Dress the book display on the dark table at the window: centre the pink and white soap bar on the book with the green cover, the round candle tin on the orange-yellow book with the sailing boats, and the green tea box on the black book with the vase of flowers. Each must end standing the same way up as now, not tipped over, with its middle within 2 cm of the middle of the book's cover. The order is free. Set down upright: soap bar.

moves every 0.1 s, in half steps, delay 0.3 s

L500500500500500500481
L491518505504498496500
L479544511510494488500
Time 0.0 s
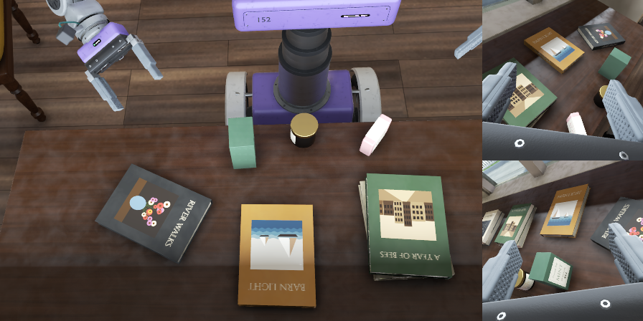C564 R439683377554541427417541462094e435595448 L591666367422542454447495585094e615588442

L468568516513490482500
L461584520518486478500
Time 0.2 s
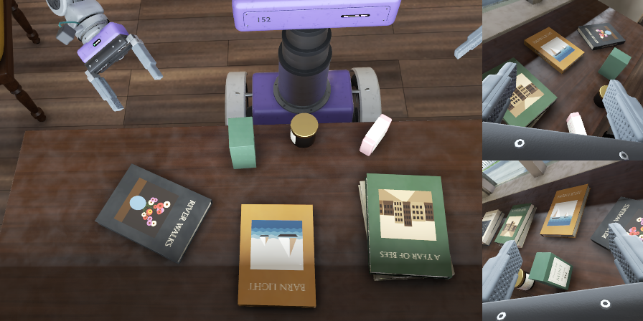C564 R439683377554541427417541462094e435595448 L591666367422542454447495585094e615588442

L457592522519486475500
L457594522519486475500
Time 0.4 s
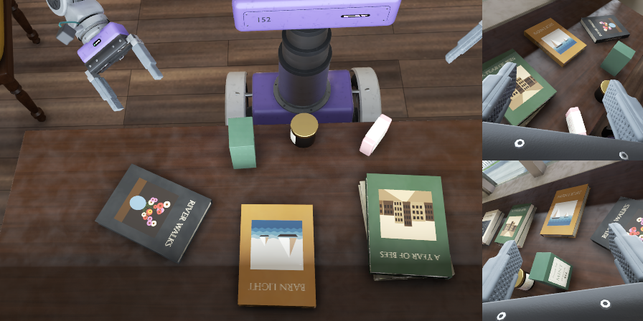C564 R439683377554541427417541462094e435595448 L588672368426548454444494583089e615587442

L460594523519486475500
L460594523520486474500
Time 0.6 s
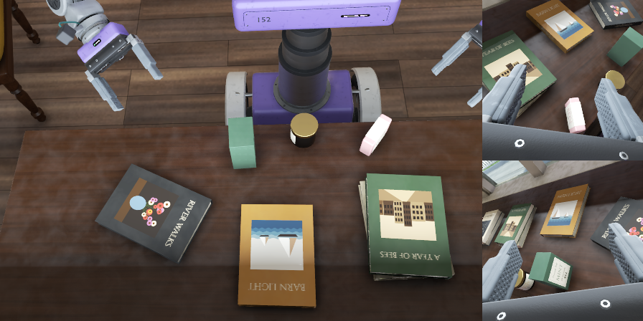C564 R439683377554541427417541462094e435595448 L583682370433557453440494579075e614587441

L463588523520486477500
L464582523519488479500e471522438
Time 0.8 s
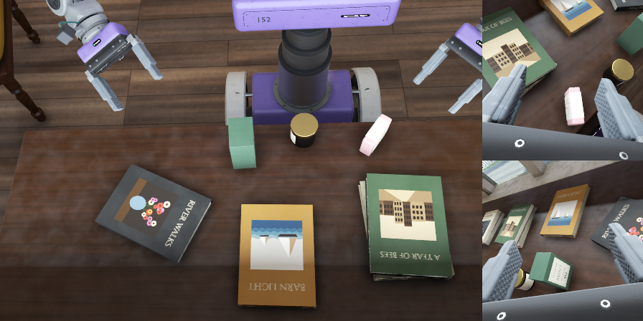C564 R439683377554541427417541462094e435595448 L579692372441566454435494576075e613588438

L466578522517488480500e435518425
L466582522518488478500e399520412
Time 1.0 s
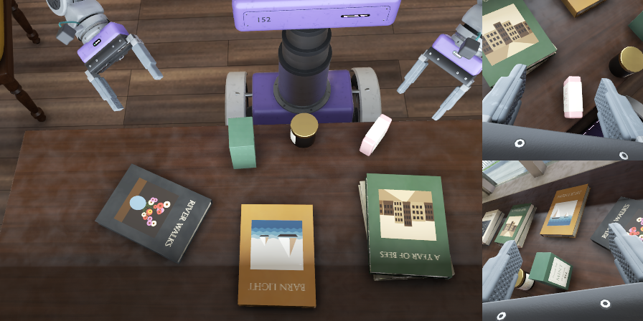C564 R439683377554541427417541462094e435595448 L576699374447572456432495573075e613590434

L470584520517486476500e379528411
L479576515515486477500e384534426
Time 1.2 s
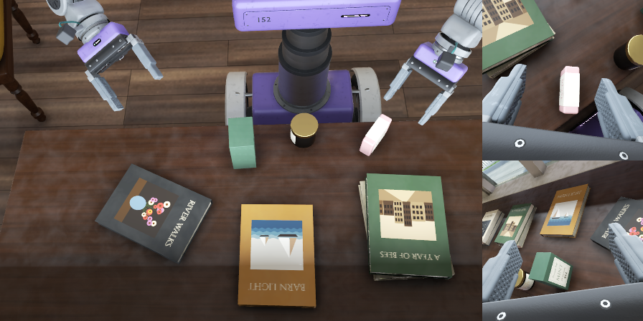C564 R440682377554541427417541462094e435595448 L571710377456580460428495569075e610593427

L487560509512490483500e408532450
L494532505506494490500e450520476
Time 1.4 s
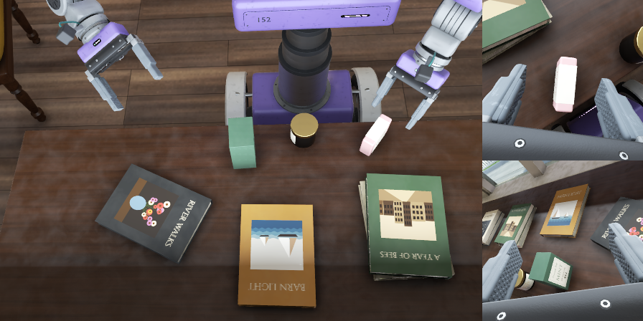C564 R439683377554541427417541462094e435595449 L567719380465586464424497565075e601595418

L498510501e483506493
Le497500499
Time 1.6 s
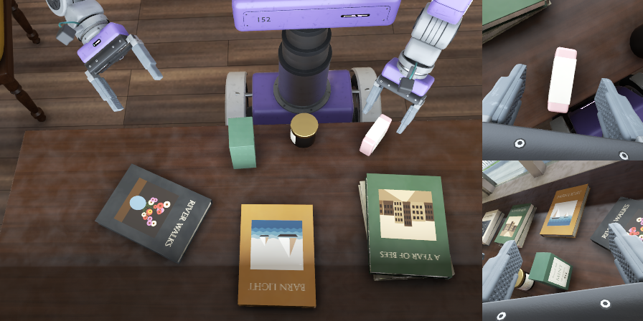C564 R439683377554541427417541462094e435595448 L565727381473591467421499562075e588598410

hold
L499506498
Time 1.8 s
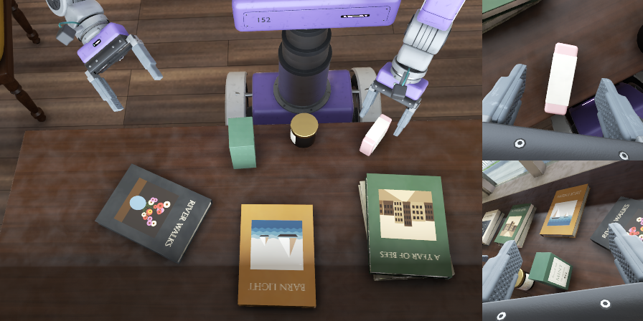C564 R439683377554541427417541462094e435595448 L565730382476592468420500560075e582601407

L496532493501500502500
L495558489
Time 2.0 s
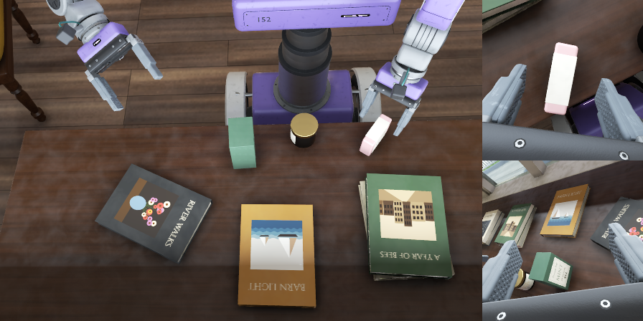C564 R439682377554541427417541462094e435595448 L565730382476592468420500560075e582601406

L493566490
L494556492498500501467
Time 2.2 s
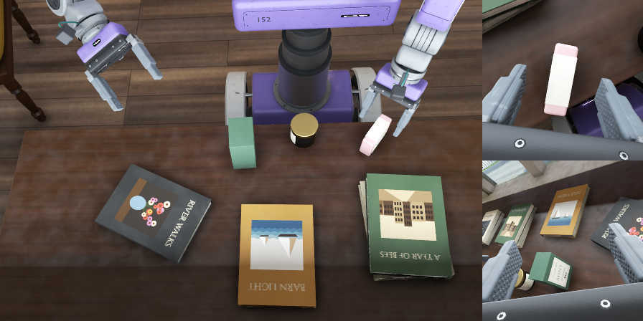C564 R439683377554541427417541462094e435595448 L564731381476592468420500560075e581601406

L496542496
L498530496
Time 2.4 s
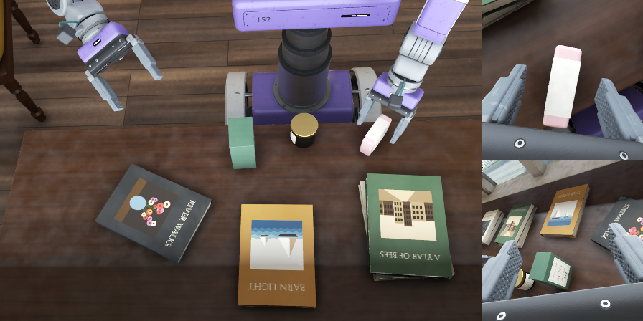C564 R439683377554541427417541462094e435595448 L564738380476592469420499560075e580607402

hold
L500504500
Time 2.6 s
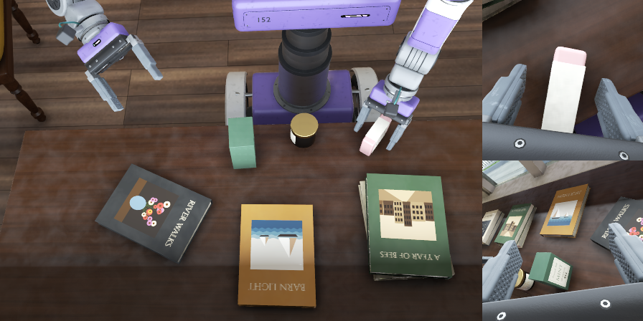C564 R439683377554541427417541462094e435595448 L563743379475591468420500561075e578614398

L500500500500500500464
hold
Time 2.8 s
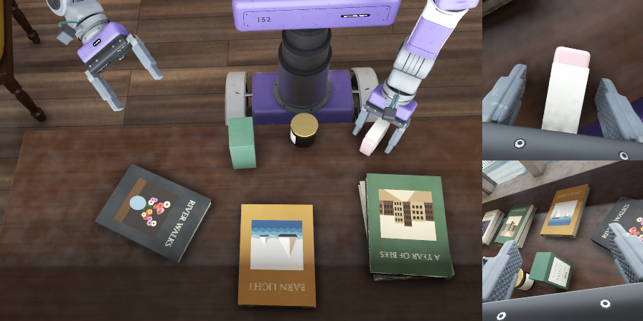C564 R439683377554541427417541462094e435595448 L563746379475591468420500561075e577617396

L500500500
hold
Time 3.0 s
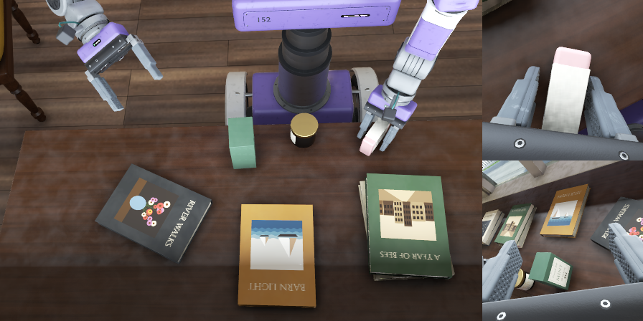C564 R439683377554541427417541462094e435595448 L563746379475591468420500561042e577618396

hold
hold
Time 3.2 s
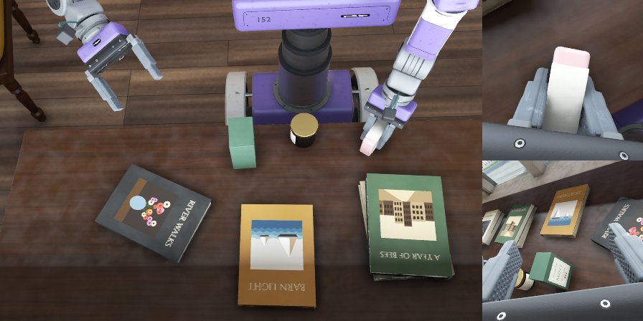C564 R439683377554541427417541462094e435595448 L563746379475591468420500561032e577618396

L501470497502494499507
L502438490502488499500e490438534
L506420468500482500500e487424545
L508422445500476500500e494434546
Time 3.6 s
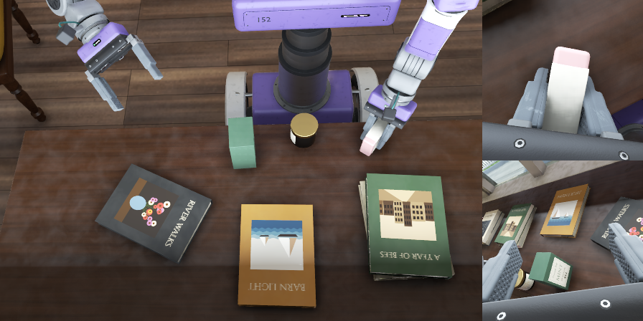C564 R439683377554541427417541462094e435595448 L563746379475591468420500561032e577618396

L514436421500472500500e502454535
L518452410500472500500
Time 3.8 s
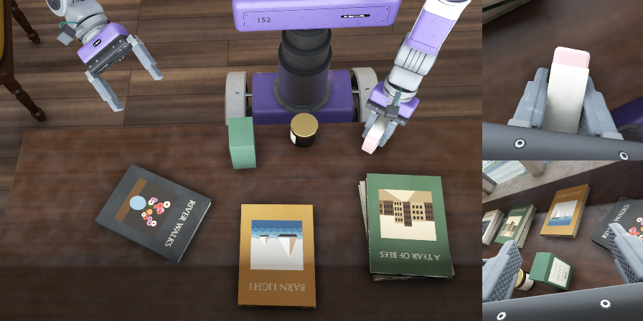C564 R439683377554541427417541462094e435595448 L563742378476592468419500558032e576611399

L518466403500472500500
L517474400498470501500
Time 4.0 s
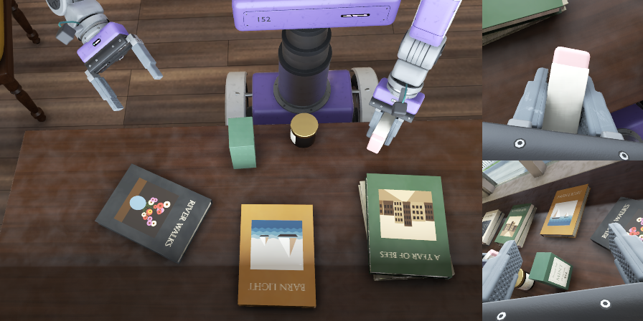C564 R439683377554541427417541462094e435595448 L564732373480592465413500550032e576604404

L517484397498472501500
L517492397500472500500
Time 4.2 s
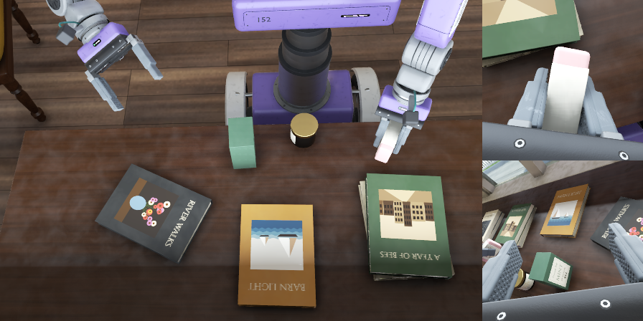C564 R439683377554541427417541462094e435595448 L566726363483592464409499541032e577601406

L518500399499472498500
L517508404499472498500e509552469
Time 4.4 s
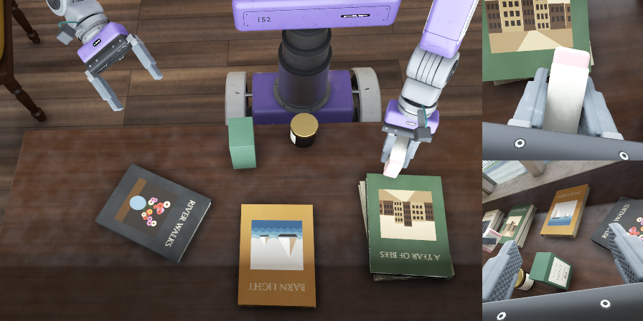C564 R439683377554541427417541462094e435595448 L567724355486592463406499533032e580602406

L513516419498476501500e511556468
L514522439498482501500e503548474
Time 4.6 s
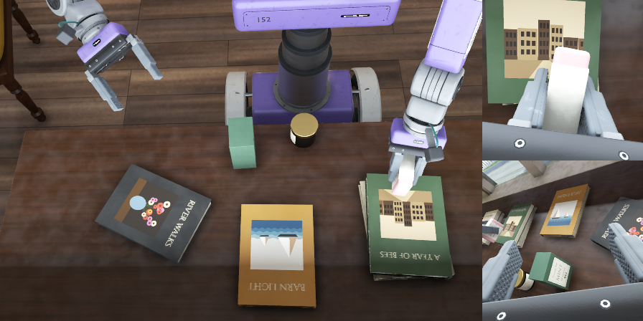C564 R439683377554541427417541462094e435595448 L570723341491592461402499520032e582605403

L506516468498490501500e495528485
Le497510495
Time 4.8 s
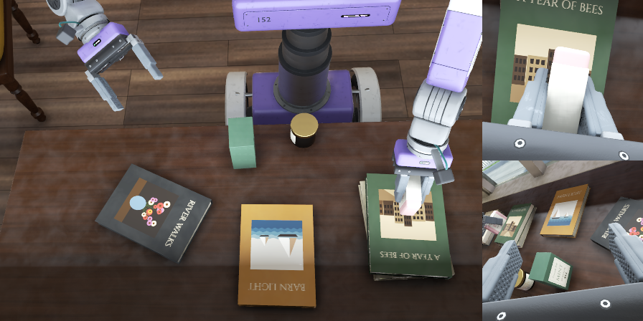C564 R439683377554541427417541462094e435595449 L571724331496592461401500510032e583611400

hold
hold
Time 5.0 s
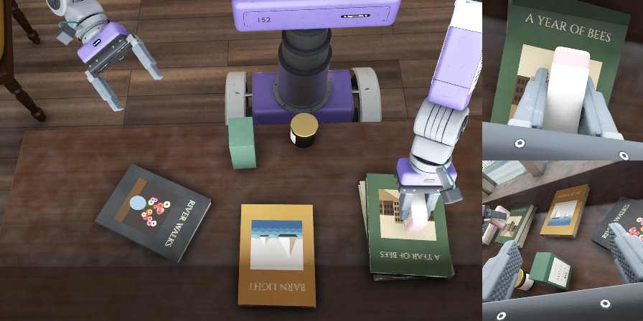C564 R439683377554541427417541462094e435595449 L572725325498592460400499504032e583616397

L499516498499502498500
L497532499
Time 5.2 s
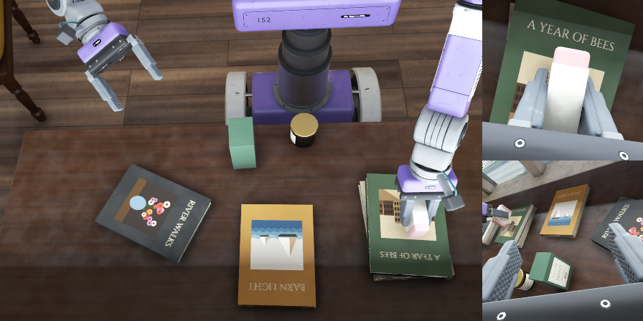C564 R439683377554541427417541462094e435595448 L573727323499592460400499501032e583618396

L498536501
L498526501
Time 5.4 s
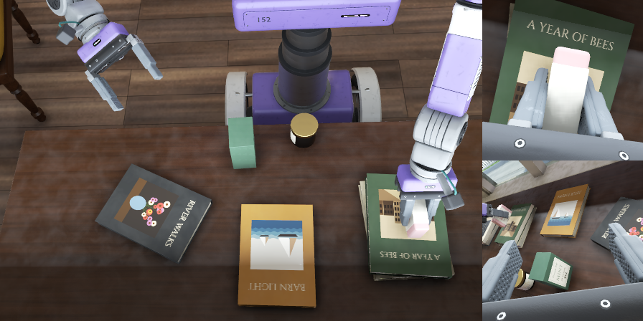C564 R439683377554541427417541462094e435595448 L573727323499591460400499501032e583618396

L500516500
L500508500500500500532
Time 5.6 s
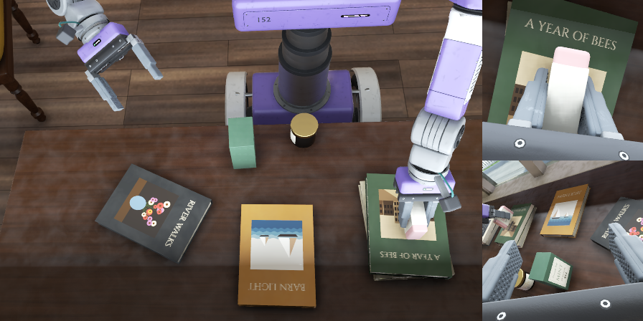C564 R439683377554541427417541462094e435595448 L573730323499591459400500502032e582620395

hold
hold
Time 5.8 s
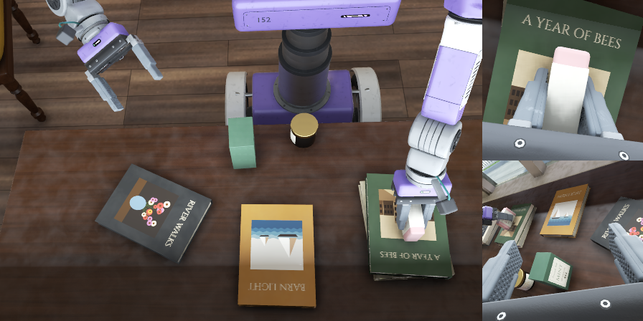C564 R439683377554541427417541462094e435595448 L573733323499591459400500502032e581622394

hold
hold
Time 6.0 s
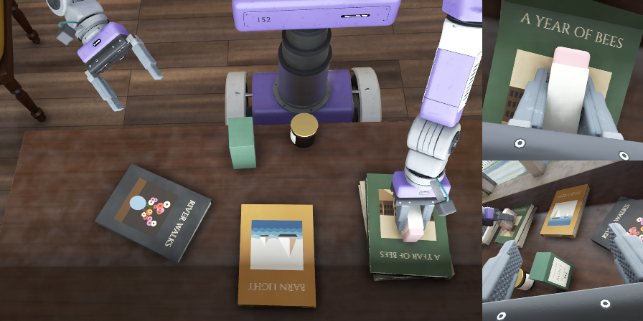C564 R439683377554541427417541462094e435595448 L573734323499591459400500502032e581623394

hold
hold
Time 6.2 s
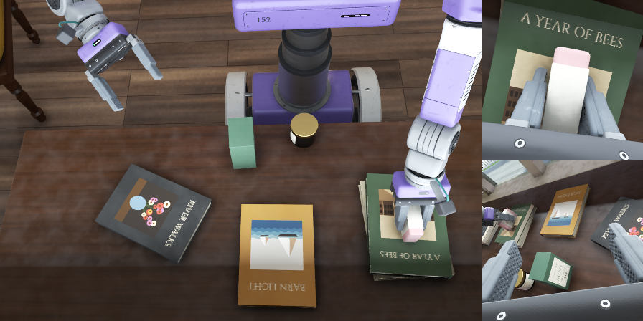C564 R439683377554541427417541462094e435595448 L573734323499591459400500502042e581623394

hold
L500470504
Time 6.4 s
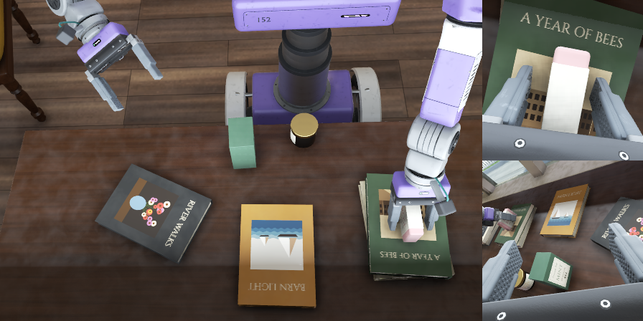C564 R439683377554541427417541462094e435595448 L573734323499591459400500502063e581623394

L501436511
L496412518500506500500
L488408526500512500530
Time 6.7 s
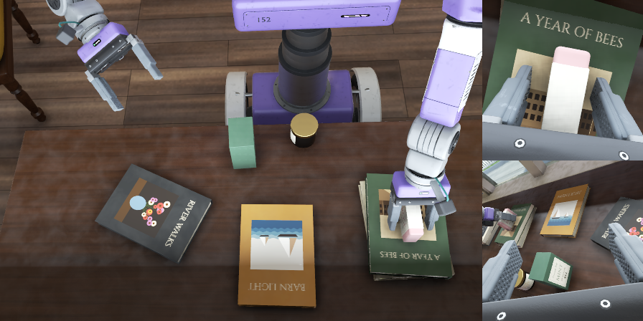C564 R439683377554541427417541462094e435595448 L573734323499591459400500502064e581623394

L473412540500516500500
L459426557500518500500
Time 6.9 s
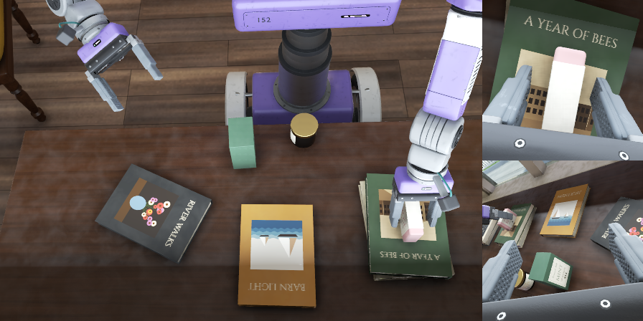C564 R439683377554541427417541462094e435595448 L573728324499591459400500502064e582617396

L446450570500518500500
L439472575498518501500
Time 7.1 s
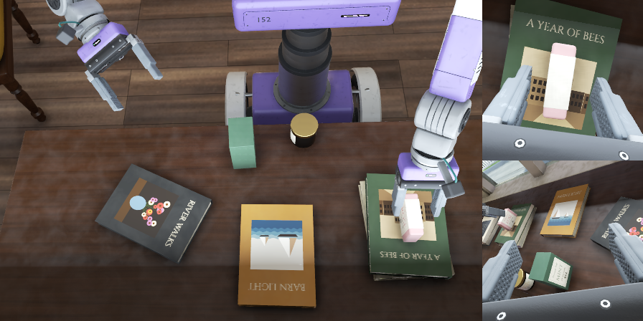C564 R439683377554541427417541462094e435595448 L572718326498591459400500506064e585610401

L435492580498518501500
L433504581500518500500
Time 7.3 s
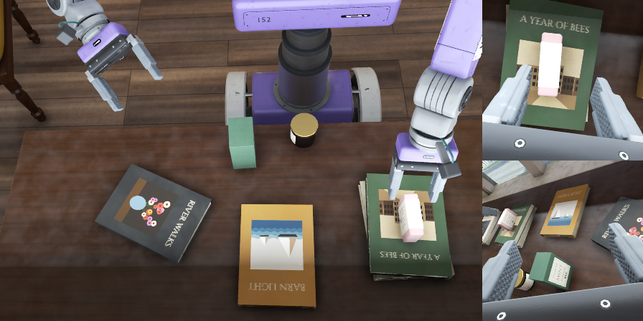C564 R439683377554541427417541462094e435595448 L568710332495591459401500512071e585602406

L431516582500516500500
L433524581500516500500
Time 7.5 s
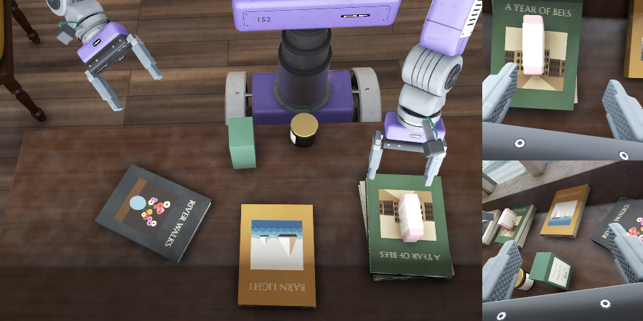C564 R439683377554541427417541462094e435595448 L561706340492591459402500519094e582596411

L432530579500518500500e389500529
L435536575500518500500e395510528
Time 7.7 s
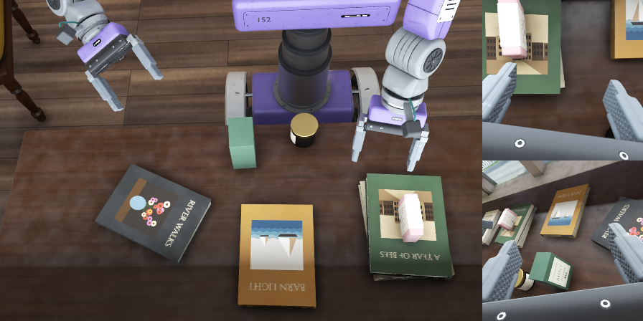C564 R439683377554541427417541462094e435595448 L554706349489590459403500525094e574592414

L437540575498518501500e397520527
L439542574498516501500e398528529
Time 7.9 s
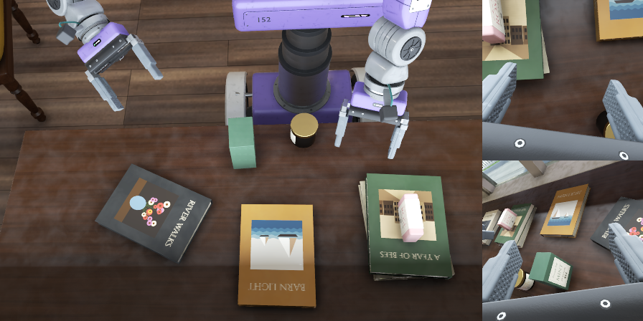C564 R439683377554541427417541462094e435595448 L547709358487590459405500531094e562591418

L439546571497516499500e403536529
L444552566499516498500e401548534
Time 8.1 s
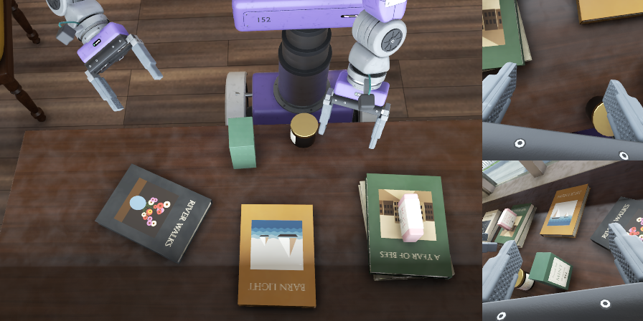C564 R439683377554541427417541462094e435595448 L542711364484590460407500536094e551592421

L453550553500516500500e409554533
L466544539500512500500
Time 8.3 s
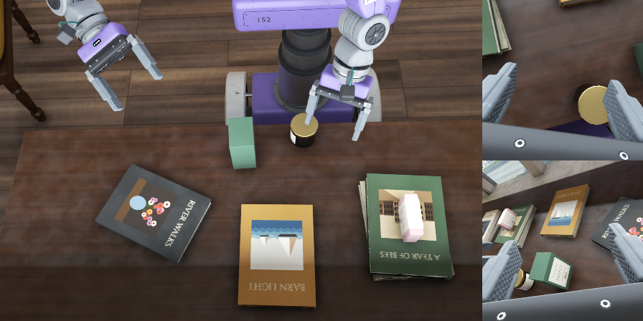C564 R439683377554541427417541462094e435595448 L533717374481590461410500543094e540594424

L482526522500506500500
L493510508
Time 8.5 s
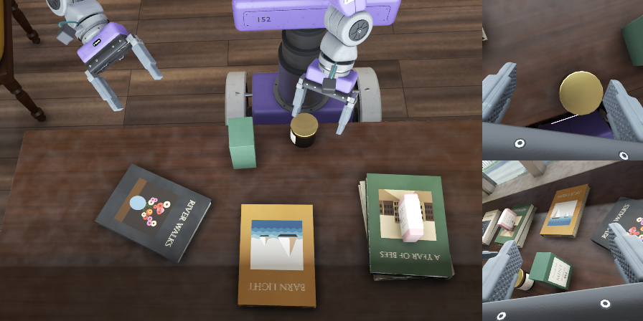C564 R439683377554541427417541462094e435595448 L527722381479590461413501548094e529599428

hold
hold
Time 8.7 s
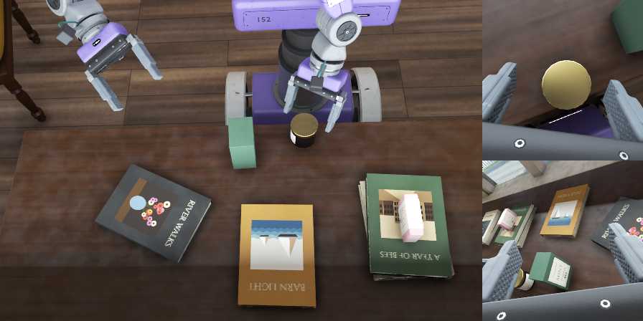C564 R439683377554541427417541462094e435595448 L524726384478590462415501552094e521605430

L498524496501502502500
L496546493
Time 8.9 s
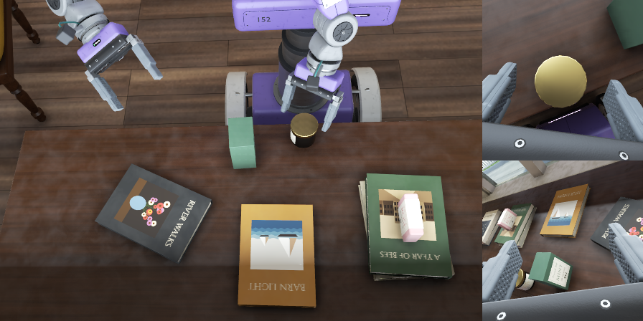C564 R439683377554541427417541462094e435595448 L523728386477590462415501553094e520606431

L495556489499500503500
L494552492
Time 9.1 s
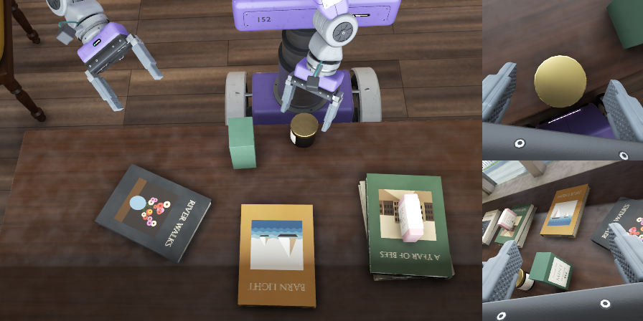C564 R439683377554541427417541462094e435595448 L522728386477590462415501553094e520606431

L496544493
L496536493500500500485
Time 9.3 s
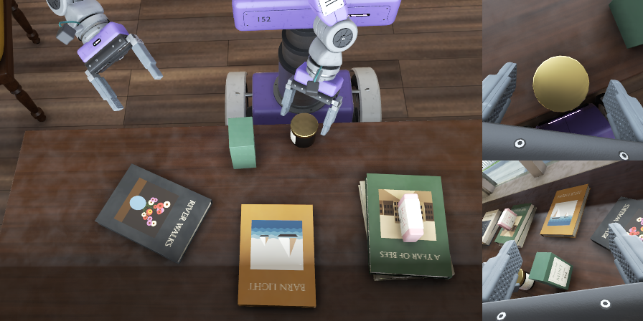C564 R439683377554541427417541462094e435595448 L522733385476590463416500554094e518611428

L497530495
L497522499
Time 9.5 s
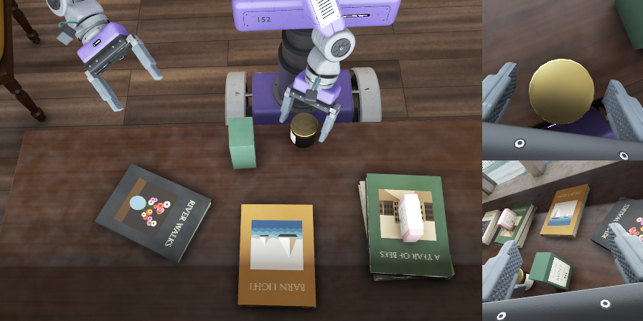C564 R439683377554541427417541462094e435595448 L521739384476589462416500554094e515617426

L497510499
hold
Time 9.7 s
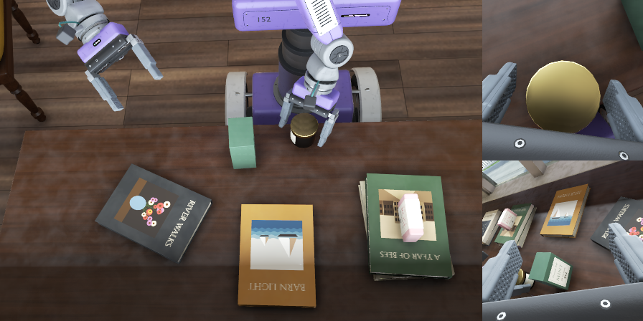C564 R439683377554541427417541462094e435595448 L521743384476589462416500554094e514621425

hold
L502500499500500500482
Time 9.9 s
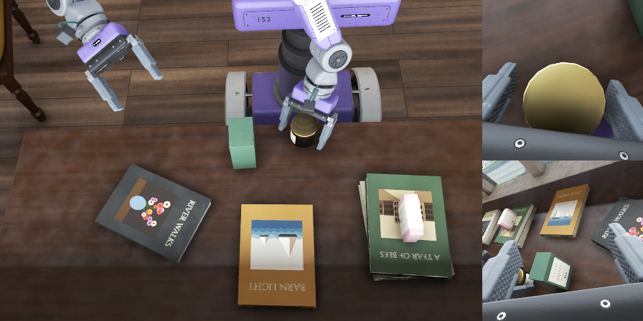C564 R439683377554541427417541462094e435595448 L521746383476589462416500554094e513624424

hold
hold
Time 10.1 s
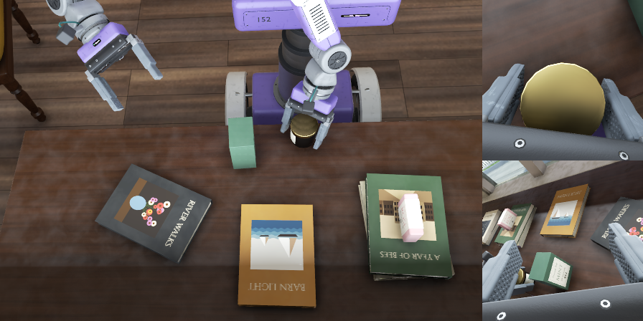C564 R439683377554541427417541462094e435595448 L521746383476589462416500554079e513624424

hold
hold
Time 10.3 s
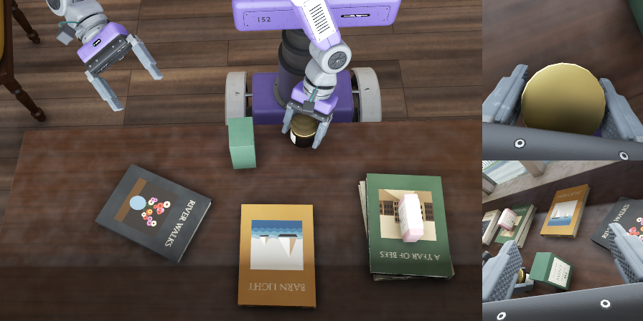C564 R439683377554541427417541462094e435595448 L521746383476589462416500554067e513624424

hold
L497472490500500500507
L494446474500498500500
L484444446500496500500
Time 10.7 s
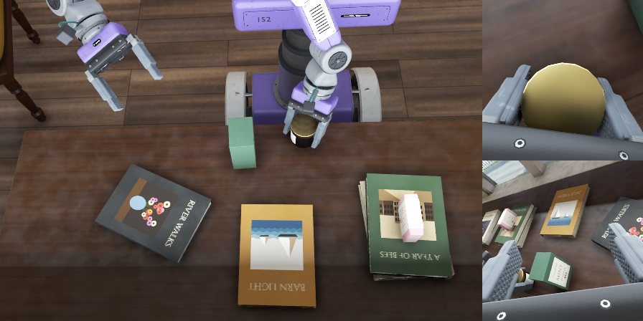C564 R439683377554541427417541462094e435595448 L521746383476589462416500554067e513624424

L477456420500494500500
L475466403
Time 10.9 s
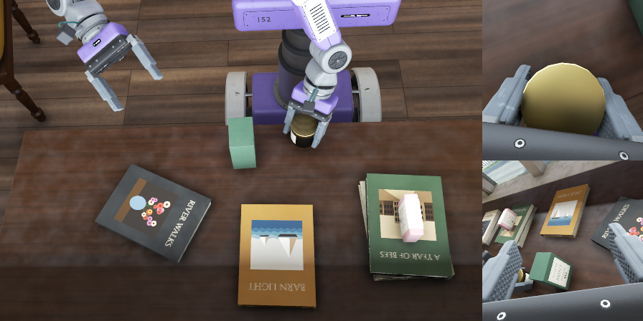C564 R439683377554541427417541462094e435595448 L521744382476589462416500554067e514622424

L475474398500496500500
L475480398500494500500
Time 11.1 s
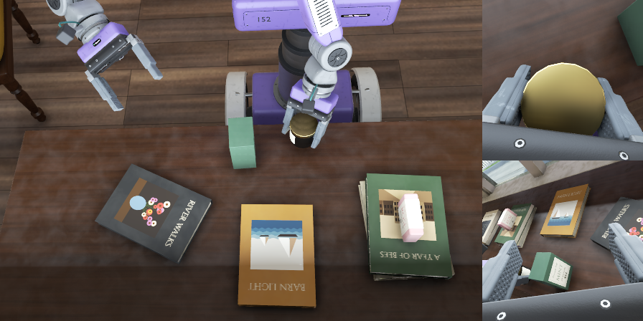C564 R439683377554541427417541462094e435595448 L520739379476589462415500553067e519616423

L474482399500494500500
L474486399501494502500
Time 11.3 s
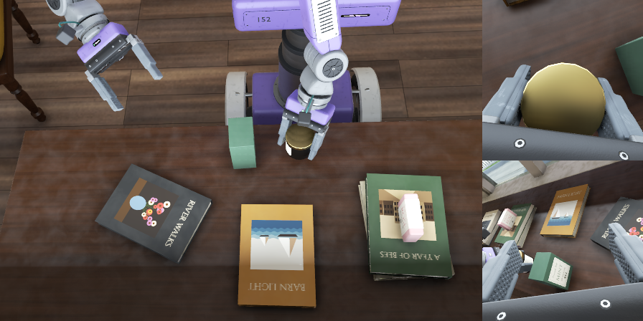C564 R439683377554541427417541462094e435595448 L517735370477589462414500551067e525613418

L475488396499494503500
L475490396498496501500
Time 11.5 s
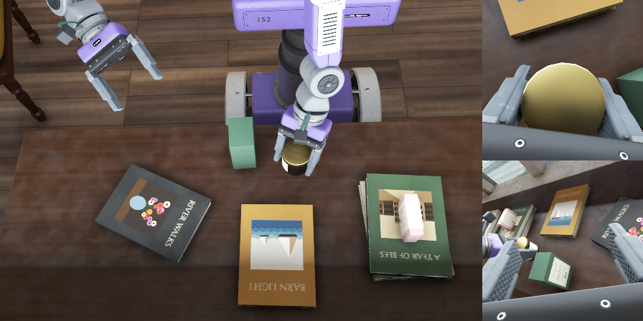C564 R439683377554541427417541462094e435595448 L514732356478590461413500549067e533613412

L473494397498496501500
L474500399498494501500
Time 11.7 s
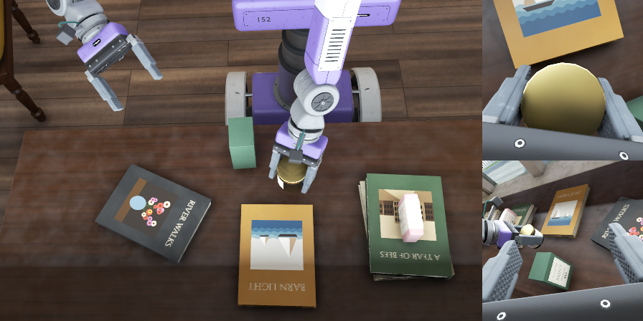C564 R439683377554541427417541462094e435595448 L511731346479590461412500547067e543615404

L474504404
L475512419500496500500
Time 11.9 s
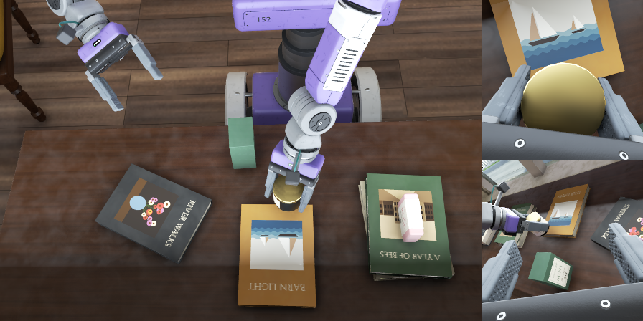C564 R439683377554541427417541462094e435595448 L509730337479589461411500546067e551622397

L480518438
L486514469
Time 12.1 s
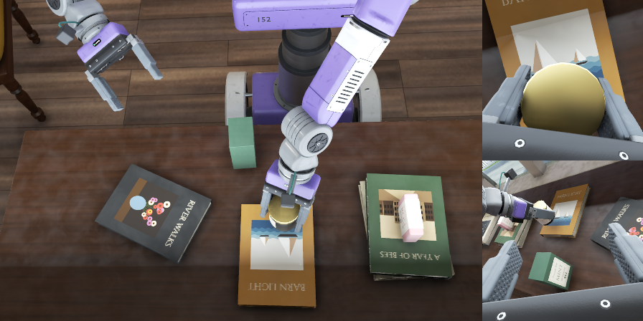C564 R439683377554541427417541462094e435595448 L506730323480589460410500544067e555632393

L494506492498500501500
hold
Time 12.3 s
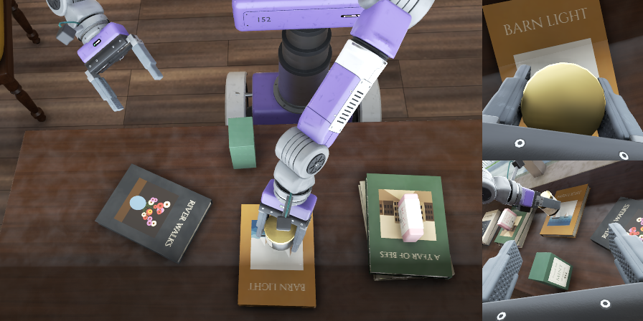C564 R439683377554541427417541462094e435595448 L504730314481590460409500542067e554643391

hold
hold
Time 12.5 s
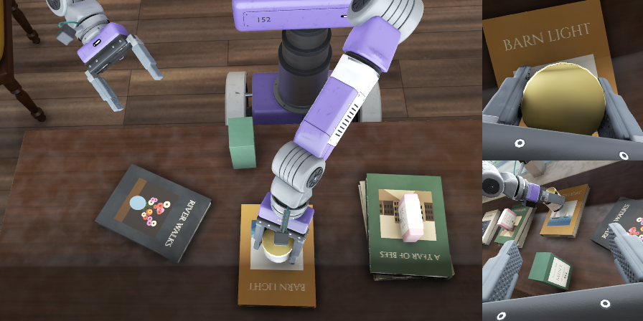C564 R439683377554541427417541462094e435595448 L503732310481590460409500541067e552651391

hold
L498498501
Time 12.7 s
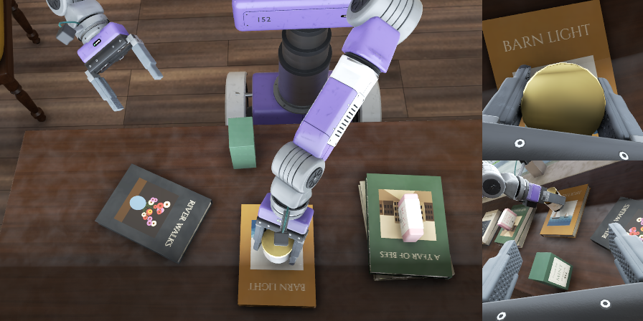C564 R439683377554541427417541462094e435595448 L502732310481589459409500541067e552651391

hold
L497500499
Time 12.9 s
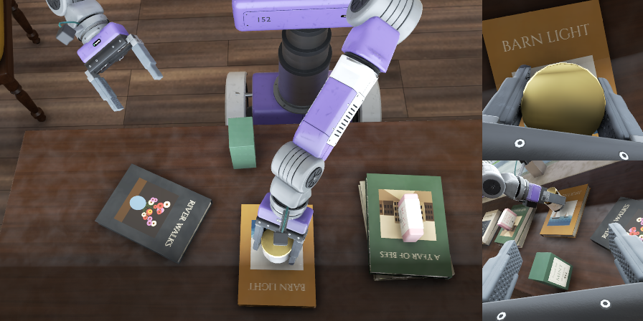C564 R439683377554541427417541462094e435595448 L502732310481589459409500541067e552651391

hold
L498500501
hold
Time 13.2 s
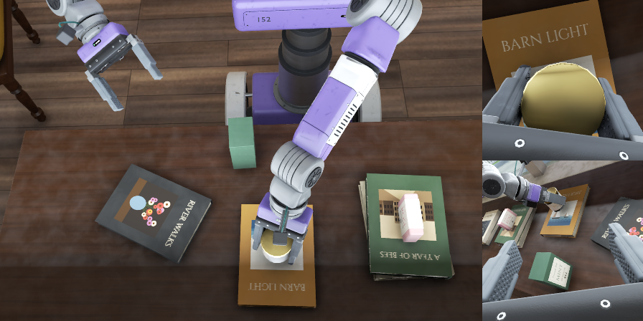C564 R439683377554541427417541462094e435595448 L502732310481589459409500541067e552651391

L500508500
L500524500
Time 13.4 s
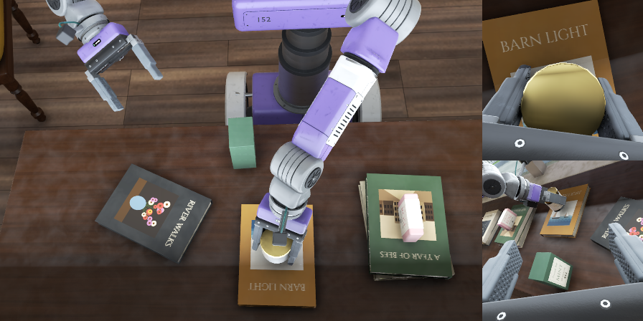C564 R439683377554541427417541462094e435595448 L502733310481589459409499541067e551651391

L501534502
L503532501
L502520499
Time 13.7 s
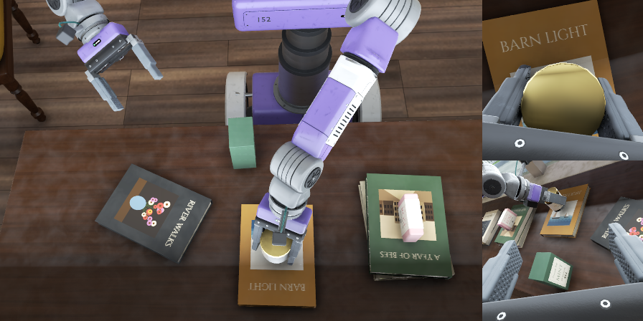C564 R439683377554541427417541462094e435595448 L502733310481589459409500541067e551652391

L500510500
L500504500500500500527
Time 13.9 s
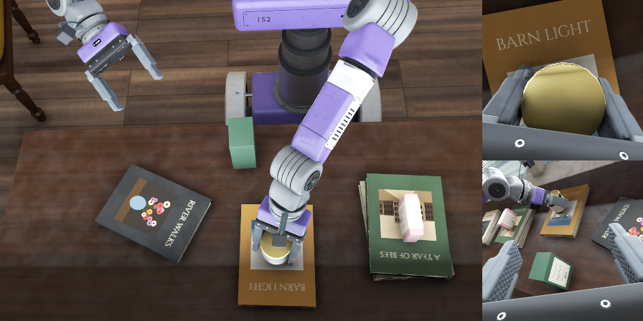C564 R439683377554541427417541462094e435595448 L502737310481589460409499542067e551655392

L500502500
hold
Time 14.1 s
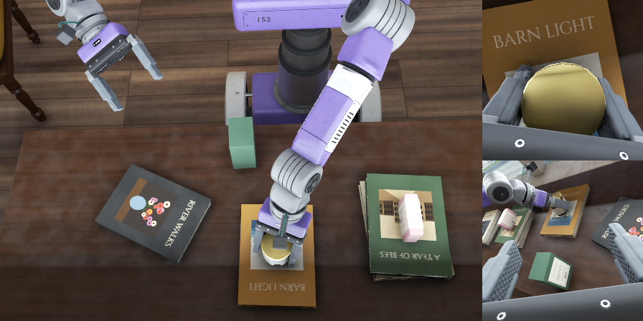C564 R439683377554541427417541462094e435595448 L502739310481589459409500542067e550657392

hold
hold
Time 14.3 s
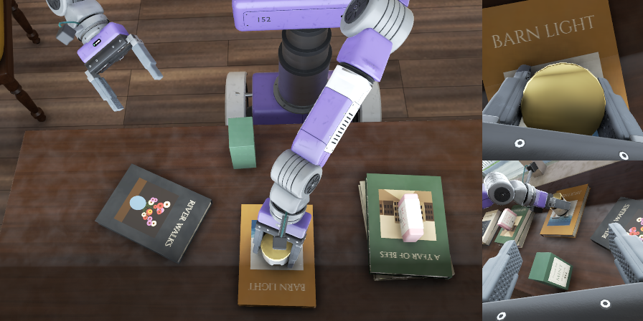C564 R439683377554541427417541462094e435595448 L502740310481589459409500542067e550658392

hold
hold
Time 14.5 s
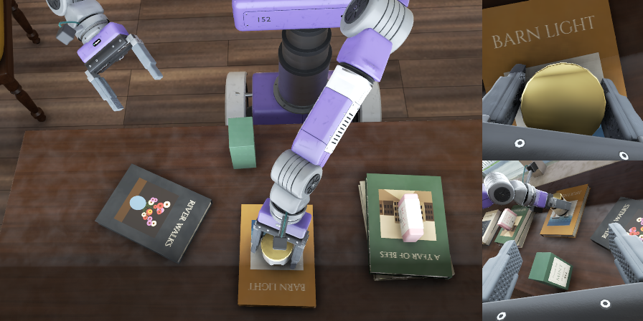C564 R439683377554541427417541462094e435595448 L502740310481589459409500542084e550658392

hold
hold
hold
L502500499
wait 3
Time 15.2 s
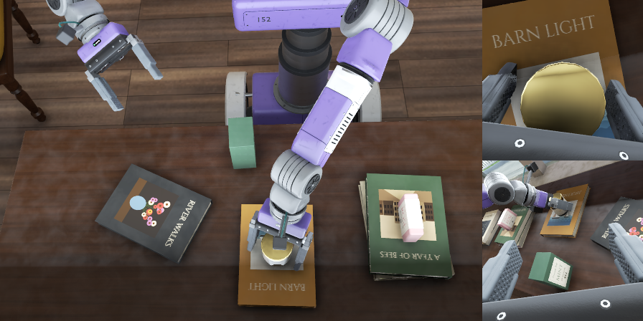C564 R439683377554541427417541462094e435595448 L502740310481589459409500542094e550658392

R521512498506502508500 L503466505e506454495
R546526497513506513500 L506430512e518410495
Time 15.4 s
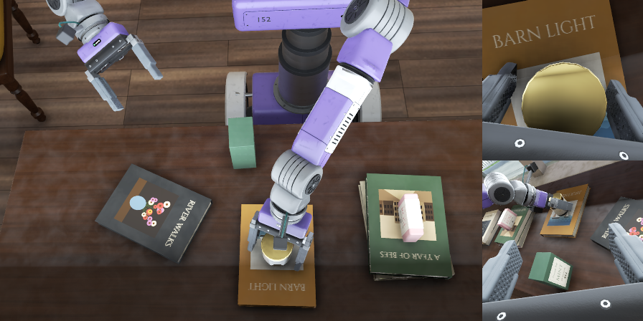C564 R439683377554541427417541462094e435595448 L502740310481589459409500542094e550658392

R563536497519508520500 L522408522
R570542496522510522500 L539414534
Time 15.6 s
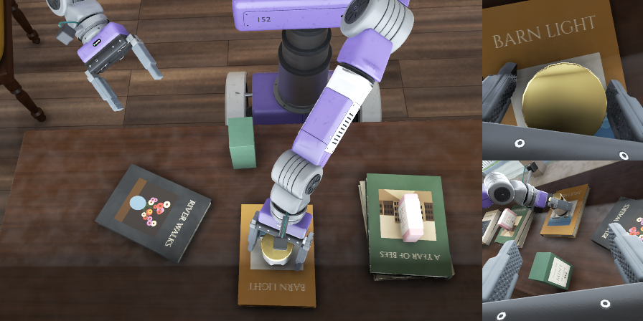C564 R440683377554542427417541463094e435595448 L502740310481589460409499542094e550658392

R573544494523510524500 L561424541
R572544497523510524500 L576442549
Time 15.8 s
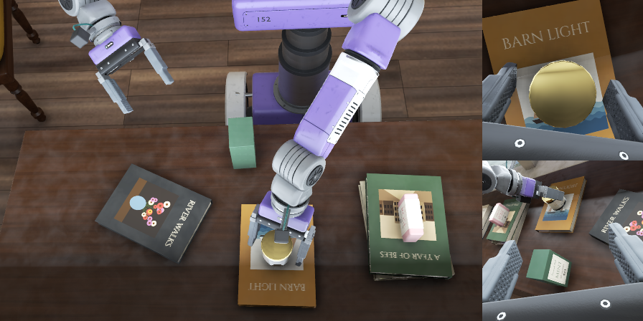C564 R446686376549549428414538467094e437593448 L503730312481589459409500541094e552648391

R566542498522510522500 L582456551
R563538500522508520500 L578466548
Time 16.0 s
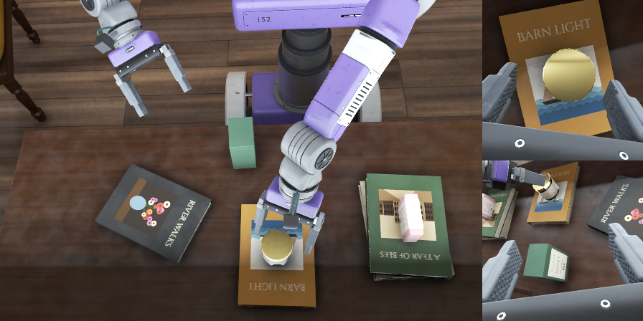C564 R451690376544556430410534472094e441590448 L507723314481589459409500541094e557635392

R560538499521508519500e544494453 L575472547
R558538500518508518500 L574476544
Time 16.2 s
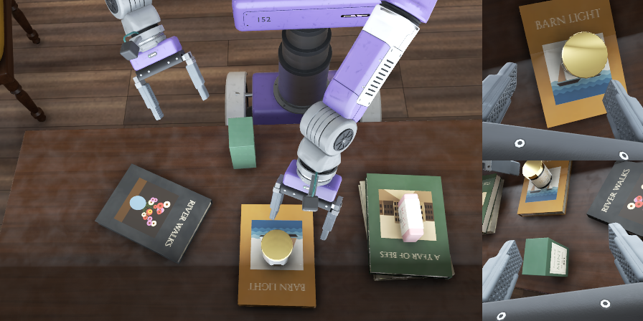C564 R461696375534568435406527479094e443589447 L517715321481589459409500541094e563624394

R554536500518508518500 L571478543
R547534501518508518500 L567480540
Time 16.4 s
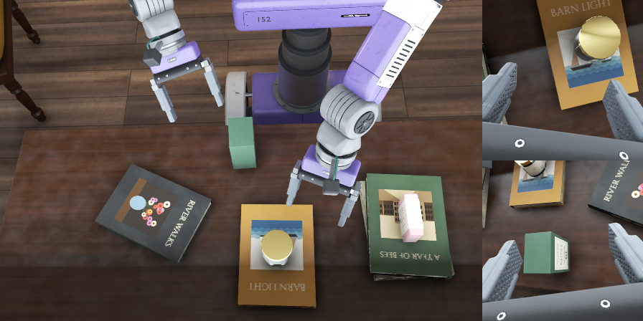C564 R466699375529573438404523482094e446588444 L523713325481589459409500541094e569615397

R545532500517508516500e603496439 L562482538e534460532
R543532501514506515500e625500441 L560484535e533466530
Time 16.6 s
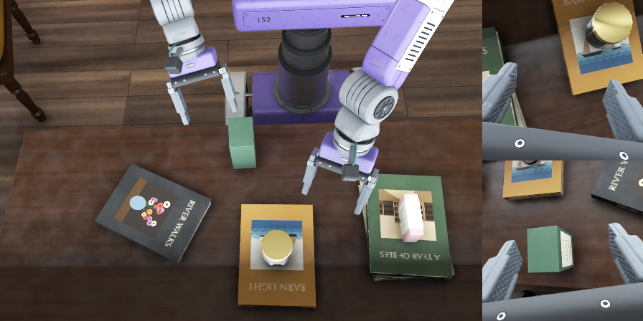C564 R474704375520580444402516487094e452588438 L533709330481589459409500542094e575609400

R538534501513506516500e633508448 L558484536
R532536502513506516500e625516459 L560486535
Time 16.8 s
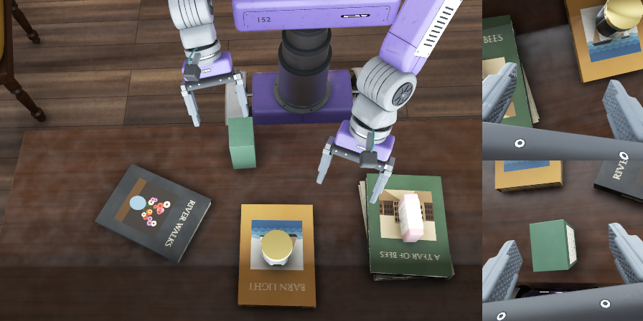C564 R478707375514585449401511491094e460587431 L539707335481589459409500542094e579604404

R521524501e582514476 L539490523
R508508498504502503500e534506492
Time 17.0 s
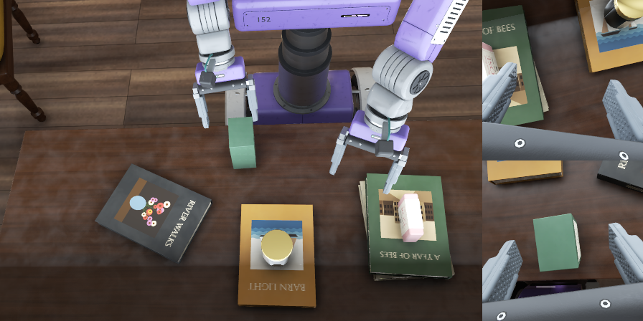C564 R483711376508588453400506493094e473587425 L546705338481589459409499542094e583600407

Re506500499
R498500501
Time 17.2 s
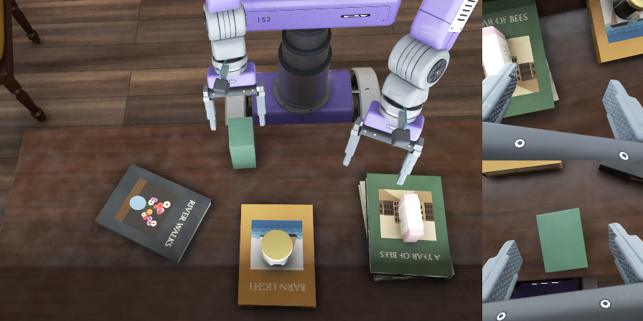C564 R486715376502590457400501496094e486589420 L552704342481589459409499541094e587597410

R501504502
R501524497
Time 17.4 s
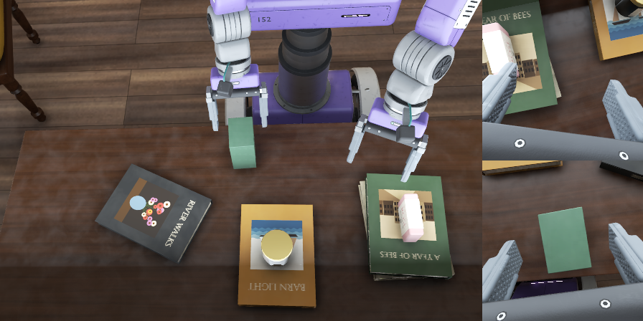C564 R486715376502591458400500496094e490590419 L552704342481589459409499542094e588597411

R500548491499500503500e536542457
R499560489e553558449
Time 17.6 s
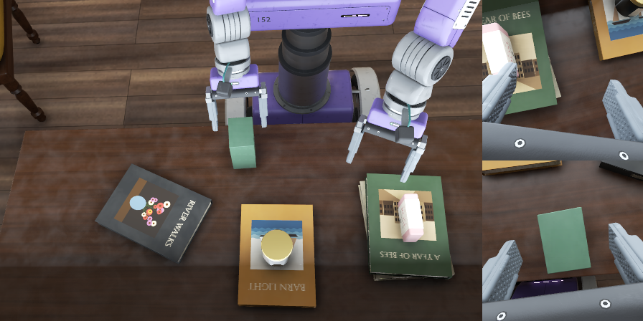C564 R486715376502591458400500496094e490589419 L552704342481589459409500542094e588597411

R502558490e554562452
R503552492e545556460
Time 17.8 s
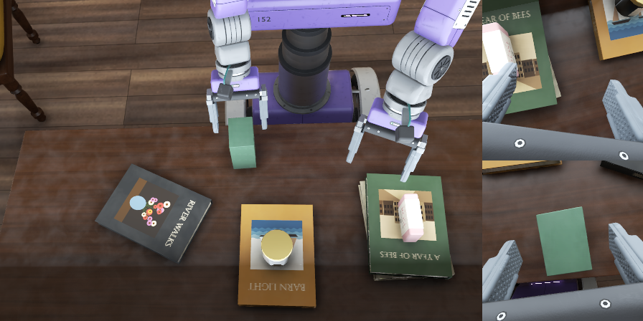C564 R486719375502591458400500496094e491591417 L552704342481589459409500542094e588597411

R501544493499500498475e538550469
R499534494e529540478
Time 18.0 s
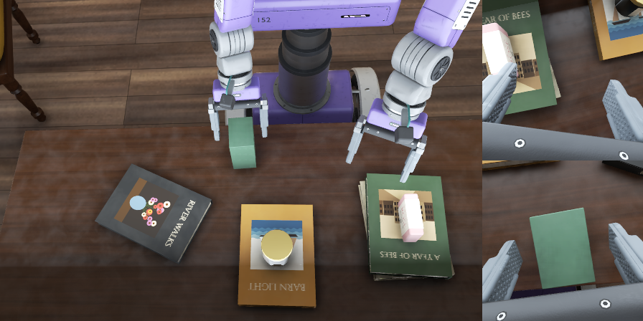C564 R486725374501591458400499496094e496597412 L552704342481589459409500542094e588597411

R500524496500498500500e522530486
R501512497
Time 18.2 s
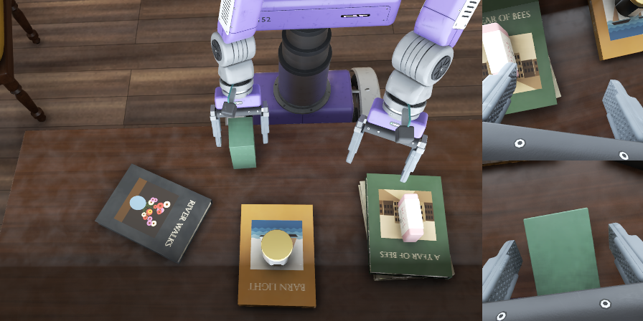C564 R486730373501591458400499496094e501603407 L552704342481589459409500542094e588597411

R500504500
hold
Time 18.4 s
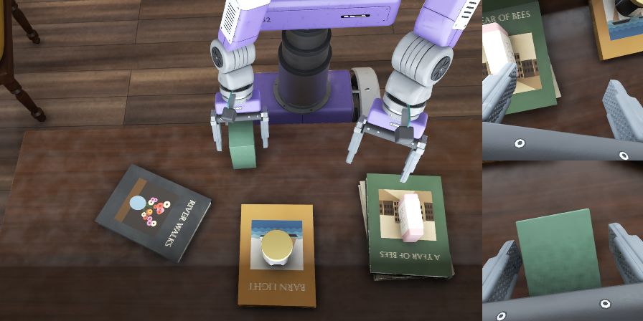C564 R486734373502590457400500496087e505608405 L552704342481589459409500542094e588597411

R500500500500500500487
R500500500
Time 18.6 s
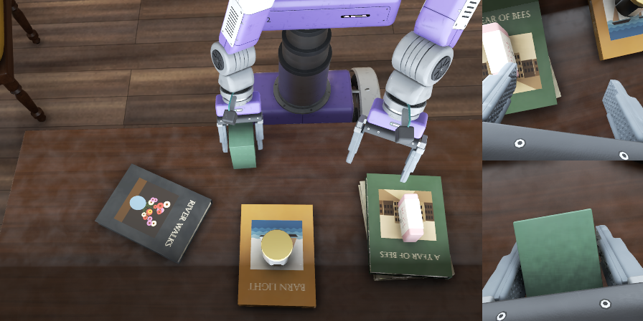C564 R486735372502591458400500495069e506610404 L552704342481589459409500542094e588597411

hold
hold
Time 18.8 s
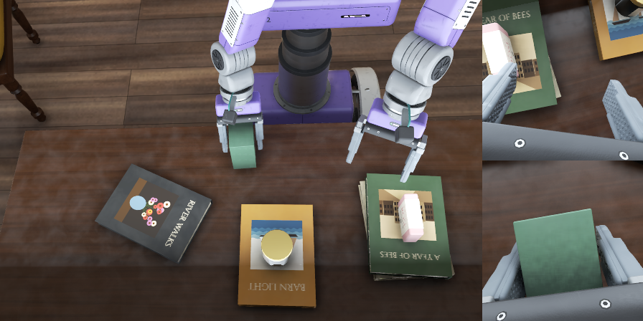C564 R486735373502591458400500495062e506610404 L552704342481589459409500542094e589597411

R490472494500504500500e503476514
R479446486500508500500e488452529
R455442469500514500500
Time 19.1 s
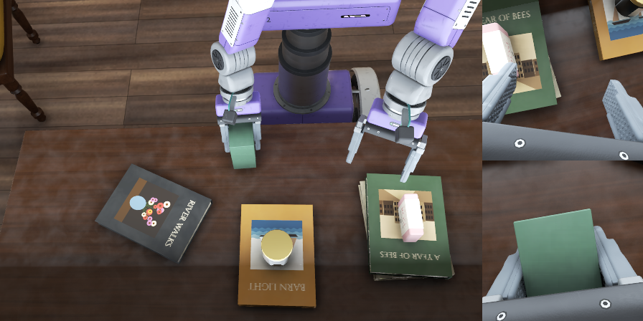C564 R486735372502591458400500495058e506610404 L552704342481589459409500542094e589597411

R430454455500518500500
R416464444500520500500
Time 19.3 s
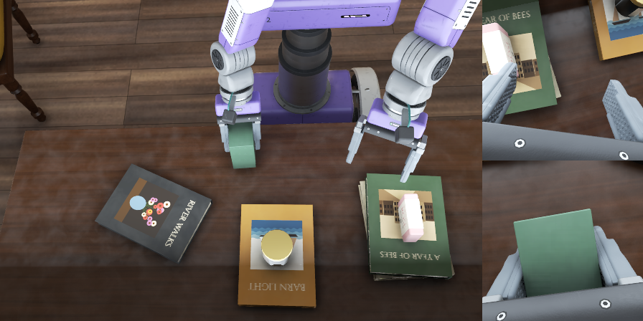C564 R486733372501591458400500496058e506608405 L552704342481589459409499542094e588597411

R414474440500520500500
R414480440500518500500
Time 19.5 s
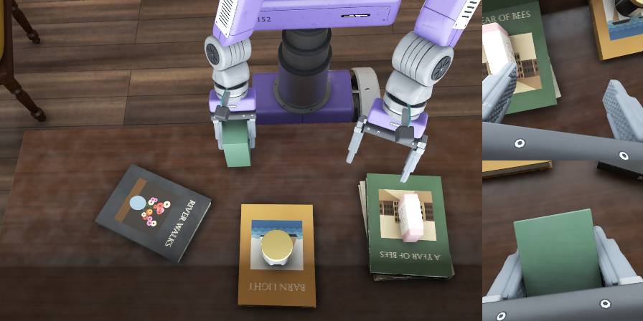C564 R482726369499591457400500501058e502602408 L552704342481589459409499542094e588597411

R414484440500518500500
R411488440500520500500 L500500500
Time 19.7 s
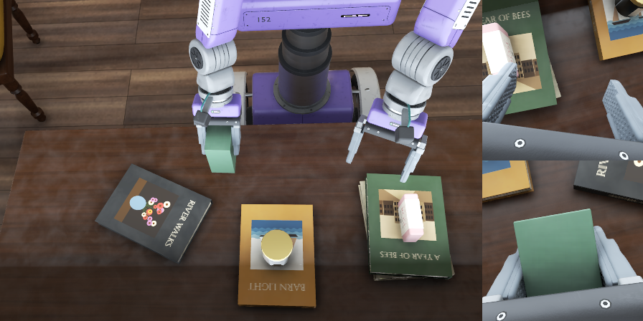C564 R475723365497591458400500507058e493600409 L552704342481589459409499542094e588597411

R411490440500520500500
R412494441498520501500
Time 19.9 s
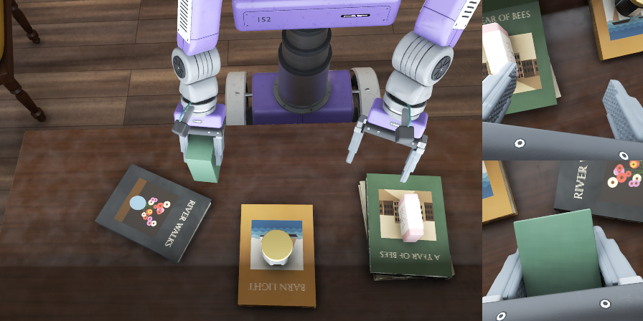C564 R464721357493591458401500515058e482599409 L552704342481589459409499542094e588597411

R416500444498518501500
R432512454500516500500
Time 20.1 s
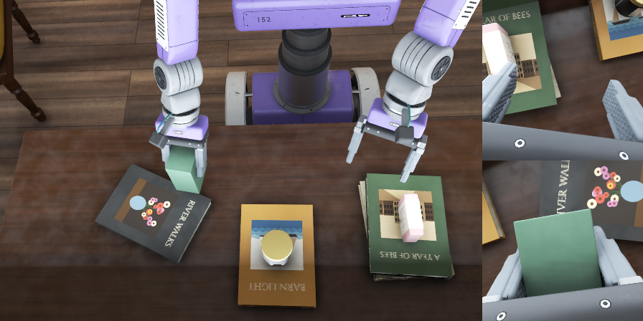C564 R454719350490591459403500522058e472601410 L552704342481589459409500542094e588597411

R446518464500512500500
R472514480
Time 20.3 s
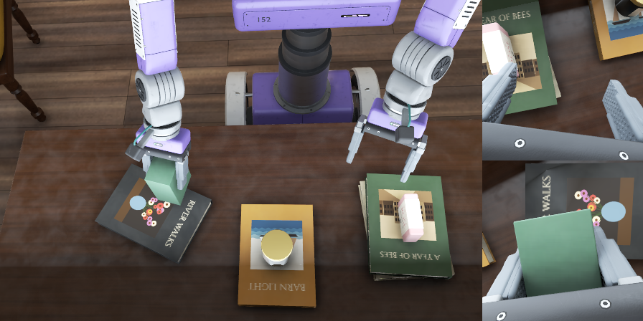C564 R445718344487591460405499530058e461604411 L552704342481589459409500542094e588597411

hold
hold
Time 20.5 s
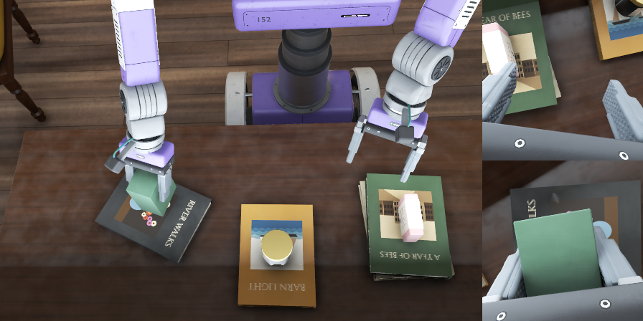C564 R438719340485591460406499534058e455610410 L552704342481589459409500542094e588597411

hold
R500500500500502500500
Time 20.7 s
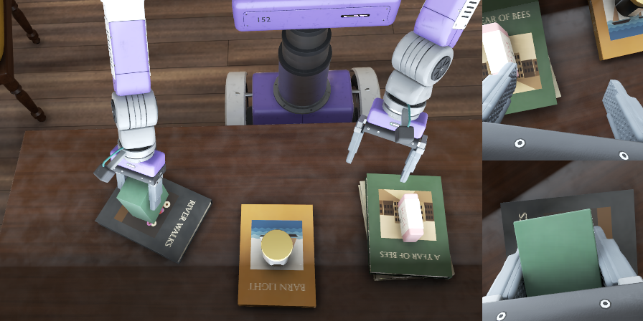C564 R433722336484591461407499538058e452613409 L552704342481589459409500542094e588597411

hold
R500508500
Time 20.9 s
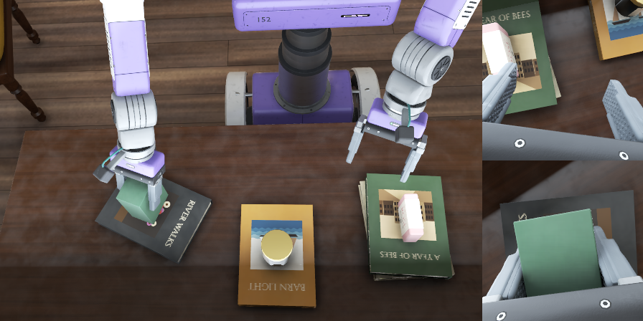C564 R433721336484591461407499538058e452613409 L552704342481589459409500542094e588597411

R498526501499500498500
R498536501
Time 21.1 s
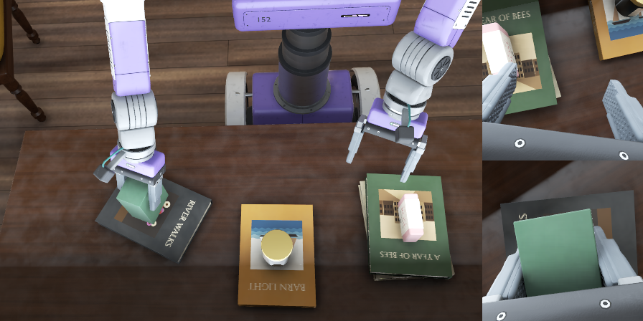C564 R433721336484591461407499538058e452613409 L552704342481589459409500542094e588597411

R498532501
R502520499
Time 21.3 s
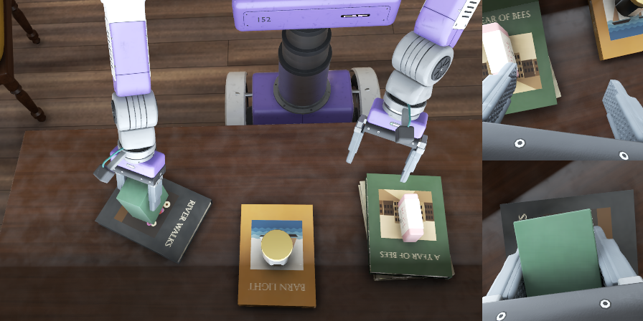C564 R433722336483591461408499539058e452613409 L552704342481589459409500542094e588597411

R502510499
R500504500498500501532
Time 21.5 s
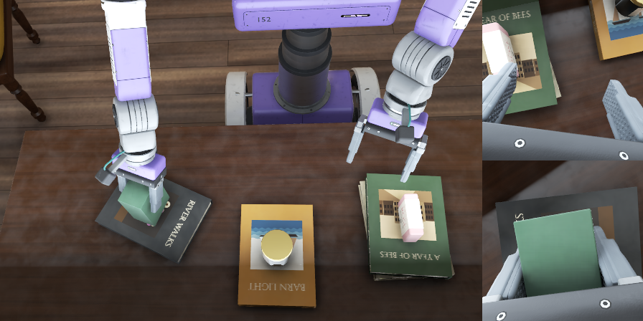C564 R433726336484591461408500539058e452616407 L552704342481589459409500542094e588597411

hold
hold
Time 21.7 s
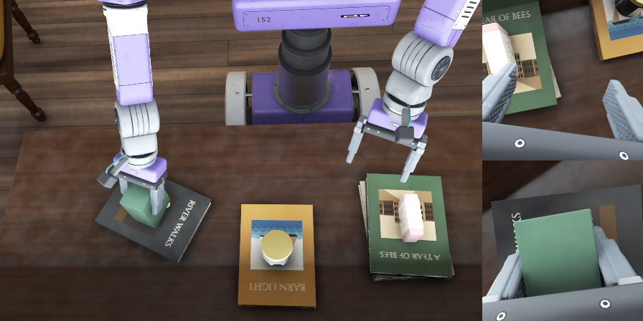C564 R433728336484591461408500538058e452618406 L552704342481589459409500542094e588597411

hold
hold
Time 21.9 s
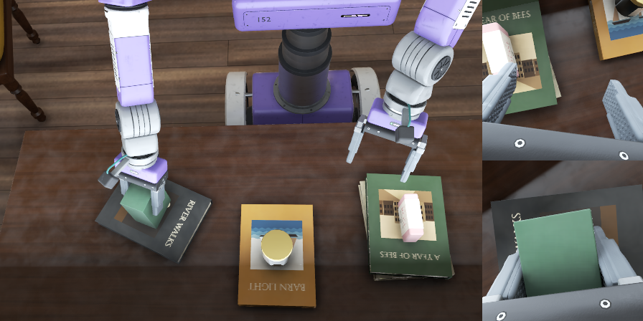C564 R433729336484590460408500538058e453618406 L552704342481589459409500542094e588597411

hold
hold
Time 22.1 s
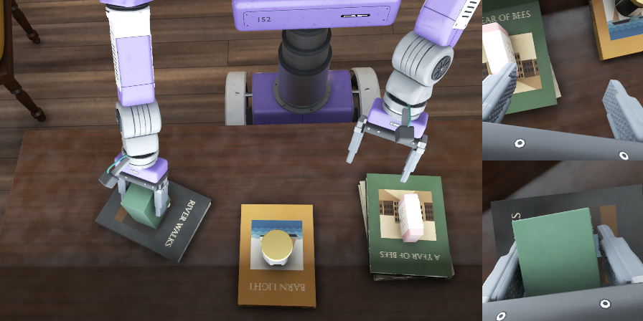C564 R433729336484590460408500538080e453618406 L552704342481589459409500542094e588597411

hold
R503470505500500500503
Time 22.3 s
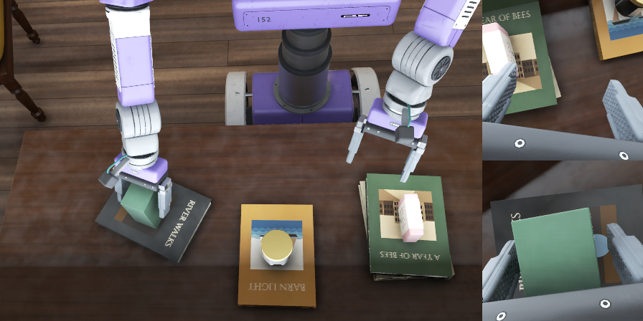C564 R433729336484590460408500538090e453618406 L552704342481589459409500542094e588597411

R505438511
R507412514e498438544
R508406521e498434550
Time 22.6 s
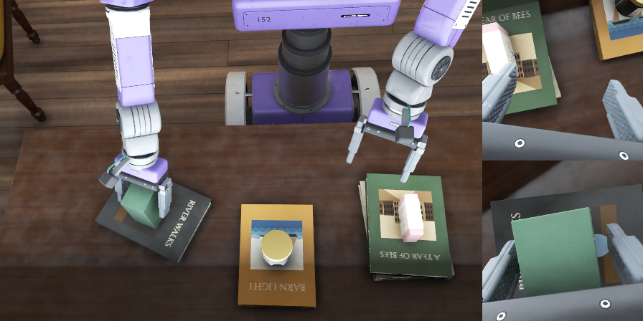C564 R433729337484590460408500538090e453618406 L552704342481589459409500542094e588597411

R513406529e502432557
R515414539e506434560
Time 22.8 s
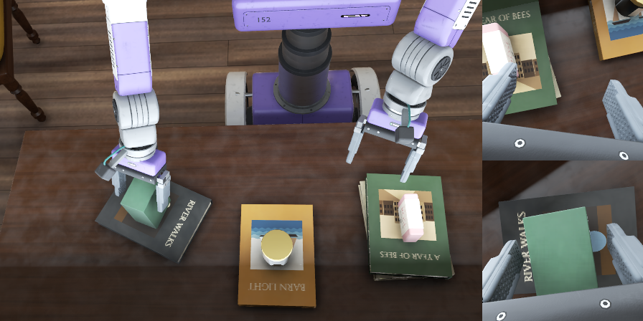C564 R434720338484590460408500538090e453613409 L552704342481589459409500542094e588597411

R519434546502500499500
R517452543
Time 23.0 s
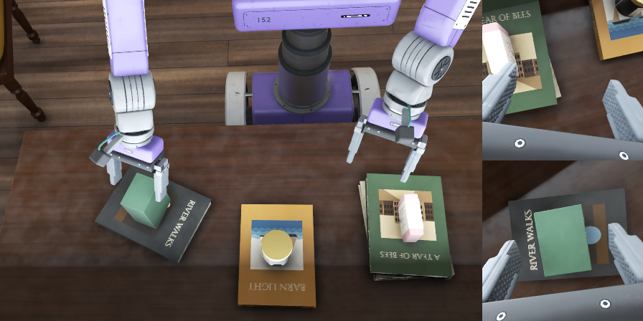C564 R435710340484590460408500538093e453606414 L552704342481589459409500542094e589597411

R509478527
R505494509
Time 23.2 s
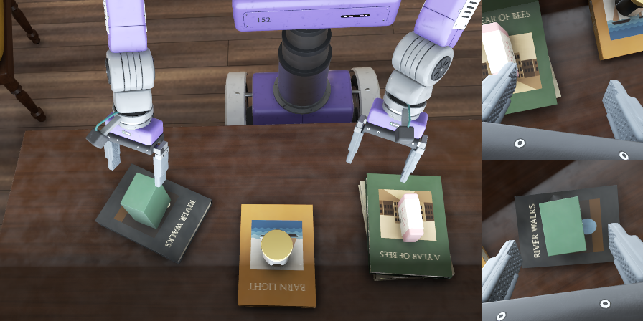C564 R436701345484590460408500538093e454599421 L552704342481589459409500542094e589597411

hold
R499500498
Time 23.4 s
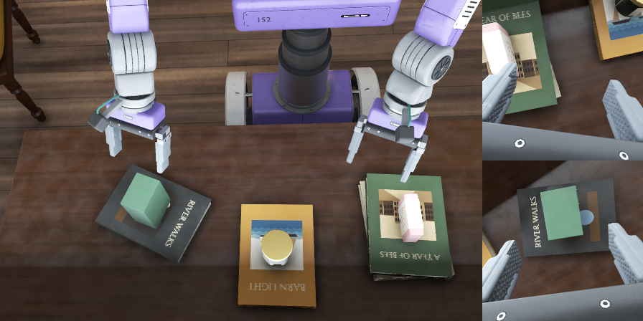C564 R438697349484590460408500538093e455594426 L552704342481589459409500542094e589597411

hold
hold
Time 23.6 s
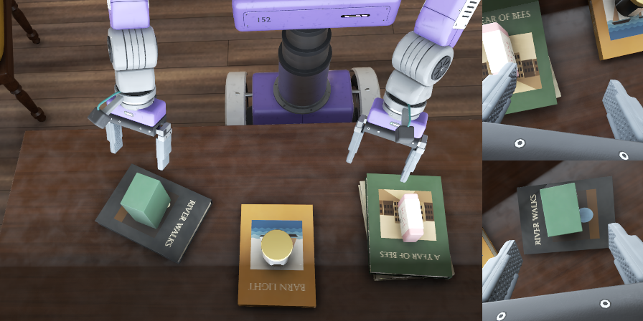C564 R438697350484590460408500538093e455593427 L552704342481589459409500542094e589597411

hold
hold
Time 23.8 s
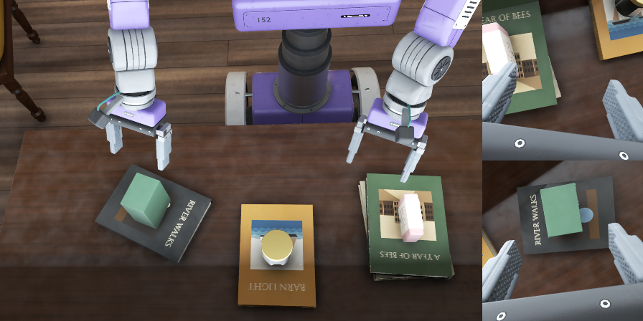C564 R438697350484590461408500538093e455593427 L552704342481589459409500542094e588597411

hold
hold
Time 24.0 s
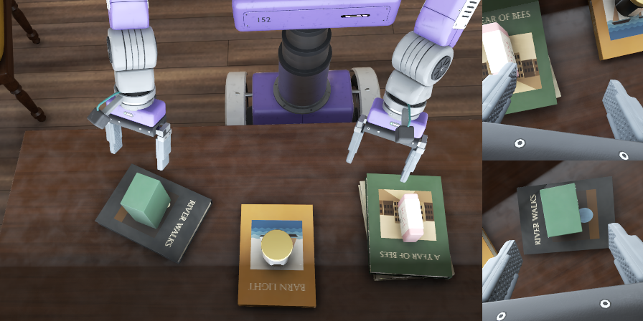C564 R438697349484591461408500538093e455593427 L552704342481589459409500542094e588597411

hold
hold
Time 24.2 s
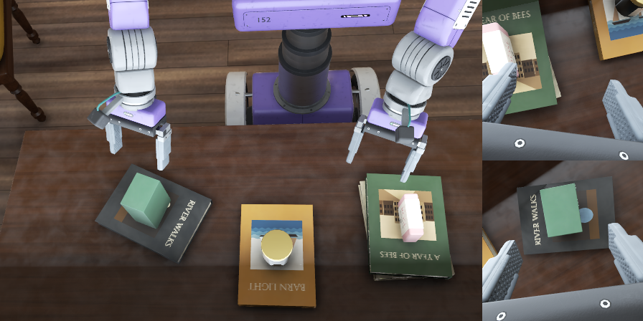C564 R438697349484591461408500538093e455593427 L552704342481589459409500542094e588597411

hold
hold
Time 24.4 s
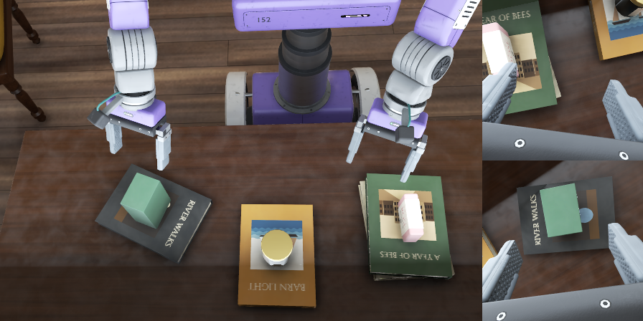C564 R438697349484590461408500538093e455593427 L552704342481589459409500542094e588597411

hold
hold
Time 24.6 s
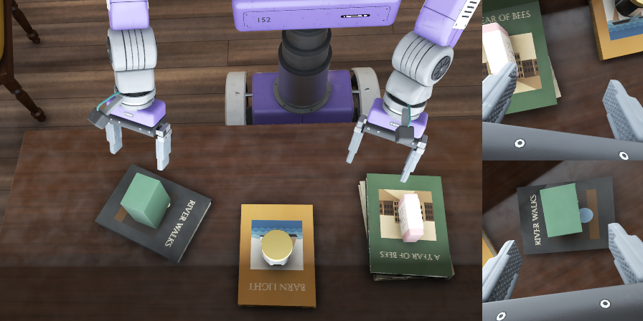C564 R438697349484591461408500538093e455593427 L552704342481589459409500542094e588597411

done
